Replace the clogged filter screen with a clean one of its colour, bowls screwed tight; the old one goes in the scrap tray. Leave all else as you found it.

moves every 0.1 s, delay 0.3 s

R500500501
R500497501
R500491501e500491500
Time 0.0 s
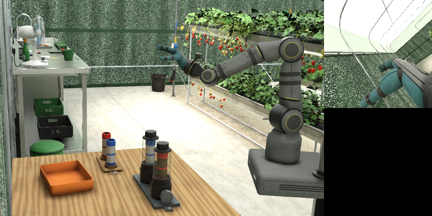C514 R507548669403483485492466594081t513490603i518589604m503590605e625538643

R499485500e500485500
R499483500e499481500
R499489500e499487500
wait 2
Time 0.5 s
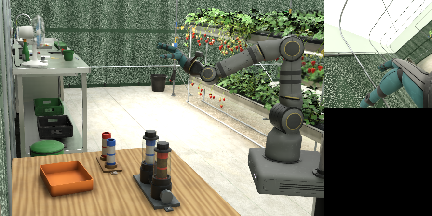C514 R507546669403483485492465593081t513490603i518589604m503590605e625536643

hold
hold
B503501507
B510505520
B520509537
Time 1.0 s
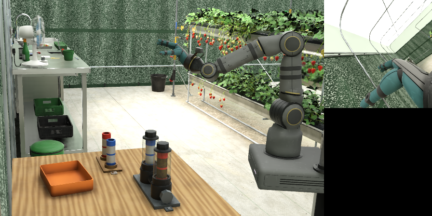C514 R506543669403483485492465593081t513490603i518589604m503590605e625532643

B528513553
B534516565
B537519573
B538519575
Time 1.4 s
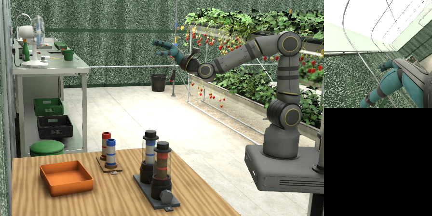C514 R502542661404482481488465593081t513490603i518589604m503590605e621533641

B537518573
B533516565
B527513553
B519509537
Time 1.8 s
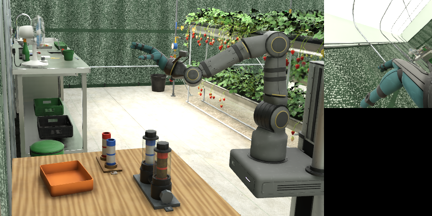C514 R484543622410483460468465588081t513490603i518589604m503590605e607533630

B510505520
hold
R501499502
hold
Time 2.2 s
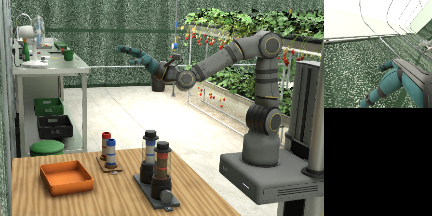C514 R477543597416483449456465583081t513490603i518589604m503590605e597533620

hold
hold
hold
hold
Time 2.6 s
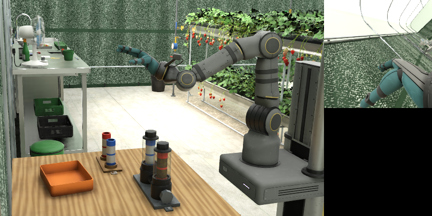C514 R478543597416483448456465583081t513490603i518589604m503590605e597533619

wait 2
R502499498503499499500t500502501i500498501m500497500
R505497495506498497500t500508501i500492501m500492500e511500502
R511495490511495495500t500506501i500494501m500499500
R515494485514493492500t500518503i500489502m500493500
R518495481517492491500t500504500i500498500m500496500
R519498480518491489500i500498500m500495500
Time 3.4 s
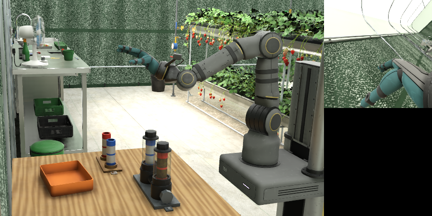C514 R478542596417485447455463581081t513493604i518586605m503586605e598532620

R518503479518491488500t500501500i500499500
R518506479518491487500t501520499i500486500m500492499
R518510479517491486500t500501500i500501500m500499500
R518514479517492485500t500512499i500494500m500495500
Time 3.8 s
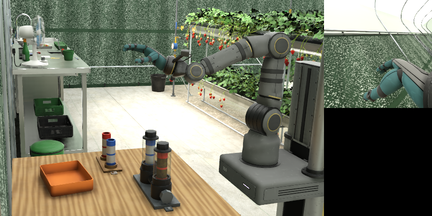C514 R484541590421502439445454570065t513502605i518579606m503581605e606533624

R517518478516492484500t499488499i500507499m500503500
R516521478515493483500m500502500
R515524478514493483500t500489499
R514527479514495482500
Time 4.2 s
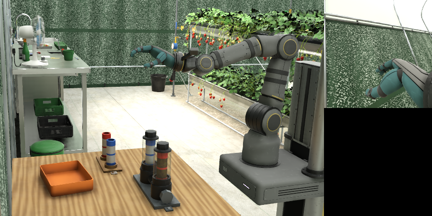C514 R491545583429527434432450553053t513510605i518574607m503577605e614535627

R513529479514496481500
R512532480514497481500
R511534480513498480500
R510536482513499480500
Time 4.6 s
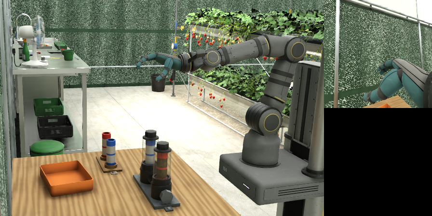C514 R498554576441550437420455538065t513501604i518578606m503579605e620536623

R509536483513501480500
R508537485514502481500
R507537486514503481500e489502477
R506536487514504481500
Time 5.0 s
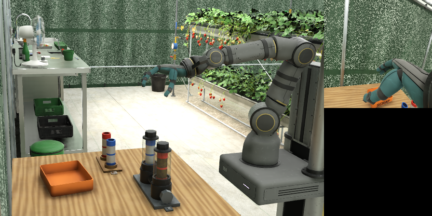C514 R503565570456572446410467529065t513500604i518578606m503579605e623537610

R504535488514505482500
R503535490515506483500
R502534491515506484500
R502532492515507484500
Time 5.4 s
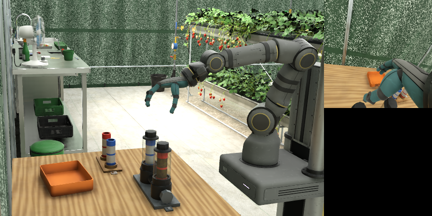C514 R506577566470586459406480528065t513500604i518578606m503579605e620538601

R501530493516507485500
R500527495516507486500
R499522497513506489500
R499516498509508492500
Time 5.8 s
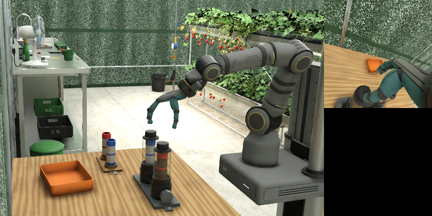C514 R509591563486597480406494532065t513500604i518578606m503579605e614539593

R499509500505523495500
R499504500502542497500
R498501501501557499500
R498501501500562500500
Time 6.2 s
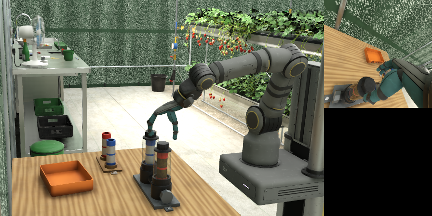C514 R509599562498600498408499540065t513500604i518578606m503579605e607542585

R498501502500563500500e449538472
R499501502500560500500
R500500502500543499500e457519496
R500500501500523499500
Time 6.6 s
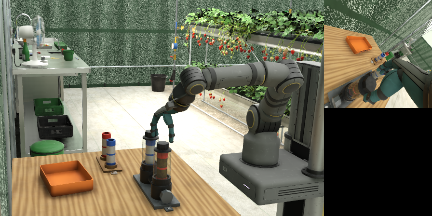C514 R509600562500600500443500582066t513500604i518578606m503579605e600554569

R501499501
hold
hold
hold
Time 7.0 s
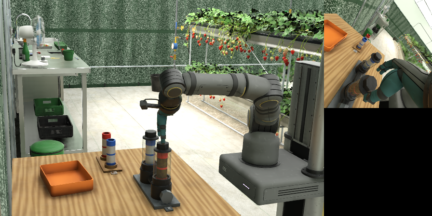C514 R509600562500600500495500600066t513500604i518578606m503579605e585562565

hold
R499499502
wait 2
R499501502500503500500
R499504502500506500500
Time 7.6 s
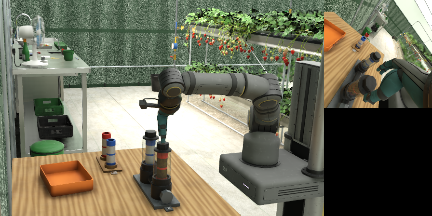C514 R509600562500600500496500600066t513500604i518578606m503579605e585562565

R499509502500511500500
R499513502500514500500
R500516502500517500500
R500517502500519500500
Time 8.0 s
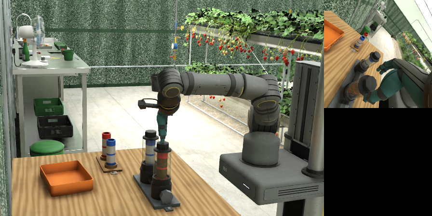C514 R509600562500600500498500600066t513500604i518578606m503579605e584562565

R500519502500519500500
R499519501499517500500t500504500i500498500m500497500
R499517501499513500500t500509500i500493500m500492500
R499512501500509500500t500513500i500489500m500488500
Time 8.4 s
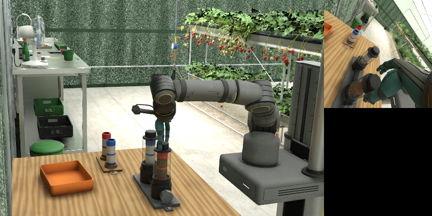C514 R509606563500600500519500598066t513500604i518578606m503579605e580566564

R500506502500505500500t500511500i500489500m500488500
R500502501t500501500i500499500m500500499
Rt501516498i500494499m500497499
Rt503532494i499484498m500492499
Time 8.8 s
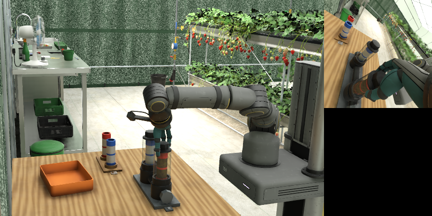C514 R509611563500600500534500594051t512507604i518571606m503571605e576570564

Rt504542487i499476495m500486497
R500501501500499500500t504540488i499475495
R500501502500491500500t504541486i499473494m501484496
R500501501500479500500
R500500501500461500500m501484497e537483494
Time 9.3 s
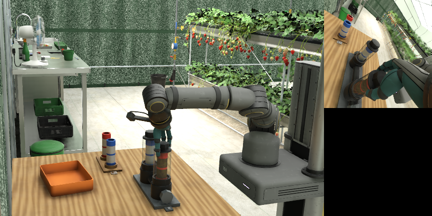C514 R509611563500600500535500594048t512509604i518570605m503571605e576570564

R499500501500445500500
R499500501500435500500
R499500500501431500500t497540486i500474494e558461516
R499500500501431500500t497539487i500475494m503486497
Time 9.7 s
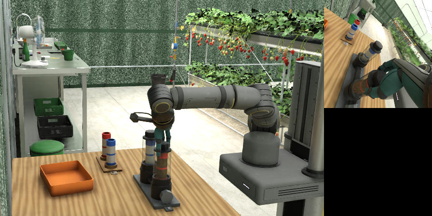C514 R509611563500600500517500599047t517510604i517570605m502570605e581568563

R500500501501431500500t498538488i499476495m502487497
R500500501500431500500t499537489i499478495
R500500501500432500500t499536490i498479496m501487498
R500500502500432500500t499535490
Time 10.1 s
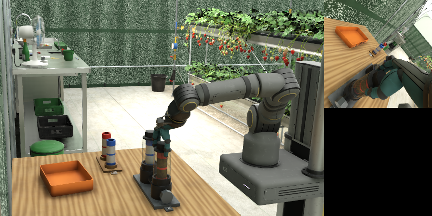C514 R509611562500600500444500583047t514509604i519569605m502569605e599556568

R500499502500434501500t499535491i498480497m501488498
R500499502499440501500
R500501503499448500500
R499502503500453499500t500536490i499478496m501486497
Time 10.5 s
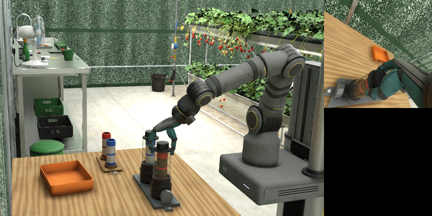C514 R509611562500600500404500528048t513509604i519569605m503570605e605540588

R499501503500453499500t501538489i499476495
R499501503500451500500t501540487i498474494m501484496e471503533
R498500503499447500500t501541486
R498500503499441500500
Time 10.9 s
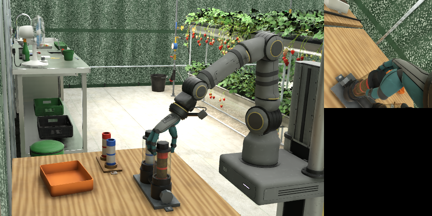C514 R510611562500600500411500454048t513510604i519570606m503570605e594533612

R498500503499436499500
R498500503500433500500t501540487
R497500503500432500500
R497500503500432500500t501539488i499476495m502485497
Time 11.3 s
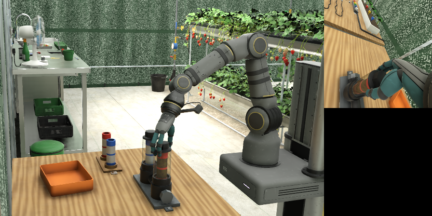C514 R510611562500600500453500412047t513510604i518569605m503570605e582535624

R497500502500432499500
R497500502500432499500t501538489i499477495m502486497
R497500502501432499500t501537489
R497500502501432500500
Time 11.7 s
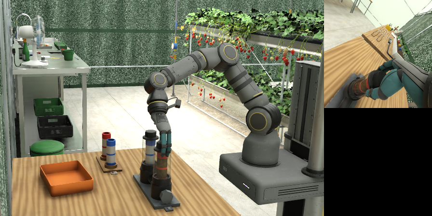C514 R510611563499600500529500404048t512509604i518569605m503570605e560548634

R497500501501438500500t500523496i499486498m501491499
R498500501501452500500t500504500i500498500m500498500
R498500501501469499500t500499500i500501500m500501500
Rt499499500i499501500m500501500
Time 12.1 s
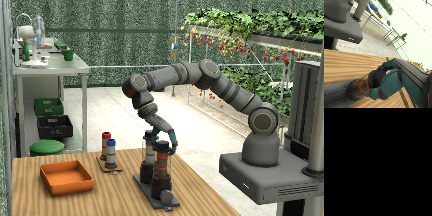C514 R510611563499600500589500454048t512509604i519569605m504570605e545563623

Rt499499500i499502500m500502500
R499499502500499500500t499498500i500502500m500503500
R499499502500502500500t500493499i500506500m500507500
R500499501500509500500t500495500i499506500
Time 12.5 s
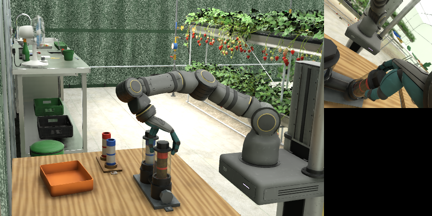C514 R509611563500600500600500498052t513507604i519571605m504572605e542568612

R500499501500521500500t500498500i499503500m500503500
R501499501500540500500t500501500i499498500m500498500
R501499501500556500500t500502500m500496500
R501498501500567500500e530467550
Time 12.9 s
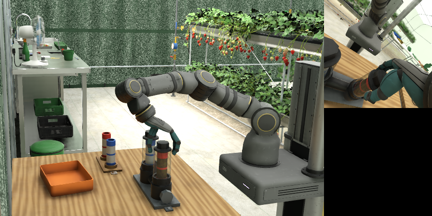C514 R509611563500600500600500496063t513502604i519577605m504578605e542568612

R501498500500570500500t500501500
R501498500499571500500
R500499499499570500500
R500500500499571500500
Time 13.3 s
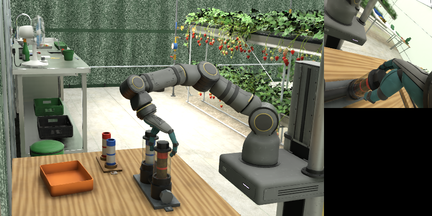C514 R509611563500600500583501444060t513503604i518575605m504575605e546561625

R500500499499570500500
R500501500499570500500
R499501500500567500500
R498501500500560500500
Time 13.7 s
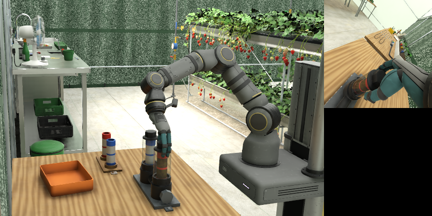C514 R510611563500600500516500401059t513504604i518575605m504575605e563546634

R498500500500552500500
R498499500500546501500
R498499500500544501500
R498498500499543501500e516500475
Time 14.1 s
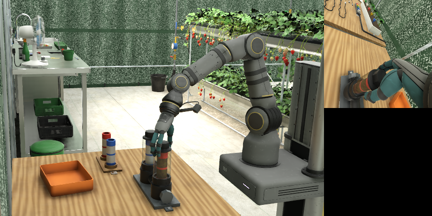C514 R510611563501600501441501419059t513504604i518575605m504575605e585534621

R498498499499544501500
R498499500499551500500
R499501500500560499500
R499502500500567500500
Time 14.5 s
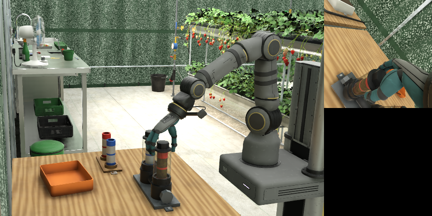C514 R510611562500600500409500459059t513504604i518575605m504575605e594533612

R498501500500570500500
R498501500500570500500
R498501501500570500500e469549449
R499501502500569500500
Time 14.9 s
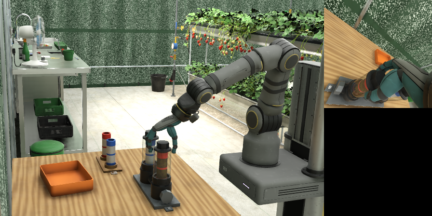C514 R509611563500600500403500523059t513504604i518575605m504575605e604540588

R500501502500569500500
R500500502500570500500
R500500502500568499500t500503500i500498500m500498500
R500499503500556499500t500506500i500496500m500495500
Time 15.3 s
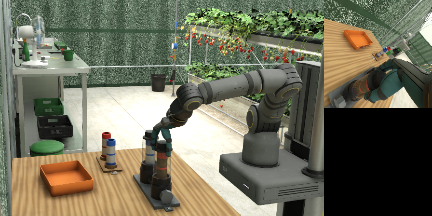C514 R509611562500600500450500587059t513504604i518575605m504575605e598557567

R500499503500539499500i500496500
R501498502500521500500t500505500i500496500m500495500
Rt500501500i500495500m500500499
hold
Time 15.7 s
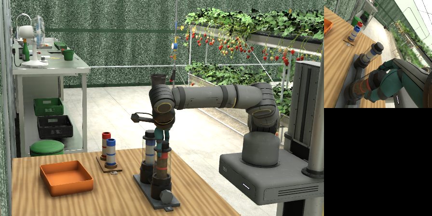C514 R509611563500600500526500597054t513506604i518573605m504573605e578569563

Rt501514499i500493499m500495499
Rt502530495i499483498m500489499
Rt504542487i499475494m500485497
R500499500499494500500i499475494
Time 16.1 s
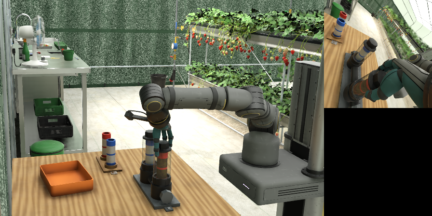C514 R509611563500600501543500590050t512507604i518569605m504571605e573571564

R500499500499486500500t504542486i499473493m500484496e512492497
R500499500499467500500t503540487i499474494
R500499499500450500500t502536490i499477495m501486497
R501499499500436500500t501529493i500481497m501489498e560469498
R501499499501431500500t499521496i500487498m501492499
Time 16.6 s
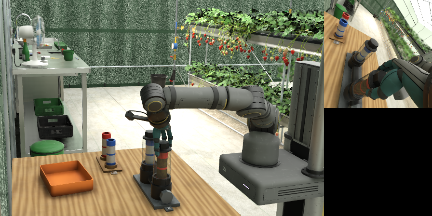C514 R509611563500600500538500592047t513510605i518569605m503570605e575570564

R501499500501429500500t499515498i500491499m501494499
R501499500501429500500t498511499i499493500m501495500
R501498500500429500500t498512499e538450549
R501499501500429500500t499518498i499489499m500493499
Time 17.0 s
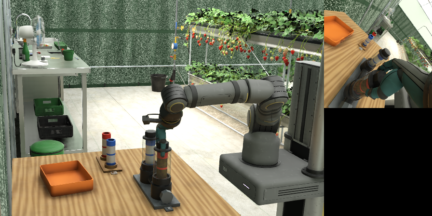C514 R509611562500600499476501597048t514509605i518569605m503570605e592561564

R501499501500430500500t500529494i499482497m500489498
R501498501500431500500t501541487i499474493m500485496
R501498501499437500500t501542486i499473493m501484496
R501499502499444500500
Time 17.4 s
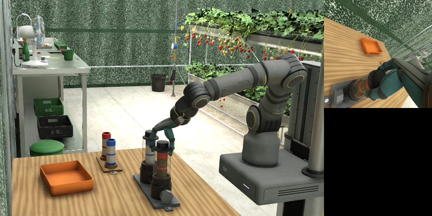C514 R509611562500600500412500548049t513508605i518569606m504570606e605546578

R501500502499451500500t500537489i499476495m501485497
R500500502500453500500t499531492i500480496m501488497
R499500502500453500500t498523495i500485498m501490498
R499499503500451500500t498516498i500490499m501492499
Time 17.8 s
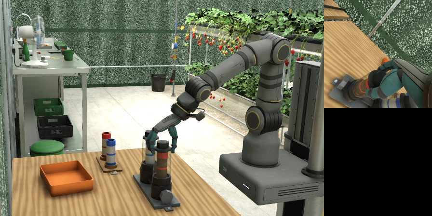C514 R510611562500600500403500475047t514510605i518569605m503570605e598534606

R499499502499445500500t498512498i499492499m500494499
R499499502499438500500t498511499i499493499
R499499503499432500500t499516498i499491499m500493499
R498499503499430500500t500525496i499486498m500491498
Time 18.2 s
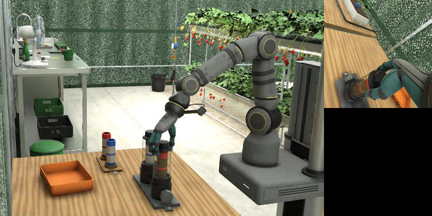C514 R510611562500600501430501428048t512509605i519569606m504570605e590533616

R498499503500430500500t502538490i499478496m500487497
R497499503500430500500t503543486i499474494m500484496
R497499502500430500500
R497499502500430500500t502540487i498475494m501485496
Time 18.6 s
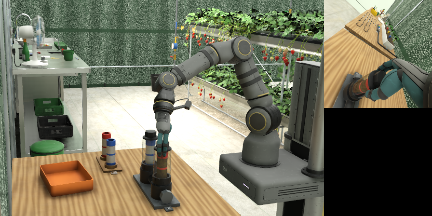C514 R510611562500600500497500400048t512508604i518568605m504570605e571541629

R497499501500430500500t501536490i498478495m501486497
R497499501501431500500t500526494i499484497m501490498
R497499500501444500500t500510499i500494499m500496499
R498499500501460500500t500499500i501500500m499500500
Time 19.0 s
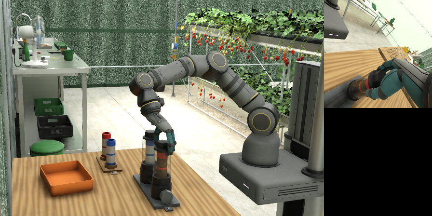C514 R510611563500600500571500429047t513509605i519568605m503570605e551556627

R499499500500479499500i500500501m499500500
Rt498498500i500501500m500501500
R499500501500503500500t499498500i500501500m500502500
R500500501501514500500t499495500i500504500m500505500
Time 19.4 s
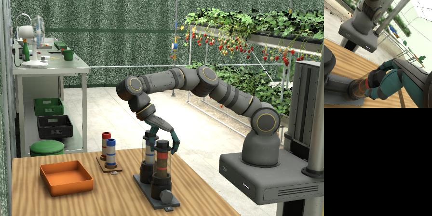C514 R509610563500600500599500490050t515509605i519570605m504571605e543566613

R500499501501533501500t499495500i499506500m500506500
R501499500500550500500t499497500i499504500m500503500e515478540
R501499501500563500500t499500500i499500500m501500500
R501499500499569500500t500501500m500498500
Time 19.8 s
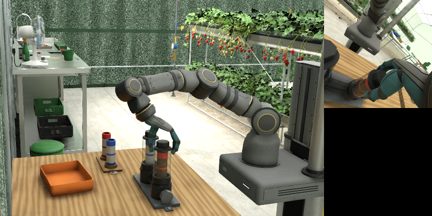C514 R509611563500600500600500493055t513505605i519573606m503574605e543566612

R501499500499571500500m500498500
R501499499499571500500t500501500
R500499500499571500500
R500499499499570500500
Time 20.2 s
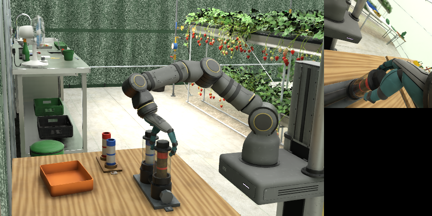C514 R510610563500600501576501435061t512503605i518576606m504576605e549557626

R499500500499570500500
R499501500500569500500
R499501500500564500500
R499500500500558500500
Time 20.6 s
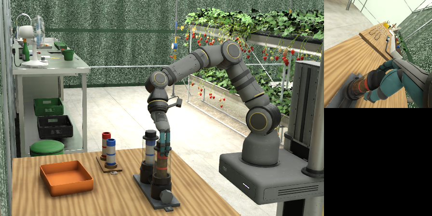C514 R510610562500600500504500400059t513503605i518575606m503575605e568542631

R498499500499552501500
R498499500500547500500
R499500499500544500500e512501485
R498498499499542501500
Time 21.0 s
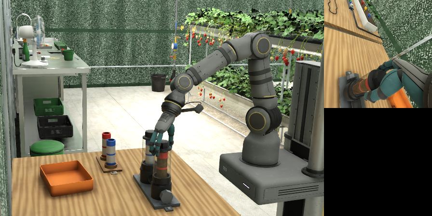C514 R510611562500600501433501425059t513503605i518575606m503575605e589533617

R497498501499549501500
R497498500500558501500
R498501500500566500500
R499502499500569500500
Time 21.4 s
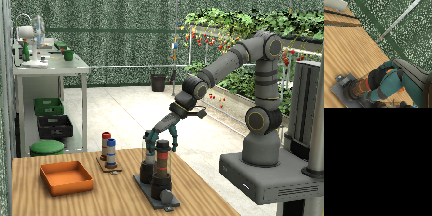C514 R510610562501600501405501469059t513503605i518575606m503575605e595533611

R499502500499570500500
R499501501500570500500e475546440
R499501501500570500500
R499501502500569500500
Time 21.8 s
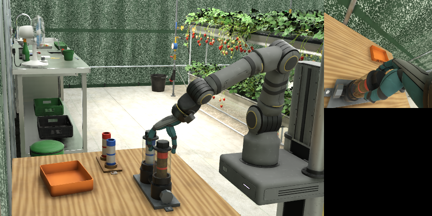C514 R509610562500600500408500539059t513503605i518575606m503575605e603541586

R500501502500569499500e442539483
R500500502500569499500i500501500m500499500
R500499503500558499500t500504500i500495500m500495500
R500499503500543499500i500491500
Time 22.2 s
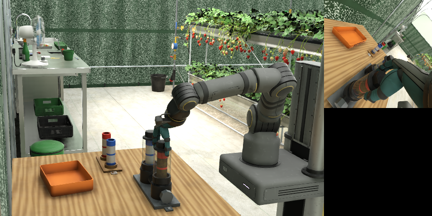C514 R509610562499600500465500594059t513503605i518575606m503575605e593556568

R501499502500524500500t500504500m500495500
R500498501499511500500t500504500i500502500m500501500
Rt500502500i499500500m500499500
R500499500t501518498i499489498m500494499
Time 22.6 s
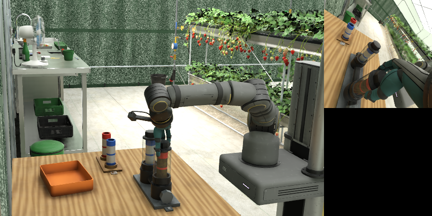C514 R509611563500600501534500594053t513506605i518571606m503572605e575567566

Rt502532493i499477495m500487497
Rt503539488i499472493m500484496
R500499500500495500500
R501499500500488500500t503540487i499472493m501483496
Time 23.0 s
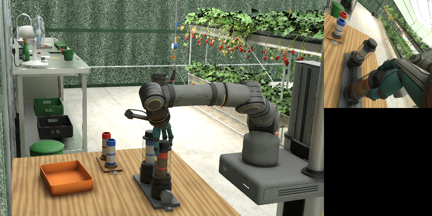C514 R509611563500600500543500590048t513509605i518569605m503571605e573568566

R501499500500471500500t503538488e526485496
R501499500500453500500t501534490i500476495m501486497
R501498499500438500500t500527494i500481497m501489498
R501498499501431500500t499519497i500486498m501492499e559460512
R501498499501429500500t498514498i499490499m500494499
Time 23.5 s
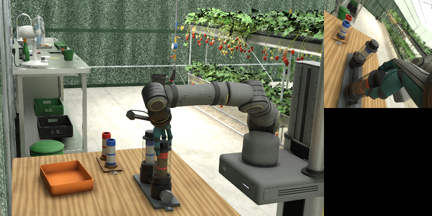C514 R509611563500600500532500595047t514510605i517569605m503570605e576566566

R501498500501429500500t498510499i499492499m500495499
R501498500500429500500t498511499i499491499m500494499e535453553
R501498500500429500500t499518498i499487499m500492499
R502498501500429501500t500530494i499480497m501488498
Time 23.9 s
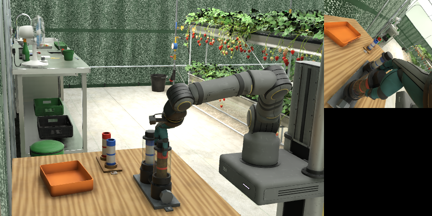C514 R509610562500600500460500592048t514509605i518569605m504570605e594554569

R502498501500429501500t501541487i499472493m501484496e488463595
R502500501500435500500t501541487e467475607
R501500501500443500500t501540487
R501500501500451500500t500537489i499474494
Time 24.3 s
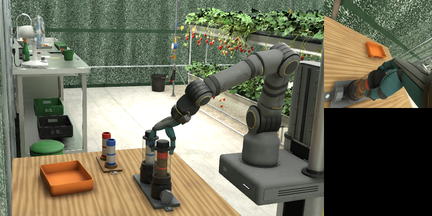C514 R509610562500600500406500534048t514509605i518569605m503569605e602539589

R501499501500451500500t499530492i499479495m500487497
R500499502500444500500t499523495i499483497m500490498
R500499502500436500500t499516498i499488499m500492499
R500499503499431500500t499512499i499491499m500494499
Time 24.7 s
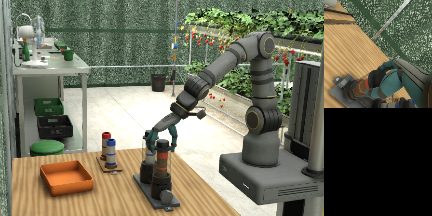C514 R510610562500600500406500466047t513510605i518569605m504570605e588534621

R500499503499430500500t499510499i499493499
R499499503499429500500t499512499i499491499
R499499502500429500500t499520497i499486498m501491498
R499499502500429500500t501532492i499477495m501486497e449550470
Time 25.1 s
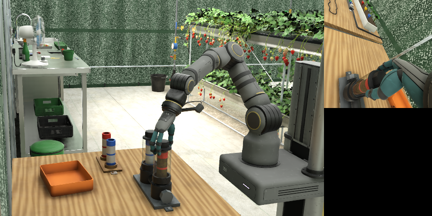C514 R510610562500600501448501415049t512508605i518569606m503570606e567550648

R498499502500429500500t502541487i499471493m501483496
R498499502500429500500
R498499501500429500500t502539488i499473493
R498500501500429500500t501535491i498476495m500485497e479503429
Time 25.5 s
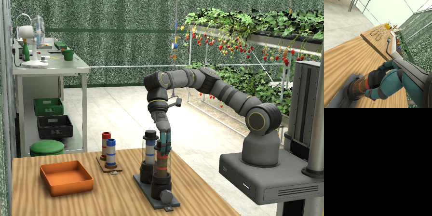C514 R510610563500600501526501404048t513509605i518569605m504570605e548572648

R499500500500436499500t500520497i499487499m500491499e492486432
R499500499500451499500t500502500i500499500m500499500e504472444
R499499500500469500500t500499500i500501500m500501500e510469461
Rt500499500i500502500m500502500
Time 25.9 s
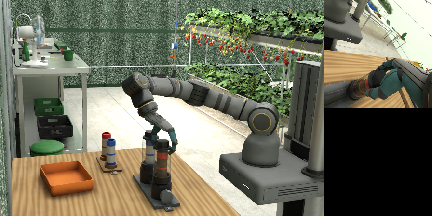C514 R510610563500600500588500453047t513510605i519569605m504570605e538579628

R499499501500497501500t499499500i500502500m500502500
R500499500500508500500t499499500i500502500m500503500
R500500500500522500500t499494500i500505500m500505500
R501500500500541500500t499496500i499504500
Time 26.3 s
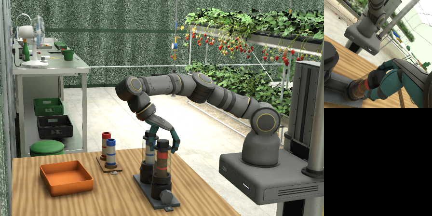C514 R510610563500600500600500497052t514507605i519571605m504571606e541571613

R501499501500557500500t500498500i499502500m500501500
R501499501500567500500t500501500m500499500
R501499500500570500500i499499500
R501499499499571500500
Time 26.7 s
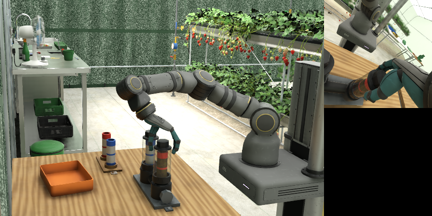C514 R510610563500600500597500477060t513503605i519575606m504576606e542568618

R500499499499571500500
R500500499499571500500
R500500499499570500500
R500501499499570500500
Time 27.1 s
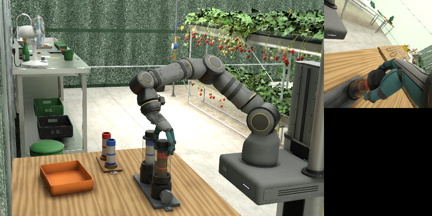C514 R510610563499600501553501415059t513503605i518575606m504575606e553556634

R499500500500570500500
R498501500500570500500
R498500500500570500500
R498501500500570501500
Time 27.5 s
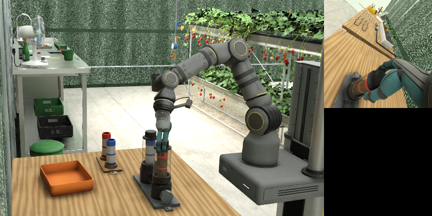C514 R510609562500600500473500404059t513503605i518575606m504575606e574540633

R498500500500570501500
R498500500500569501500
R498500500500569500500
R497501500500570500500
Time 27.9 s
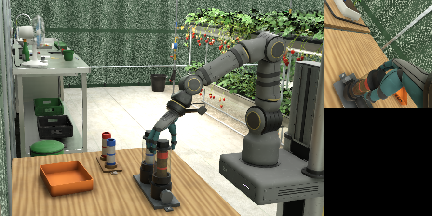C514 R510609562501600500411501454059t513503605i518575606m504575606e600534603

R498501501501570500500
R498501501501571500500
R499500502501570500500
R499501502500570500500
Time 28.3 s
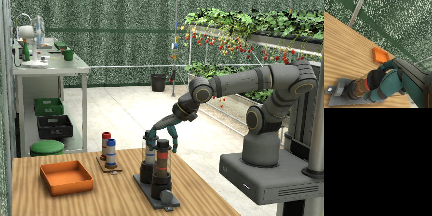C514 R510609562501600499405501532059t513503605i518575606m504575606e612555570

R499501502500570500500e434512504
R500501502500570500500e430498517
R500499503500563499500t500504500i500496500m500495500e438490526
R500497503500548500500t500509500e453491524
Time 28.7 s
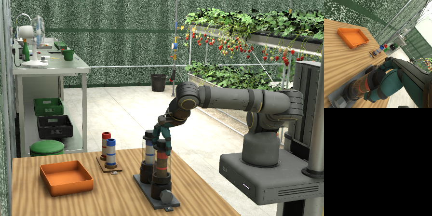C514 R509610562500600500459500591059t513503605i517575606m504575606e598572557

R500496502499530500500t500504500i500496500m500495500
Rt500498500i500496500m500495500
R501498501499505500500t501505500i500497500m500497499
Rt502522497i500488499m500493498
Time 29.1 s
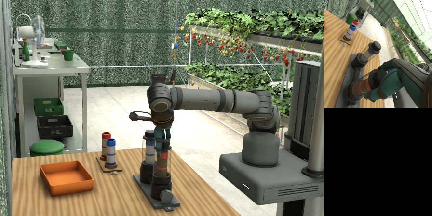C514 R509610563500600501531499595053t513506605i517572606m504572606e577572562

R500499500t503536491i499478496m500488497
Rt503540488i499475494m500486496
Rt503540487i499472493m500483496
R500499501500490500500m500482496
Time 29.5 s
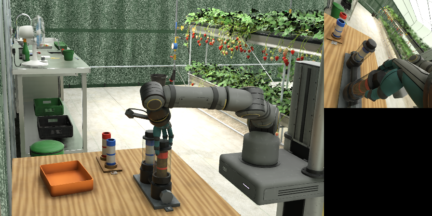C514 R509610563500600500543500590050t513508605i518570606m504570605e574571564

R500499500500469500500t502537489i499474494m500484496e529486493
R500499500500447500500t501532492i499479496m501487498
R501499499500433500500t500524495i499484497m501490498
R501498499500429500500t499517498i500488499m501492499
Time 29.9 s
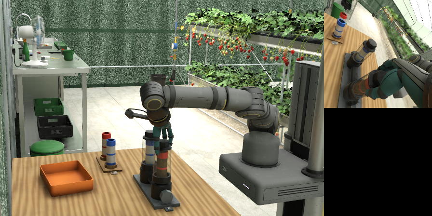C514 R509610563500600500543500590047t513510605i518569605m503570605e574571564

R501498500501428500500t499512498i500491499m501494499
R501498500501428500500t498510499i500493499e552454533
R501499500501428500500t499514498i499490499m500493499
R501498500500428500500t499523496i499485498m500490498
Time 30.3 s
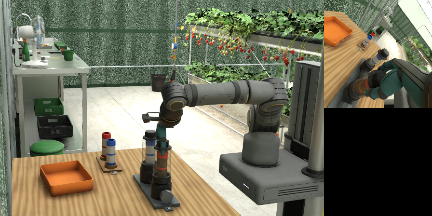C514 R509610562500600499477501597048t513509605i518569605m503570605e592563563

R501498501500428500500t501536491i499477495m500485497
R501498501500431501500t502541487i499473493m501483496
R501498501500436501500i499472493
R501498501499442500500t501538488i499474494m501484496
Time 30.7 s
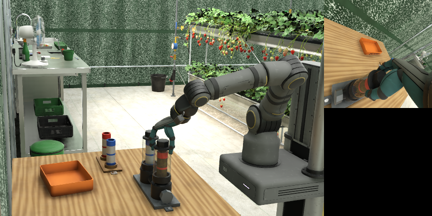C514 R509610562500600500413500548049t513508604i518569605m503570605e606547577

R501499502500446500500t500534491i500477496m501486497
R500500502500449500500t499528494i500481497m500488497
R500499502500450500500t498519497i500486498m500491498
R500499502500445500500t498513498i499490499m500492499
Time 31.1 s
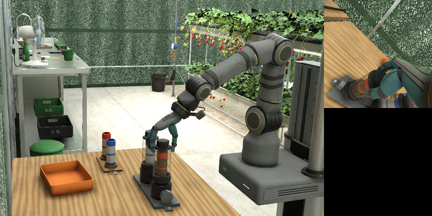C514 R510609562500600500403500475047t514510605i518569605m503570606e599534605

R500499502499438500500t498509499i499492499m501493499
R499498502499431500500t499511499i499491499m501492499
R499498502499429500500t500519497i499487498m501490498
R499497503499428500500t502532493i499480496m500486497
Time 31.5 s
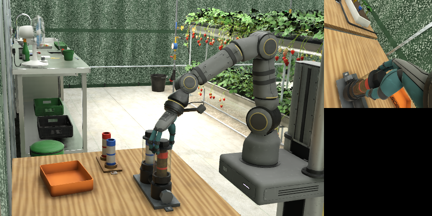C514 R510610562500600501428501431048t512509605i519569605m503570606e590533616

R499497503500430500500t504542487i499474494m500483496
R498497503500448500500
R498495502500470500500t503540488i499475494m501484496
Rt503537490i499477495m501485496
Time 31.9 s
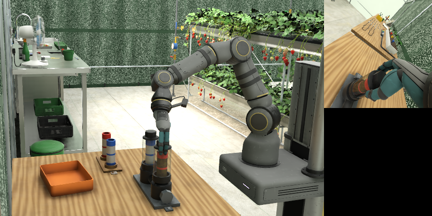C514 R510609562500600500509500400048t512508604i518568605m504569606e569541627

Rt502531493i499481497m500488498
Rt502523496i499486498m500490498
Rt501517498i499490499m500493499
Rt501512499i499493499m501494499
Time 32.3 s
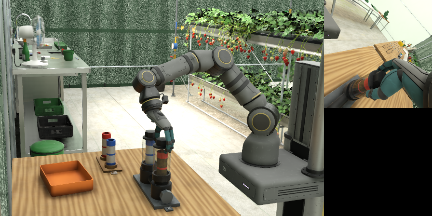C514 R510608563500600500553500415047t511509605i518568605m504569606e557549627

Rt501511499i499494499
Rt501515498i499492499m500493498
R500498500t502526496i499485498m500490498
R501494500500501501500t504539489i499477495m500485496
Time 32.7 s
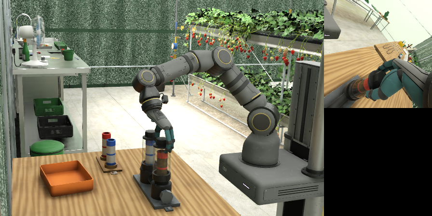C514 R510608563500600500553500415048t511508605i518568605m504569606e557549627

R501488500500503501500t504543487i499474494m500484496
R502478500500508501500t504542487
R501468500500514501500t504539488i499476494
R501460499500519501500t503535491i499478496m501486497
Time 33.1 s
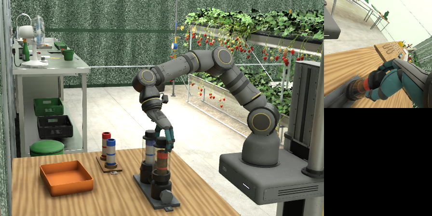C514 R510608563500600500553500415048t512508604i518568605m503569605e557549627

R501456499500522500500t502528494i499483497m501489498
R500455499500523500500t502521497i500487499m501491499
R500458500500521500500t501515498i500491499m501493499
R500466500499517500500t501511499i500493499m501494499
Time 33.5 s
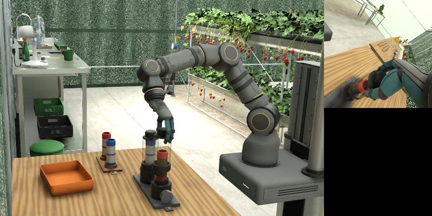C514 R510599563498600500541501409047t512509605i517568605m503569605e563544627

R500477500499512500500
R499487500t501517498i499490499m501492498
Rt502528495i499483498m500489498
Rt504540488i499475494m500484496
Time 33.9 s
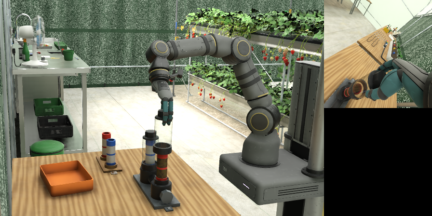C514 R511585562498600500517501401049t512508604i518569605m504570606e573539625

Rt504542487i499474494
Rt504541488i499475494
Rt503537490i499477495m501485497
Rt502533492i499480496m501487497
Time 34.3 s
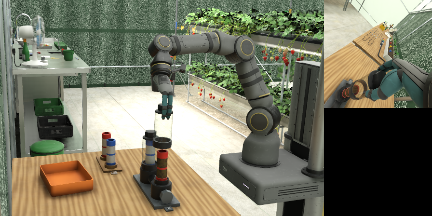C514 R511581562498600500511500401048t512508604i518568605m504569606e575538624

R500501500t502525496i499485498m501490498
Rt501519498i499490499m501492499
Rt501514499i499493499m501494499
Rt500512499i500494499m501495499
Rt501516498i500492499m500493499
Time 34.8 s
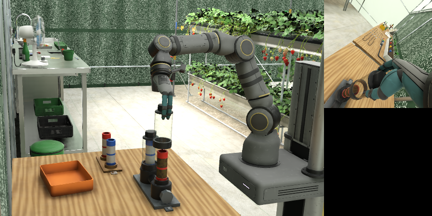C514 R510581562498600500512500401048t512508605i518568605m503569606e574538624

Rt502526496i500486498m500490498
Rt503538490i499477495m500485496
R498496501500502500500t504543486i499473493m501483495
R495492501500506500500t504541487
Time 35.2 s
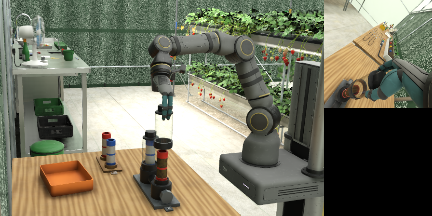C514 R511582562498600500512500401049t512507605i518568605m504569606e575538624

R486488500500511500500t503539488i499475494m501484496
R477488499500516500500t503535490i499478495m500486496
R470494496500520500500t502528494i499483497m500489498
R467503492500522500500t501521497i499487499m500491499
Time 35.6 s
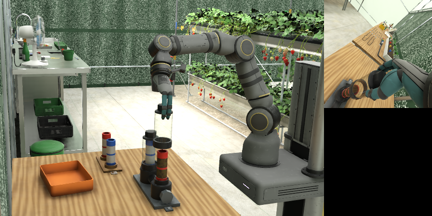C514 R510581562498600500510500400047t512509605i518568605m504569606e575538624

R468512488500523500500t501515498i499491499m501493499
R470519485500523501500t500511499i499493499m501494499
R475525483500523501500i499493499
R479528481500523501500t501516498i499491499m500492498
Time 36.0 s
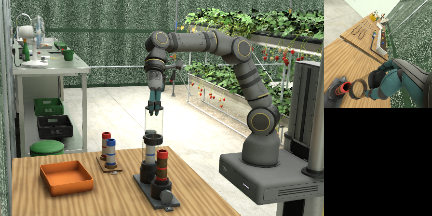C514 R502579561499600501489500401048t512509605i518568605m503569606e571539623

R484531481500523501500t502527496i499485498m500489498
R487533481500523501500t503539489i499476495m500485496
R490535483500523501500t504542487i499474494m501484496
R492536484500523501500
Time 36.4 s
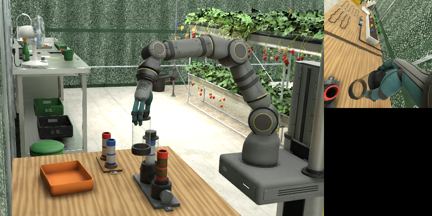C514 R493586555499600501463501407049t512507604i518568605m504569606e568541619

R494537486500523501500t503538489i499476494
R496538487500523501500t503534491i499478495m500486497
R498538489500523501500t502528494i499483497m500489498
R498539491500523500500t501521497i500488499m500491499
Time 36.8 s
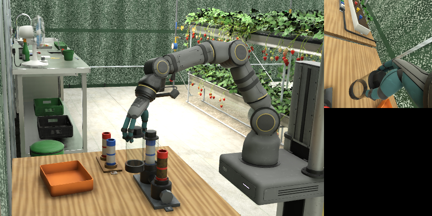C514 R490596549498600502442501418047t512509604i517568605m504569606e567541615

R499539494499522500500t501515498i500491499m501493499
R499538496499519500500t500511499i500493499m501494499
R500533498500514501500
R500528500500509501500t501516498i499491499m501492498
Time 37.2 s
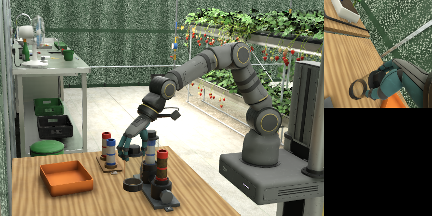C514 R488611544498600502420500439048t512508605i517568605m503569606e568542607

R500520501t502527496i499484498m500489498
R500513501t503539489i499476495m500485496
Rt504542487i499474494m500484496
Ri499475494
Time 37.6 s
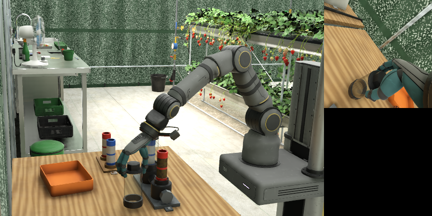C514 R488623543499600502411500455049t512507604i518568605m504569606e567544600

Rt503538489i499477494m501485496
Rt502534491i500479496m501487497
Rt501528494i500483497m501489497
Rt501519498i500489499m501492499
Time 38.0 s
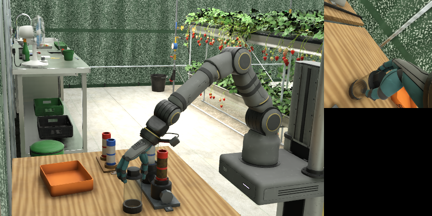C514 R488626543498600502410499457047t513509604i517568605m503569606e567544599

R499500501500502499500t500508500i499495500m500497500
R499500501500503500500t501500500i499500500m499500500
R499500501500504500500t501500500i499501500m500501500
Rt501500500i500502500m500502500
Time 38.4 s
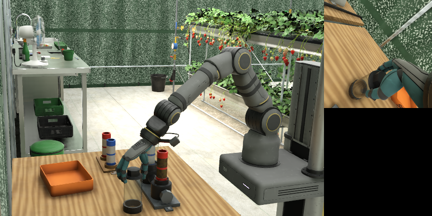C514 R488626543498600502410499456048t512508605i518568605m504569606e567544599

Rt500499500i500502500m500502500
Rt500496500i500504500m500504500
Rt500492500i500508500m500508500
Rt500495500i500506500m500505500
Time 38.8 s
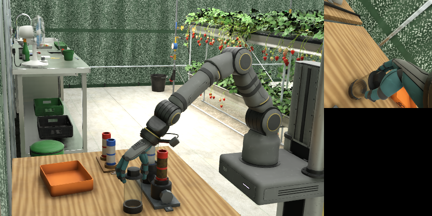C514 R488626543498600502408499460052t513506605i517570605m503571606e567544598

Rt500499500i500503500
R500496501499502500500
R500491501497504500500t500502500
R500481501493509501500
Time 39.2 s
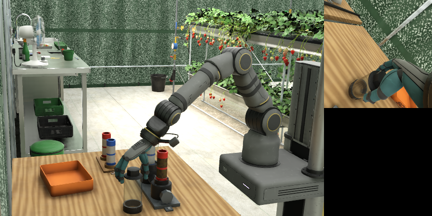C514 R488626543498600502408499460065t513500605i517577606m503577606e567545598

R501473502490514501500m500499500
R503467504488518502500t500504500i500496500m500496500
R505466507487519502500t500504500
R509468510487520502500t500504500m500496500
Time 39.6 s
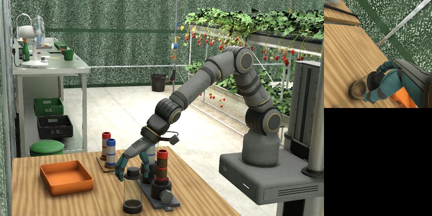C514 R488624543499600499407498464063t513501605i517577606m503577606e569544599

R513471514487520502500t500507500i500497500m500498499
R518475518487520502500t500500499i501500500
R522479521487519502500t500507500i500495500m500497499
R524484523487519502500t500499500i501500500m501500500
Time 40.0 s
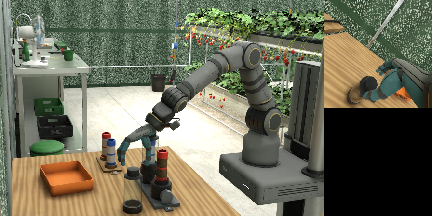C514 R490613544495599485401493485056t513505605i517573606m503574606e576539601

R526488524487519502500
R526491524487520502500i500502500
R527494525487520502500t500498500
R527497525488520502500m499500500
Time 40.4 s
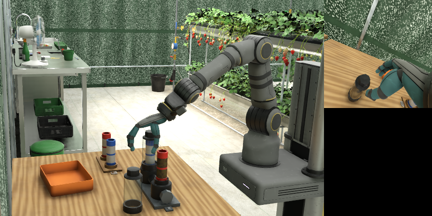C514 R496605551489595472401491509049t513510605i518570606m503571605e587535607

R527500525488520502500
R526504524487520502500
R525507522487519502500
R519510516489516501500
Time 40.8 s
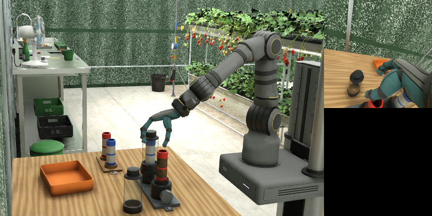C514 R504602559479590461406492533053t513507605i518572606m504572605e596533615

R513510510492512500500
R506508505495508500500
hold
hold
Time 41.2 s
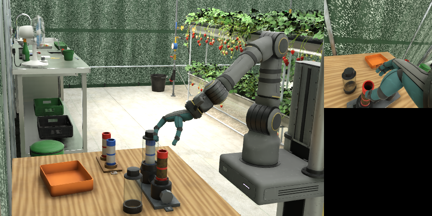C514 R512604567469583454415497553053t513507605i518572606m503572605e603533622

hold
hold
R498503499
R496506497t500503500i500498500m500497500
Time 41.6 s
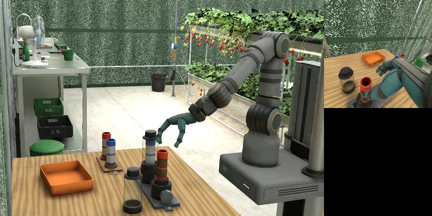C514 R514606568465581453419500559053t513507605i518572606m503572605e604533622

R494512494i500499500m500499500
R492516491t500509500i500495500m500497500
R491518491t500501500i500501500m501500500
R491517491t500506500i500496500m500497500
R493513493t500501500i500498500m500498500
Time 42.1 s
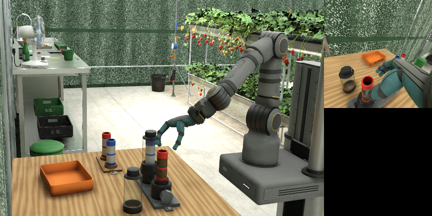C514 R513608567466581453419500559050t513508605i518571606m503570605e602532621

R495509495t500507500i500492500m500492500
R497505498t500510500i500488500m500488500
Rt500507500i500491500m500491500
Rt500507499i500495499m500498500
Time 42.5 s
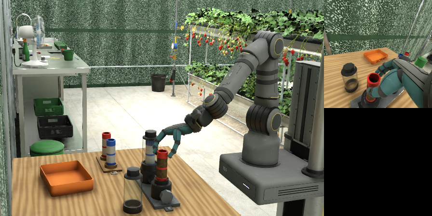C514 R510614563466581453419500559041t513514605i518567606m503568605e597532615

Rt501514496i500493498m500499499
Rt501520494i500490497m500497498
Rt501518495i499489497m500495498
R499497500t501518495i499485496m500492498
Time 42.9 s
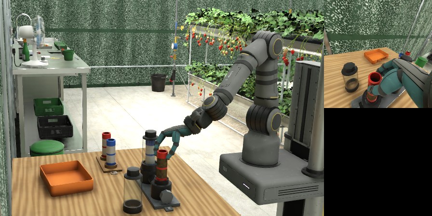C514 R510615563466581453419500559029t513519605i518560606m503560606e596533614

R499493500t502518495
R499485500
R500479501
R500477501
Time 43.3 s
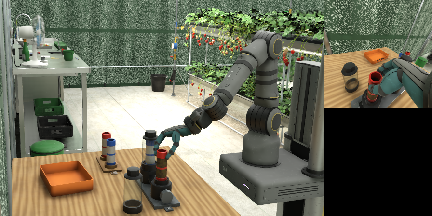C514 R510614563466581453419500559027t513521604i518561605m503560605e596533614

R500480501
R499487500
hold
hold
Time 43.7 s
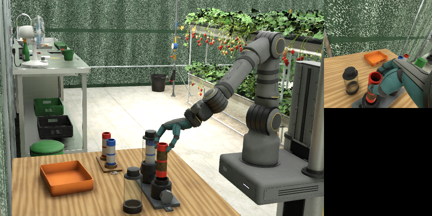C514 R510609563465581453419500559027t513521604i518560605m503560605e599532617

hold
R493496503
R485491506
R470488512
R457489517
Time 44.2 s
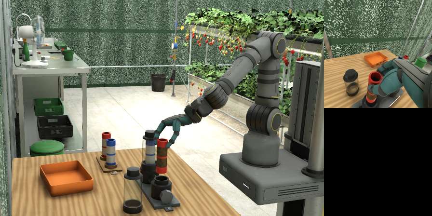C514 R510606563466581453419500559027t513521604i518560605m503560605e600532618

R446494521501501499500
R440499523
R438504524
R437507525
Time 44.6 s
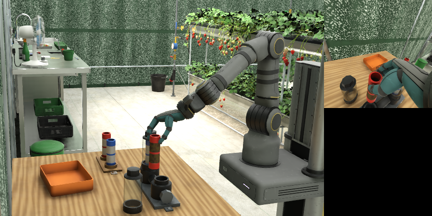C514 R502603565466581453419500559027t513521604i518560605m503560605e597532616

R438509525500501501500
R438511525
R439513524
R439515524501501500500
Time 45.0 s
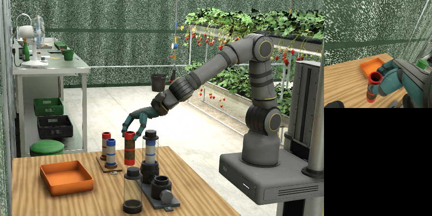C514 R481603571466582454420500559027t513521604i518560605m503560605e585535609

R439517523
R440519523
R442522523500501501500e450541514
R445526522
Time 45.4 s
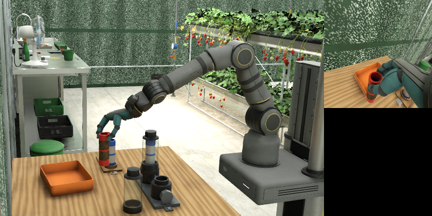C514 R460607578466582455420500560027t513521604i518560605m503560605e569542606

R454530518500501501500
R466534514
R480532508
R491528503t500519494m501494498
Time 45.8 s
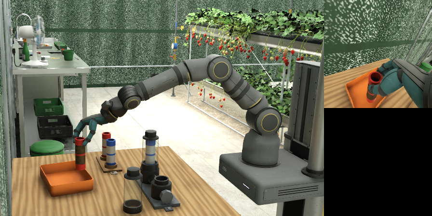C514 R440615584465583456421499561027t513521604i518560605m503560605e552555609

R497519501
R500512500
hold
hold
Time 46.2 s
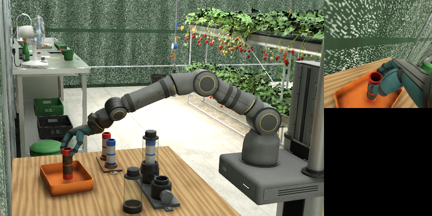C514 R431625587465583456421499561027t513521604i518560605m503560605e543566610

hold
R500501500500502499500t501510498i500493499m500497499
R500501500500504499500t500500501i500499500m500499500
R500501500500504500500t500499500i500501500m500501500
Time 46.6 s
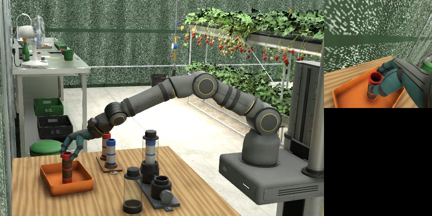C514 R431628587465583456421499561027t512521604i518560605m504560605e543567609

Rt500499500i500502500m500502500
Rt500499499i500502500m500503500
Rt500498500i500503500m500503500
Rt500491500i500507500m500507500
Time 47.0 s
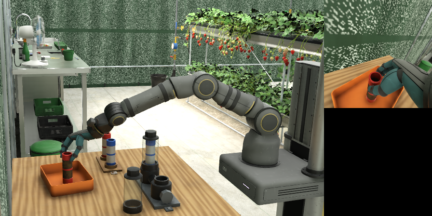C514 R431628587464583457423499564030t512518605i518562606m504561605e543568608

Rt501492500i500505500m500505500
hold
hold
R501494502
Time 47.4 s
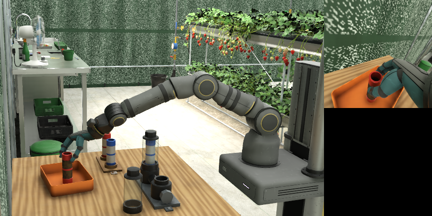C514 R431629587463583457423499564041t512514605i518567606m503567605e543568607

R504487504t500498500i500502500m500502500
R509476512t500496500i500504500m500504500
R516468522t500497500
R523467536m500502500
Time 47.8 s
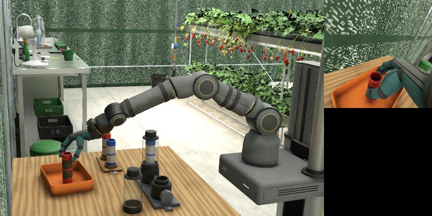C514 R431628588463583457423499564046t513510604i518568606m503569605e543567607

R529472548
R533480556
R535486559499499499500
R535491561
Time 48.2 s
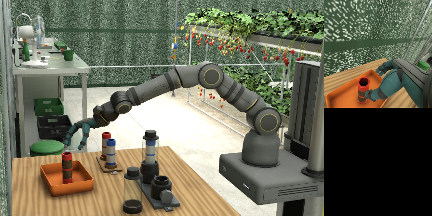C514 R436618596463583457423499564052t512507604i518572606m503572605e548559611

R535495561
R534498561
R534501561
R532506560
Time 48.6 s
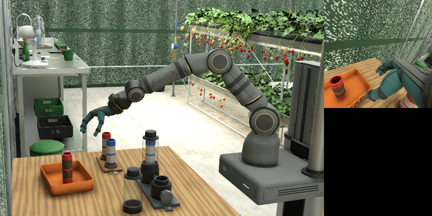C514 R446614616464582457423500564052t512507604i518572606m503572605e557549623

R529510557
R522513545
R514514532
R507511516
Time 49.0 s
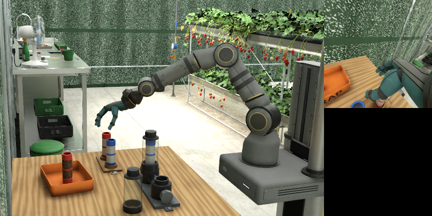C514 R456614637464582457423500564052t512507604i518572606m503572605e565545636

hold
R500501502499500500500
hold
hold
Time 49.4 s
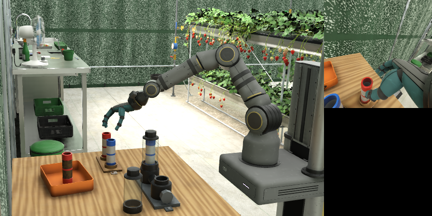C514 R460618648464582456423500564052t512507604i518572606m503572605e569547646

R500500500
hold
R499503499
R497506497t500503500i499498500m500497500
R494511494i499499500m500499500
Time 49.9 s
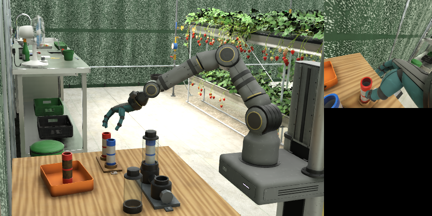C514 R460619648464582456423500563052t512507604i518572606m503572605e569548647

R492515492t501509500i500495500m500497500
R492518492t500501500i500501500m500499500
R492517492t500506500i500497500m500497500
R494514493t500501500
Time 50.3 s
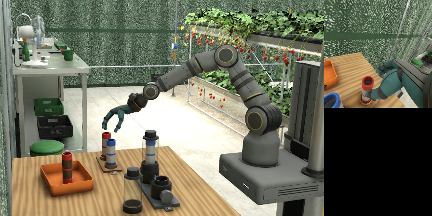C514 R459621647464582456423500563049t513509604i517571606m503570605e568548646

R495509495t500507500i500492500m500493500
R497505497t500510500i500488500m500488500
Rt500504500i500493500m500493500
Rt500508498i500495498m500498499
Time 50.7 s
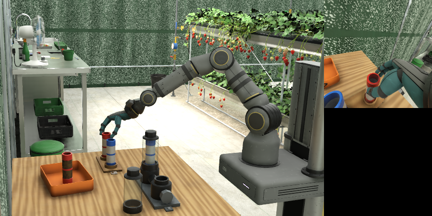C514 R457626644464582456423500563041t513514605i518568606m503568605e564550644

R500500500t501515496i500492497m500498498
Rt502520494i500490497m500496498
Rt502517496i499489498
R500497500t501517496i499487498m500494499
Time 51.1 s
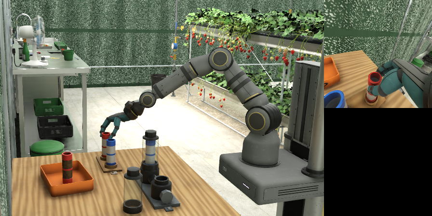C514 R457627644464582456423500564029t513519604i518561605m503561605e563551644

R500493500t501517495i499487497
R500485500
R500479500
R500477500
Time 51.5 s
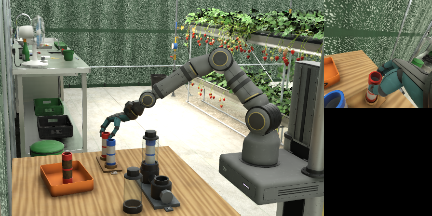C514 R457627644464582456423500563027t513521604i517561605m503560605e563551644

R500480499
R500487500
hold
hold
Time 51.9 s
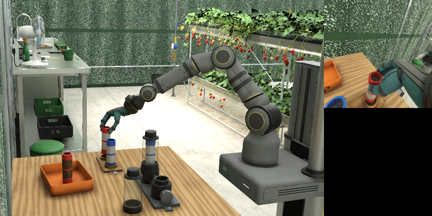C514 R457621644464582456423500564027t513521604i517560605m503560605e565549643

hold
hold
R499491499501498500500
R499480496501495500500e508500508
R499463489501492500500e514498510
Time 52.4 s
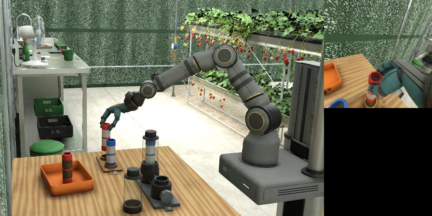C514 R457618644464582456423500563027t513521604i517560605m503560605e566548643

R500451482500489500500e516496509
R501445471500487500500e515493503
R502446462500486500500
R505452453500485500500
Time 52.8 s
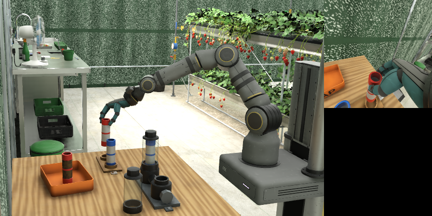C514 R457611642467583455419500559027t513521604i517560605m503560605e568548645

R508458447500485500500
R512465443500485500500
R516471440500485500500
R520478439500486500500
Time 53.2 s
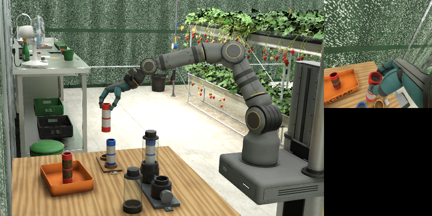C514 R459593629474583450411500545027t513521604i517560605m503560605e572545645

R523485438500486500500
R527491439500486500500e514491489
R530496440500485499500
R534501443500485499500
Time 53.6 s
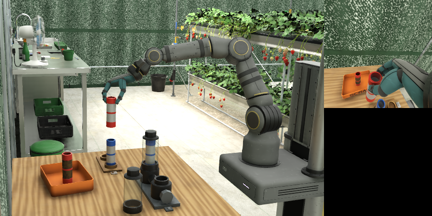C514 R466584609483583447404499530027t513521604i517560605m503560605e577541641

R537506444500485499500
R540512447500485500500
R542517450500486500500
R544523455500486500500
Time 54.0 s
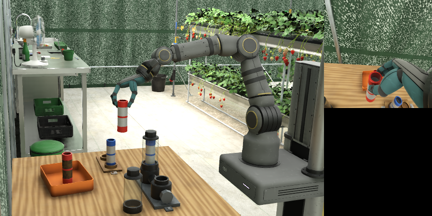C514 R476582592491583445401500515027t513521604i517560605m503560605e582538637

R544528458500486499500
R543535463500485499500
R539540469500485499500
R531544478500487499500
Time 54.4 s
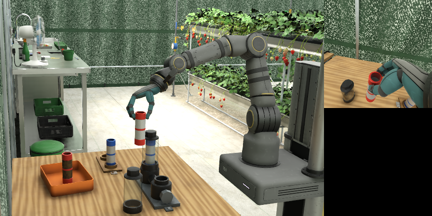C514 R494589574501584445400499497027t513521604i517560605m503560605e588536636

R522542485500490499500
R512534493
R505523497500497500500
hold
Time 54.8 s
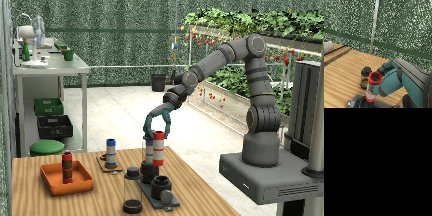C514 R507602564510584446402500481027t513521604i517560605m503560605e588537640

hold
hold
hold
R499501501
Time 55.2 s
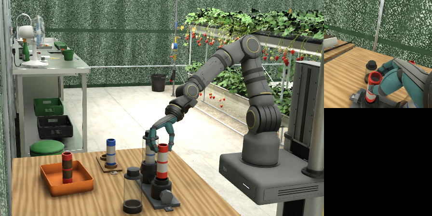C514 R510610563513584447403500477027t513521604i517560605m503560605e584539641

R499503501
R499506501
R499508501
R499510500
R499511500
R499510500
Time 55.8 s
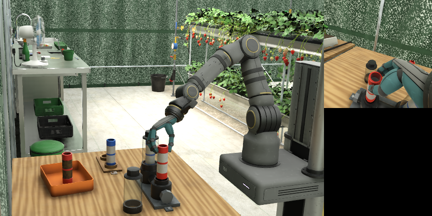C514 R510611563513584447403500477027t513521604i517560605m503560605e583539641

R499507501501500501500
R499504500
hold
hold
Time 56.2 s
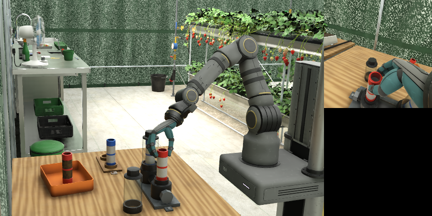C514 R510614563513584447403500477027t513521604i517560605m503560605e581540641

hold
R500502501500502499500t501509498i500494499m500498499
R500502501500504499500t499500500i500500501m500500501
Rt500499500i500501500m500501500
Rt499499500i500501500m500502500
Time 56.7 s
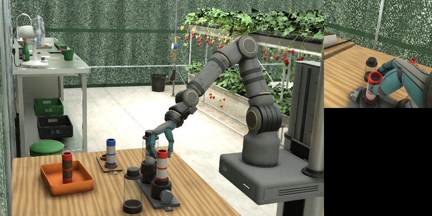C514 R509615563512584447403499477027t513520604i517560605m503560605e581540641

Rt500498500i500502500m500502500
Rt500498500i500503500m500503500
Rt500492500i500507500m500507500
Ri500505500
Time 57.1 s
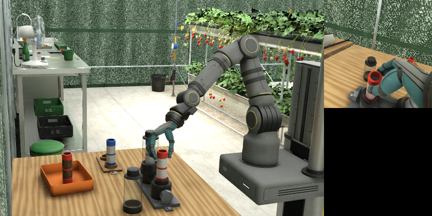C514 R510615563511584447402500480031t513518604i518562606m503561605e582539639

hold
R499499500
hold
hold
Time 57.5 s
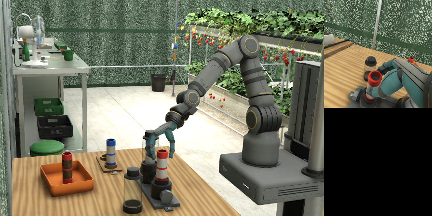C514 R510616563511584447402500480042t513513604i518568606m503567605e582539639

R500495500501498501500
R499490502503495502500t500498500i500502500m500502500
R497481503506490504500t500492500i500508500m500508500
R495475503508486505500t500490500i500510500m500510500
R490472498510483506500
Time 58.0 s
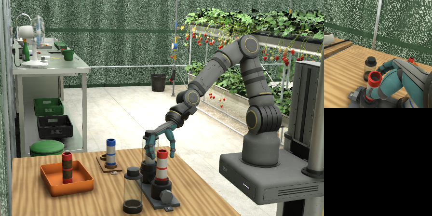C514 R509615563511584447402500480046t513510604i518568606m503569605e582539639

R486474492511482507500
R481480485511481507500
R478486480511481507500
R475493477511482507500
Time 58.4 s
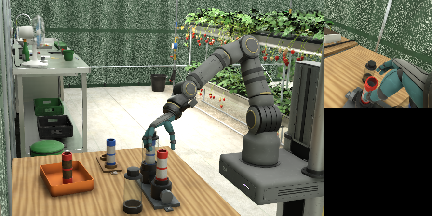C514 R508608564512589455406496466063t513502604i518578606m503578605e583539641

R475499476511482507500
R476506475511482507500
R477511476511482507500
R479516477511482507500
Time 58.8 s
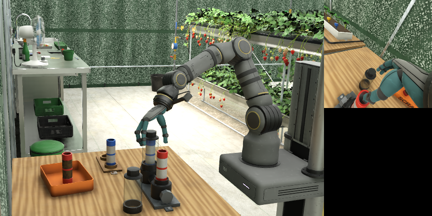C514 R502603558513594470416494446066t513500604i518578606m503579605e574541638

R481519479511482508500
R483522482511482507500
R486523484510482507500
R489521488509485506500
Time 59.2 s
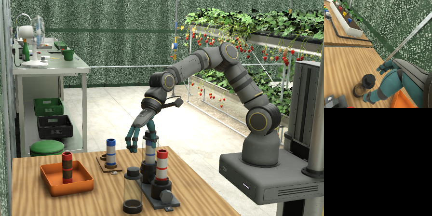C514 R494606550509598484430495429066t513500604i518579606m503579605e562547632

R494516492506489505500
R497509497
R499504499501498501500
hold
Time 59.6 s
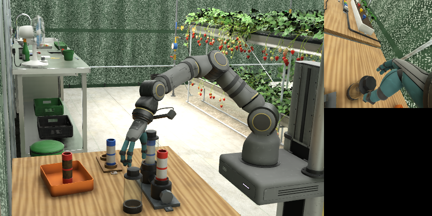C514 R489613544503600497447499415066t513500604i518579606m503579605e552554626

hold
hold
R500505501e498503503
R500511502e496505503
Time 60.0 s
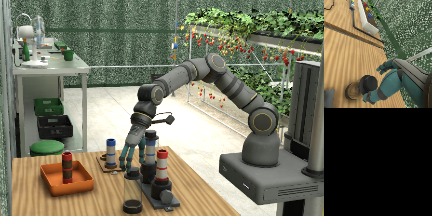C514 R489616543500600500451500413066t513500604i518579606m503579605e551555625

R500521502
R500526501t500504500i500499499m500497500
R500524501t500509500i500493499m500491500
R500518500t500512500i500489500m500488500
R500510501t500505500i500497500m500499500
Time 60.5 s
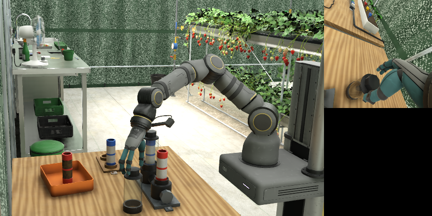C514 R489619544500600500451500413066t513500604i518579606m503579605e550556625

Rt500518498i500490500m501496499
Rt502532493i499481498m501491498
Rt503539488i499474495m501485497
hold
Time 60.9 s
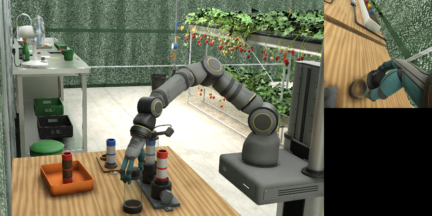C514 R489626544500600500451500413051t513507604i518571605m503571605e548558625

Rt504539487i499472494m500482497
R499496500
R499491500t503536489i499474495m500484497
R499479500t502531492i499479496m501488498
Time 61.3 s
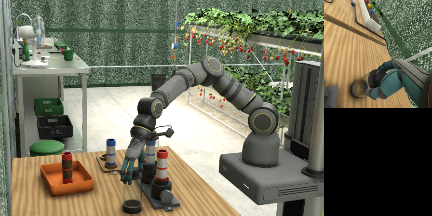C514 R489626544500600500451500413047t513511604i518571605m503572605e548558625

R500469501t501524495i499484498m501491498
R500467501t501518497i499488499m501493499
R500472500t500514498i499491499m501494499
R500483500t500513498i500492499
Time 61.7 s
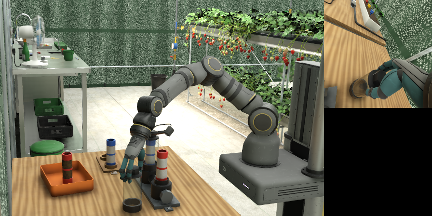C514 R488624544500600500451500413047t513510605i518570605m503571605e549558625

Rt501518498i500489499m500492499
Rt502528494i499482497m500489498
Rt503540488i499474495m500485497
Rt503541486i499473494m501484496
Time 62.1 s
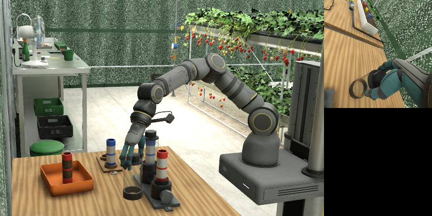C514 R489615544500600500451500413049t513509604i518570605m503571605e551555625

R500498500t503541486m501484496
R500493501500497500500t503539487i499475494
R501485501500493500500t502534490i499478496m501486497
R502474502500487500500t501528493i499482497m501489498
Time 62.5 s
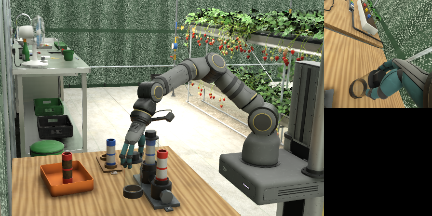C514 R489614544500600500451500413047t513510605i518569605m503571605e551555625

R503463503500482500500t501521497i499487499m501492499
R505456505500479500500t500516498i499491499m501494499
R508453507500478500500t500513498i499493499m500495499
R512454510500477501500t500513498m500494499e496505501
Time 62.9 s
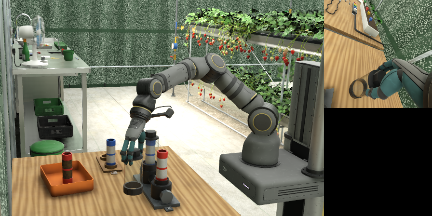C514 R489610544500600500457500410048t513510605i518569605m503571605e551555626

R516455512500477501500t501519498i499489499m500492499
R519459516500477500500t502530494i499481498m501488498
R523462519500477500500t503541486i499473494m501484496
R528469522500476500500t503542486i499473494m501483496
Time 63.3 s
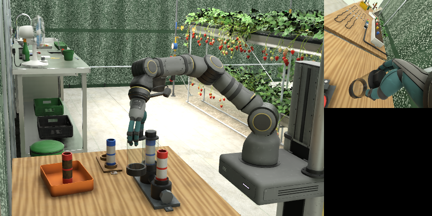C514 R491597546500600500477500403049t513509604i518570605m503571605e549557626

R531476525500476500500
R533487526501477500500t503540487m501484496
R532498525501478500500t502535490i499477496m501487498
R525506520501482500500t502528493i499482497m501489498
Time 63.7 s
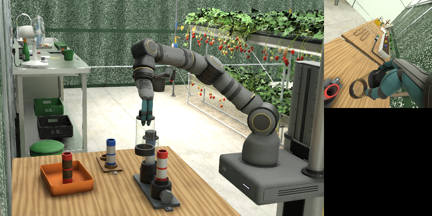C514 R498582552498600500508500400047t513510605i518570605m503571605e550557628

R518510514500486499500t501521496i500487498m501492498
R509508507t500516498i500490499m500493499
R504505503t500514498i500492499m500494499
Ri499491499m500493499
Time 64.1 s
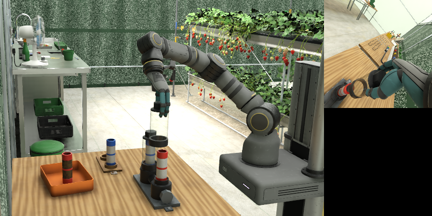C514 R508579561498600499533500406048t513510605i518570605m503571605e553556635

R500500500500500500500t501521497i499488499m501491499
Rt502531493i499481497m501488498
R500500500t503542486i499473494m501484496
R500504500500499500500m501483496
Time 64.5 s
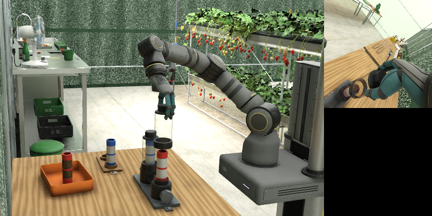C514 R510582563498600499540500408049t513509604i518570605m503571605e553557637

R500509500500497500500e496506503
R499520501500492501500t503538488i499475495m501484497e491512503
R499530501500486501500t503533491i499479496m500487497
R499538501500481500500t502526494i499484497m500490498
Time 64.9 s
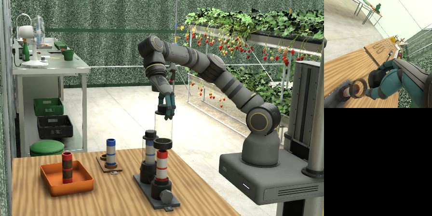C514 R510582563498600499540500408047t513510605i518569605m503571605e553557637

R500542501500478500500t501519497i498488499m500492499
R500542501500478500500t501514498i499491499m501494499
R500539501500481500500t501512499i499493500
R500530500500487500500t501514498i499492499
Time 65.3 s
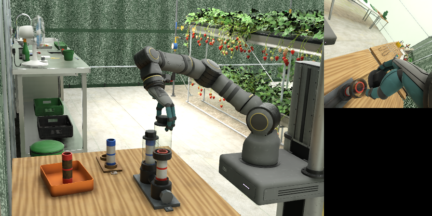C514 R510592563498600499554500416048t513510605i518569605m503571605e549562638

R499520500t501522497i499487499m500491499
R500510500t502533492i499480497m500487498
Rt503542486i499473494m500484496
hold
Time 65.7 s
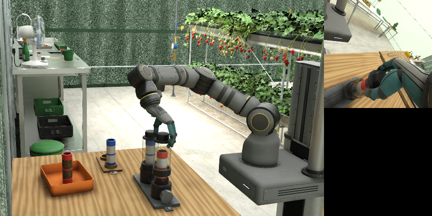C514 R510605563498600499570500429049t514509604i518570605m503571605e544569636

Rm501484496
Rt502538488i499475495m502485497
Rt501532492i500480497m502488498
R500500501t500524495i500485498m501491498
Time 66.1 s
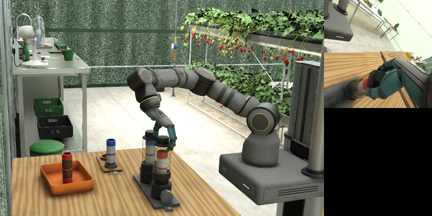C514 R510607563498600499571500430047t514510605i517569605m502570605e544570636

R500502501t500517498i500490499m501493499
R500505501t500513498i499492499m501494499
R500507501t500511499i499494500m501495499
R500507501t500514498i499492499m500493499
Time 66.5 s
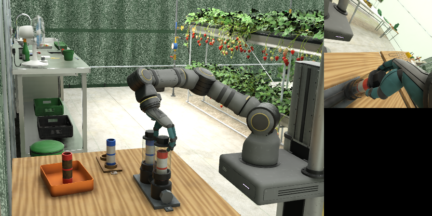C514 R510607563498600499571500429048t513510605i518570605m503571606e544569636

R500505501t501523496i499486498m500490498
R500503500t502536490i499477496m500486497
Rt504542486i499473494m501483496
hold
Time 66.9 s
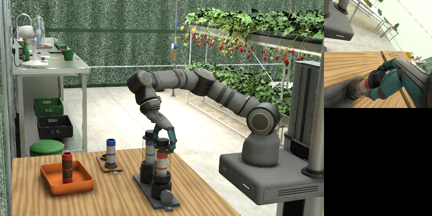C514 R510609563498600498571500429049t513509604i518570605m503571606e544570636

Rt504540486i499474494m501484496
Rt503536489i499477495m501485497
R500501500501501500500t502530493i499482497m501489498
R499501499501506499500t501521497i498487499m500492499
R499501499502516498500t501516498i498491499m500494499
R499500498501535498500t501512499i499493500m500495500e518487522
R499500499500553499500i499494500
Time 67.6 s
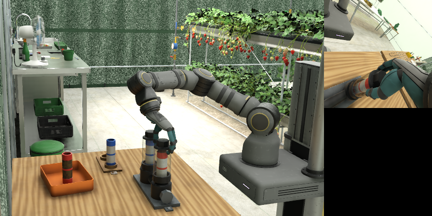C514 R510609563498600499571500429047t513510605i519569605m503571605e544570637

R499500499500565500500t500519497i499489499m501492499
R499500499500570500500t501531493i499481497m501488498
R499500499500571500500t502542486i499473494m501484496
R499500499499572500500m500484496
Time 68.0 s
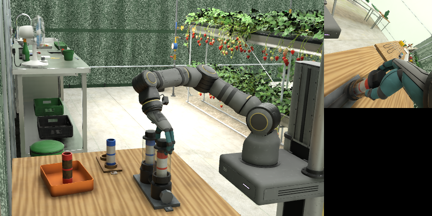C514 R510609563500600501545501411049t514509605i518570605m503571606e548566642

R499500499499571501500
R498499499499570501500t502539488i498476495m500485497
R498500500500567501500t501533491i498480496m501488497
R498502500500564500500t500525495i499485498m501490498
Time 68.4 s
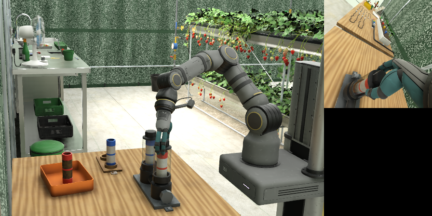C514 R510609562500600501466501406047t514510605i519569605m504570605e568547644

R498502501500563500500t500518497i499489499m501493499
R497501502500566500500t500514498i499492499m500494499
R497501502500569501500t500511499i499493499m500495499
R498500502500571501500t500515498i499490499m500492499
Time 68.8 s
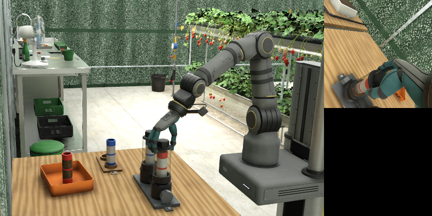C514 R510609562500600501409500458048t513510605i518570605m503571606e591533618

R498500502500572501500t501526495i499485498m500490498e499533419
R499500502500572500500t502538489i499477495m500486497
R499500502500572500500t503542486i499474494m501484496
R500500502500571500500t503543485e460546455
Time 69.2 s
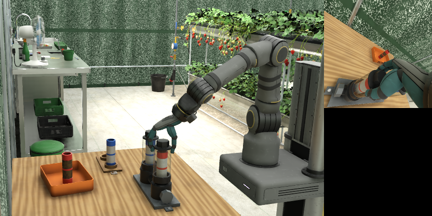C514 R509610562500600500406500534049t514509605i518569605m503571605e597536596

R500500502500571500500t502541487i498476495m501485497
R501501502500570500500t502535490i498479496m500487497
R501501502500561500500t500517498i499490499m500494499
R501501501500545500500t501500500i501500500m501500500
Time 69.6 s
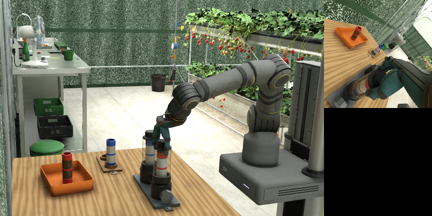C514 R509610562500600500453500588047t514509605i519568605m503570605e591551573

R501500501500526499500t500499500i501501500m500501500
R501500500499512499500t501499500i500502500m500502500
R500498500499500500500t501500500i500502500m500502500e500497503
R500497500499490500500t501498500i500503500m500503500e508491501
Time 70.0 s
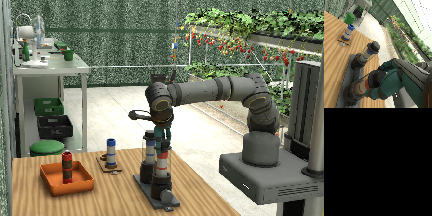C514 R509610563499600501534499594049t513508605i519569605m503570605e575564568

R500497500500473500500t500495500i499506500m500505500
R500497499500454500500t499497500i499504500m500504500
R500498499500439500500t499499500i499501500m500501500e552464506
R501498499500432500500t499501500m500499500
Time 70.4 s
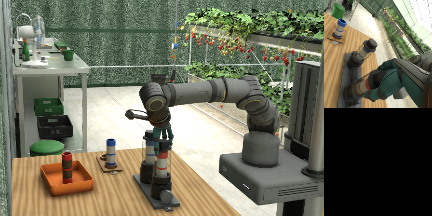C514 R509610563500600501540500592054t514506605i519571605m504573605e573564569

R501499500500430500500
R500499500500429500500e542454545
R500499500500429500500
R501500500500430500500e516459571
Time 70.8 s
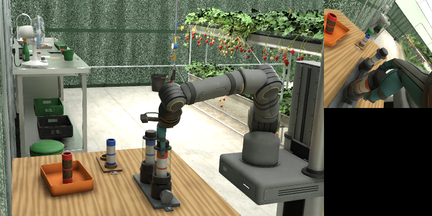C514 R509610562500600500481500598060t513503605i518575605m504576605e587554571

R501500499500430500500
R501501499500430500500
R501500500499431500500
R501499500499432500500
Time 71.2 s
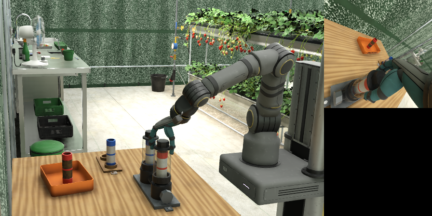C514 R509610562500600501415500553059t513504605i518575605m504575605e598539588

R500498501499433500500e469506575
R499499501500432500500
R499501502500431500500
R499502502500430500500
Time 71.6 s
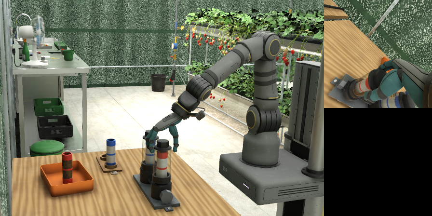C514 R510610562500600500403500475059t513504605i518574605m504575605e592533615

R499502503500430500500
R499501502500430500500
R499501502500430499500
R499500501500430499500
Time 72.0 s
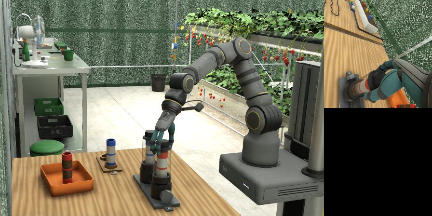C514 R510609562500600501450501413059t513504605i518574605m504575605e572544642

R499500501500429499500
R500500501500429500500
R499500501500430500500
R499500501500430500500
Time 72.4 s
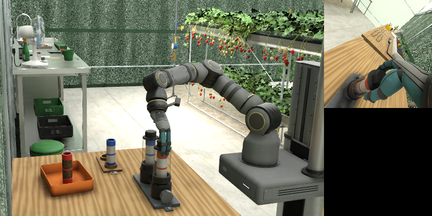C514 R510610563500600501529501404059t513504605i518574605m504575605e550566646

R500499501501439500500t500505500i500494500m500495500e487503438
R501499500501453500500e500485448
R500497501501472500500i500495500m500495500e508477464
Rt500499500i500501500m500495500
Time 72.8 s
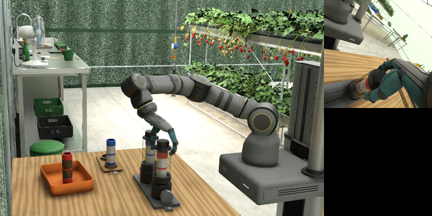C514 R510610563500600500585500447059t513504605i518574605m504575605e539575627

Rt500507500i500495500m500498500
R499498501500499501500t501523497i499484498m500493499
Rt502537491i499475495m500488497
Rt503540488i499473493m500486496
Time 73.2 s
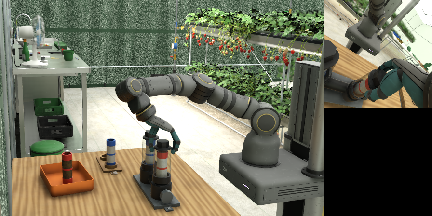C514 R510610563501600501600499498052t513506605i518571605m504570605e541571612

Rt503540487i499471493m501483496
R500498501500512500500
R501499500500532500500t503537489i499473494m501484497
R501499501499552500500t502531492i498477495m501487497
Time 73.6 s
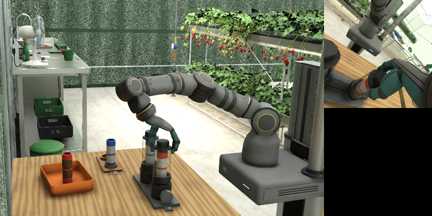C514 R509610563500600501600500499047t513510605i518569605m503570605e541570612

R501499500499563500500t502524495i498482497m501490498
R501499500499566500500t501518498i498487499m501493499
R501499500500567500500t501513499i499490499m501494499
R500499500500567500500t501511499i499491499m501495499
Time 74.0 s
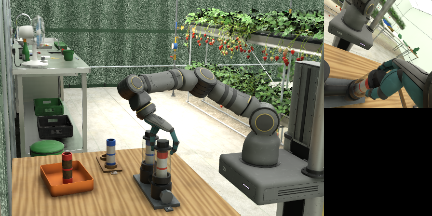C514 R510610563500600501593501462048t513509605i518569605m503570605e542567619

R500499500499567500500t501513499i499490499m500494499
R500499500499567500500t502523496i499484498m500491498
R500499500499567500500t503535491i499476495m500487497
R500499500500567500500t504541487i499472493m501484496
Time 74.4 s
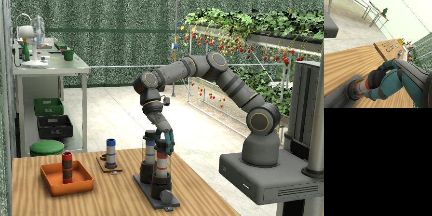C514 R510610563500600501541501409049t512508605i518569605m503570606e553555634

R499499500500567501500t505542487i498471493m501483496
R499499500500567501500t505539488i498472493m501484496
R499499500500567501500t504534491i498476495m501486497e565487409
R499499500500567500500t503528494i499480496m501488497
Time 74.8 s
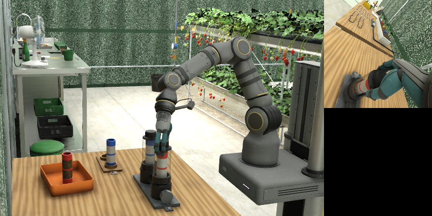C514 R510610562500600500465500406047t512509604i519569605m503570605e574540633

R499499500500567500500t503520497i498485498m501491498
R498499501500567501500t502514499i498488499m501493499
R499499501501567501500t502511499i498490499m501494499
R499500501500567501500t501512499m501493499
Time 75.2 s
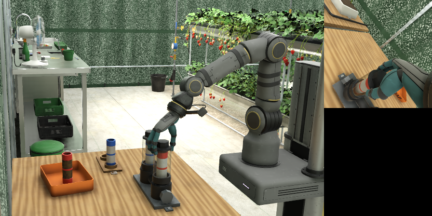C514 R510610562501600500410501457048t513509605i519569605m503570606e597533607

R499500501500567500500t501519497i499485498m501491498
R499500501500567500500t502532493i499477496m501487497
R499500501501567500500t503541487i499470492m501483495
R499500502501567500500
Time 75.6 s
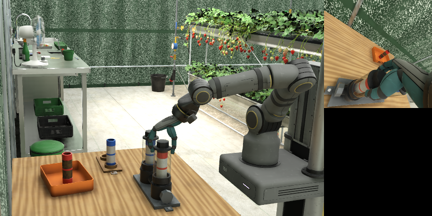C514 R509610562500600500405500533049t514508605i518570605m503570606e612551573

R500500502500566500500m501483496
R500500502500566500500t504538488i498473493m501484496e437512506
R500500502500566500500t504533491i498476495m501487497e435498519
R500500502500559500500t501517498i499488499m501493499e442492524
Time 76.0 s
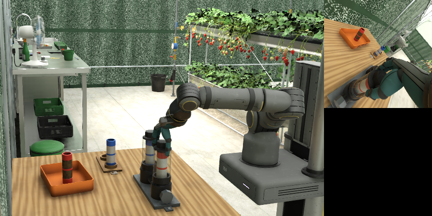C514 R509611562500600500456500590047t513509605i519569605m503570605e602570558

R500499502500545500500t499500500i500499500m500499500e457493522
R500499501500527500500t500499500i500501500m500501500
R500499501499513500500t500499500i500502500m500502500
R500499500499501500500t501499500i500502500m500502500
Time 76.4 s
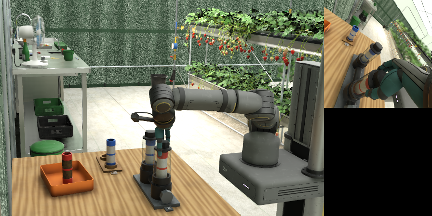C514 R509611563500600501527499596049t513508605i519569606m503570605e580572561

R500499500499491500500t501498500i500502500m500502500
R500499500500475500500t501494500i499506500m500505500
R500499500500456500500t500496500i499505500m500504500e541481492
R500500500500441500500t500499500i499502500m500502500e557476492
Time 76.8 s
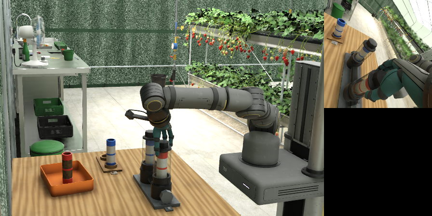C514 R509611563500600500542500591054t512506605i519572606m503572606e574571564

R500500500500433500500i499498500m500499500
R500499500501430500500
R500499500501429500500t500501500
R501499500501429500500
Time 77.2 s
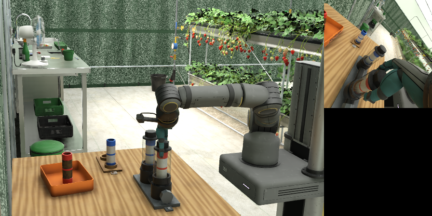C514 R509611562500600500493500600061t513502605i518576606m503576606e585567562

R501500501500429500500
R501500501500430500500
R501500501500430500500
R501500500500434500500
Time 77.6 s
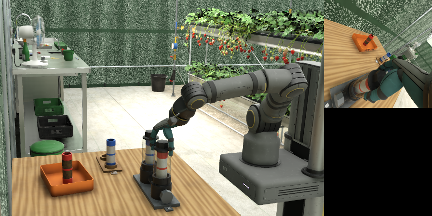C514 R509610562500600500422500563059t513503605i518574606m503575606e604554569

R500499500500441501500
R500501500500447500500
R500502501500451500500
R500503501500452499500
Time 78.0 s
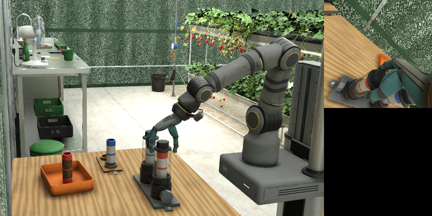C514 R510610562500600501401500488059t513503605i518574606m503575606e604537593

R499500501500452500500
R499499501500446500500
R499499501500439500500
R499499502499433500500
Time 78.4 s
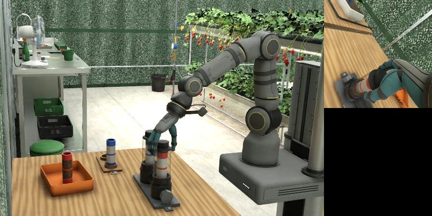C514 R510611562500600501423501436059t513503605i518574606m503575606e593533613

R499499502499430500500
R499500503499430500500
R499500503500430500500
R499501502500431500500
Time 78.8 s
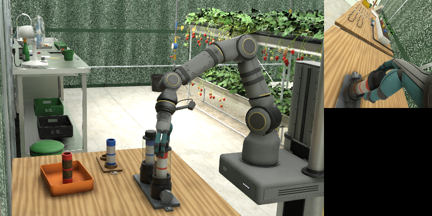C514 R510610562500600501483501401059t513503605i518574606m503575606e577537626

R499501502501431500500
R499501501501431500500
R499500501501431500500t500501500m500499500
R499499501501441499500t500505500i500497500m500495500
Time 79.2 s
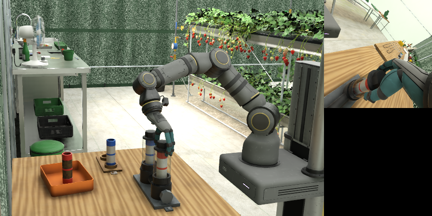C514 R510610563500600500560500420059t513503605i518574606m503575606e555551630

R500499500501457499500
R500499500501476500500t500505500i500496500m500495500
R501499501500489500500t500504500i500496500m501500500
Rt500509500i500495500m501497499
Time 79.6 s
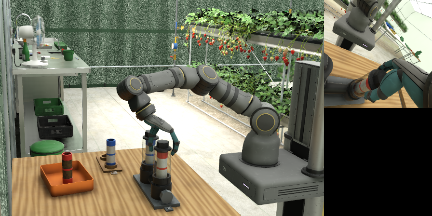C514 R509611563500600500597500477057t513504605i518574606m503574606e543565616

R500499501t501525496i500486498m501491498
Rt503539490i500477496m500486497
Rt503540488i500475495m500486497
Rt503541486i499473494m500483496
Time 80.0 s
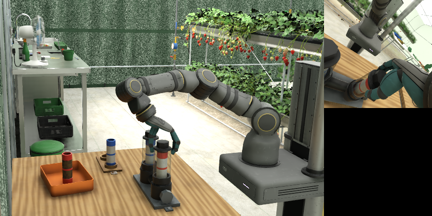C514 R509611563500600500600500498050t513508605i517570606m504571605e543567611

hold
R501499501t503539487i499474494m501484496
Rt503534490i500478496m501486497
Rt502528494i500482497m501489498
R501498501t501521497i499487499m501491499
Rt501516498i499491499m501493499
Rt501513499i499493500m500494500
Rm500494499
R501499501500506500500t502523496i499487498m500491498
R501499501500525501500t503535491i499479496m501487497
R501499501500546501500t504542486i499474494m501485496
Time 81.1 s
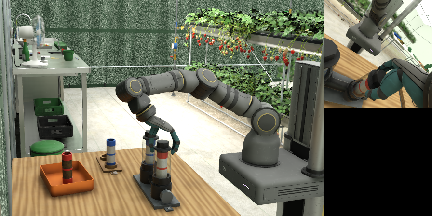C514 R510611563500600500600500498050t513508605i518570605m503570606e543567611

R501499501500560500500t504542486
R501499501500566500500m501484496
R502499500499567500500t504538488i500476495m501485496
R502499500499567500500t503532492i500481497m500488498
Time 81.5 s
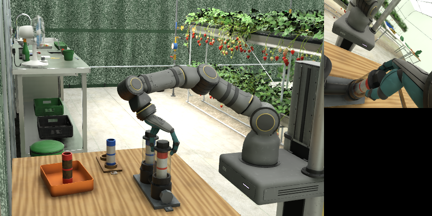C514 R510611563499600500595501468048t513509605i517569605m503569605e544564616

R501499500499567500500t502524496i500486499m500491499
R501499500500567500500t502518498i500491499m500493499
R501499500500567500500t503513499i500493500m501494499
R501499500500567500500t503511499i500494499m501495499
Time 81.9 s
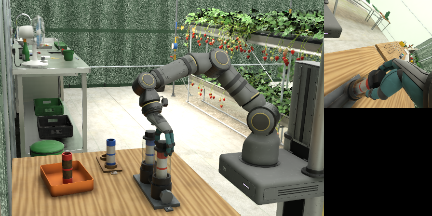C514 R510611563500600500546500411048t512509605i518569605m503569605e555551630

R500500500500567500500t503515499i500492500m501493499
R500500500500565500500t504525496i499485498m500489498
R500499500500559501500t505537489i499476495m500484496
R500499500500553501500t506541486i499472494m500482496
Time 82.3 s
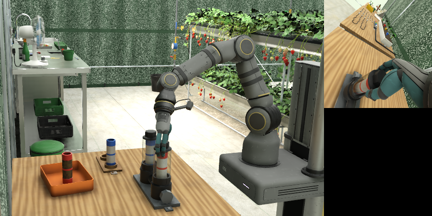C514 R510611562500600500470500405050t512508605i518571605m503571606e576538627

R500498500500552501500e530501463
R499497500500555501500m501482496e533509442
R499499500500560500500t503534489i499475495m501484496
R498499500501564500500t501529493i499479497m501487497
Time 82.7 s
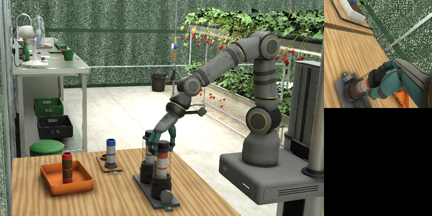C514 R510611562500600500417500445047t514511605i518571605m502570606e593533614

R498499500500566500500t500521496i500484498m501490498
R498499501501566501500t499516498i500488499m501492499
R499500501500566501500t499512499i500491500m501493499
R499500501500566500500t499511499i499492500
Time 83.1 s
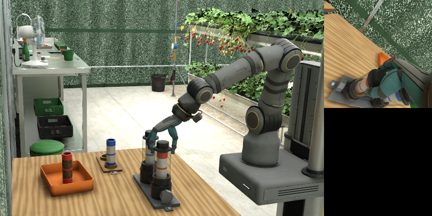C514 R510611562501600500401501511048t515510605i517571605m502570606e605538592

R499500502500566500500t500516498i499490499m501492499
R500500502500566500500t502527494i499483497m500489497e447536479
R500500502500566500500t504540487i499474494m500484496
R500499502500567500500t504542486i499473494m500483496
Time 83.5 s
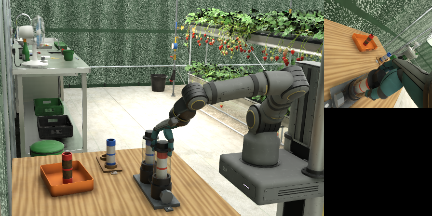C514 R509611562500600500436500577049t513508605i518570606m503570606e605556568

R500499502500561500500t502527495i500483498m501490498
R500499502500547499500t500504500i500497500m501498500
R501499502500530499500t500499500i500501500m501501500
R500499502499515499500t500498500i500502500m500502500
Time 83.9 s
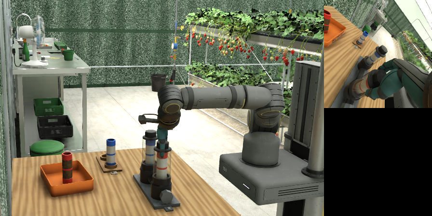C514 R509611562499600500508500600048t513509605i517570605m502569605e587568561

R500499501499504500500t500499500i500502500m500502500
R500499501499493500500t500498500i500503500m500503500
R500499501500479500500t501497500m500503500e520490495
R500499500500460500500
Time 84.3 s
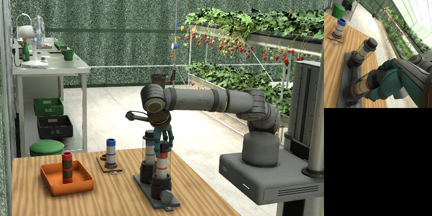C514 R509611563500600501542499591053t513506605i518572605m503571606e574573563

R500499500500444500500
R500499500500434500500t499500500
R500499500500430500500
R500499500501429500500e558458522
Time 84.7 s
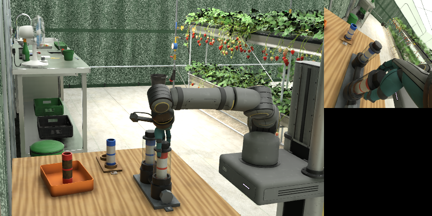C514 R509611563500600500516500599058t513503605i518574605m503574606e579570562

R501499500501429500500
R501500500500429501500
R501500500500430500500
R501501501500430500500
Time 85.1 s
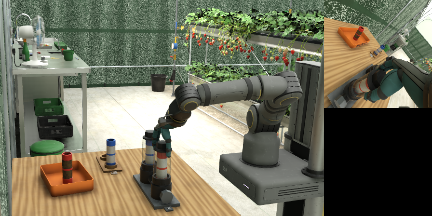C514 R509611562500600500441500580058t512503605i518574605m503574606e599559565

R501500501500433500500
R500500501500440501500
R500500500499447500500
R500502501500452500500
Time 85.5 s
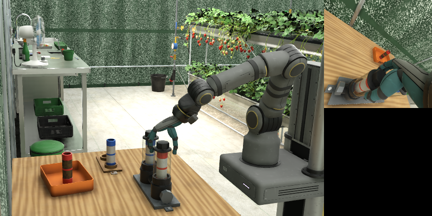C514 R510611562500600501401500511058t512504605i518574605m503574606e607542584

R500502501500453499500
R499501501500453500500
R499499501500450500500
R499499501500443500500
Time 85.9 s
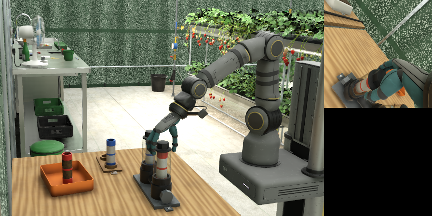C514 R510611562500600500413500451059t512504605i518575605m503575606e596533610

R500499502500436500500
R499499502499431500500
R499499503499430500500
R499500502499430500500
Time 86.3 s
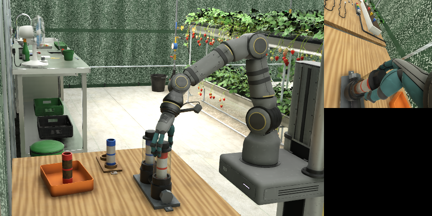C514 R511611562501600501456501410059t512504605i518575605m503575606e585534620

R499501502500431500500
R499501502500431500500
R499501502501431500500
R499500501501430500500
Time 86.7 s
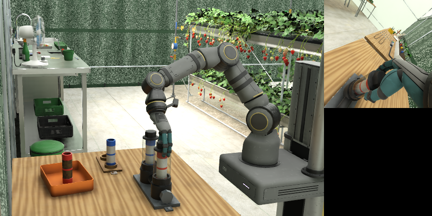C514 R510611563500600500536500407059t512504605i518575605m503575606e563546631

R499500501501436500500t500503500i500496500m500496500
R500499500501451499500t500509500i500491500m500490500
R500499501501469499500t500511500i500490500m500490500
R500498501501484500500t500505500i500501500m500499500
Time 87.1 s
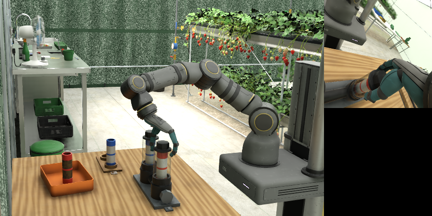C514 R510611563499600500592500462058t512504605i518574605m503575606e546560622

Rt501512499i500494499m501497498
Rt502527495i500484497m501491497
Rt503540488i499473494m501485496
hold
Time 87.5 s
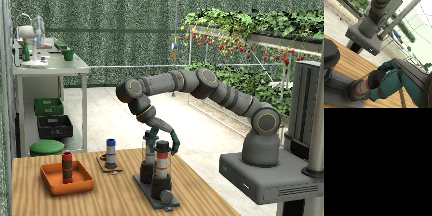C514 R510611563500600501600500498051t513507605i518570606m503570606e543567611

R501498500499503500500t503540487i499472493m501482496
R501499500499509500500t503540487
R501499499499521500500
R501499499500540500500
R501499499500556500500t502538488i499475494m500485496
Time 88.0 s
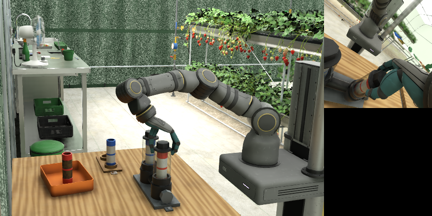C514 R510611563500600501600500498047t513509605i518569605m503570605e543567611

R501499499500567500500t502536490i499477495m500486497
R501499499500570500500t502534491i499478496
R501499499499571500500t502533492i498479496m500487497
R500499499499570500500t502532492i498480496
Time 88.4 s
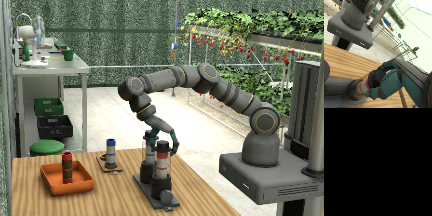C514 R510611563500600501592501461047t513509605i519568605m504569605e545562619

R500499499499570501500
R499499499500570500500
R499499499500570500500
R499499500500567500500t503534492i499479496
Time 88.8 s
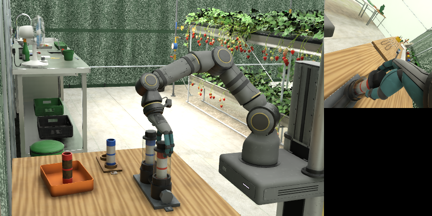C514 R510611563500600500535500406047t513508605i518568605m503569605e560547631

R499499501500560501500
R499499501501552501500
R499499501501546500500t503534491i499477495m501485497
R500500501500543500500t503535490i499475494
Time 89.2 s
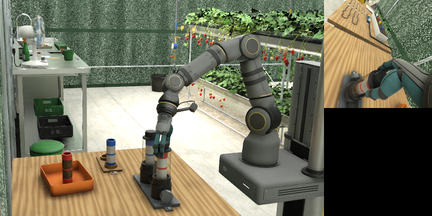C514 R510612562501600500456500410047t512509605i518568605m503569605e582535622

R500500501500542500500t503537489i499474494m501483496
R500500501500542500500t503538488i499473493
R500499501501546500500
R499499501501551500500
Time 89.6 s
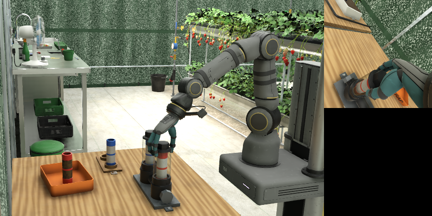C514 R510612562501600500414501449047t513510605i518569605m503570606e593533613

R498499501501558501500
R498499502501564501500
R498499502501568501500t504536489
R499499502502570500500t504536490i497474494
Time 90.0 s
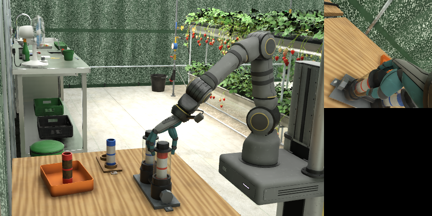C514 R510612562501600499400501492047t512511604i520570605m504571605e588533615

R500499502502566499500t503534490i497475494m500484496e449534473
R500499502501557499500t502533491i498477495
R501499502501547500500t502531492i498478496m500486497
R501499502501540500500t502530493i498479496
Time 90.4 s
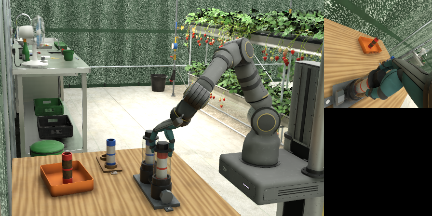C514 R509612562500600499427501568047t513510605i519569605m504570606e569540611

R501499501501534500500m500487497
R501499501500530500500e491512485
R502499501500523500500
Rt506533492i498479496m500486497
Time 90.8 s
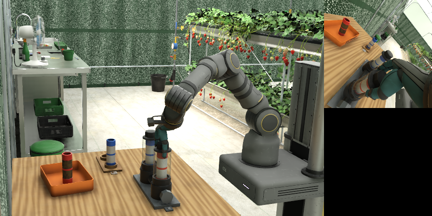C514 R509612562500600500479500598047t512509604i518568605m504569606e559550602

Rt508535491i498478495
hold
hold
R503499500500503500500t506520498i498488499m499492499
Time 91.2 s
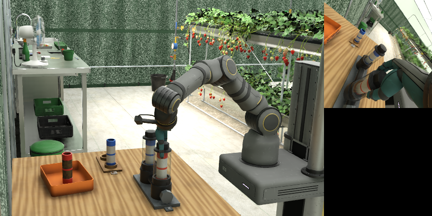C514 R508612563500600501508499600047t508509604i519567605m504570606e556553598

R504499500499505500500t501502500i500499500m500499500e503499495
Rt500499500i500501500m500501500
R503499499499503500500t500499500i499502500m500502500
Rt500499500i499501500m500502500
Rt500498500i499501500m500503500
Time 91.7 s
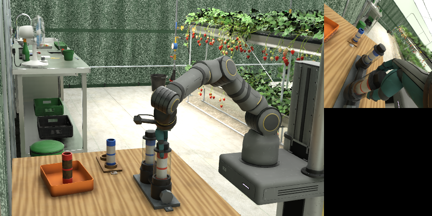C514 R509612563500600501510499599049t508508604i520568606m505570606e556554597

Rt501493500i499506500m500507500
R500499500t503490499i498513499m499512499
R500495501500498502500t503487499i498514499m499515499
R500489501500496504500t503489498
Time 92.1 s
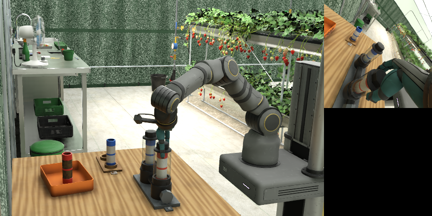C514 R510612563500600500513500599055t509505604i519572606m505573606e557553597

R501480501500492508500t502493499i500506499
R503471502499489511500
R506465503499487513500
R509463505499486514500
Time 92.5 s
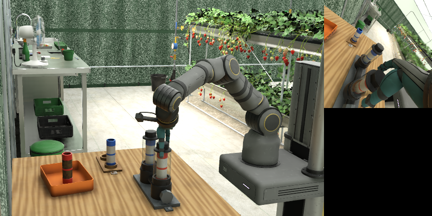C514 R510610562497600500511500599081t512491603i517587605m504589605e558552597

R514464507499485514500
R518466509499485515500
R522467512500485515500
R523468512500485515500
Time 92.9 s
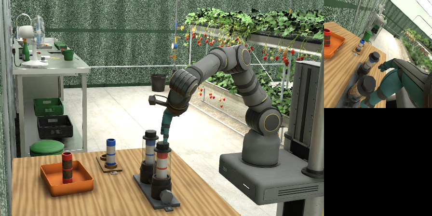C514 R511599563483598496495503600081t513489603i518589604m504589605e567544601

R523469512500485514500
R522471512499486514500
R517476510499489511500
R512483507499492508500
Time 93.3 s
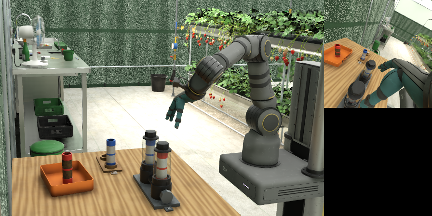C514 R518587567467594490477502597081t513489603i518589604m504589605e585535608

R506490504500496504500
hold
hold
R499500501500500500500
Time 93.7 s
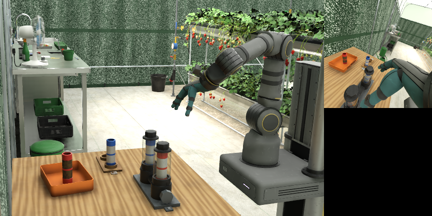C514 R523580570457589483464500593081t513489603i518589604m504589605e604533613

hold
hold
hold
hold
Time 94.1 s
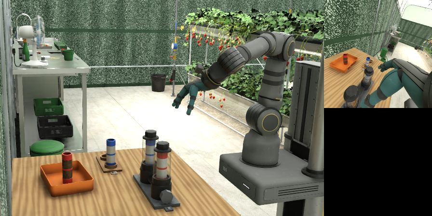C514 R523579570456588483464500593081t513489603i518589604m504589605e607533614

hold
hold
hold
hold
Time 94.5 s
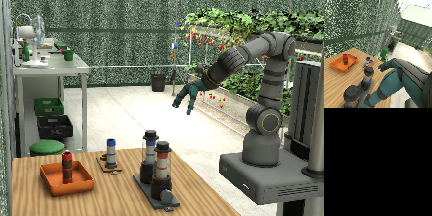C514 R523579570456588483464500593081t513489603i518589604m504589605e607533614

hold
hold
hold
hold
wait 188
done
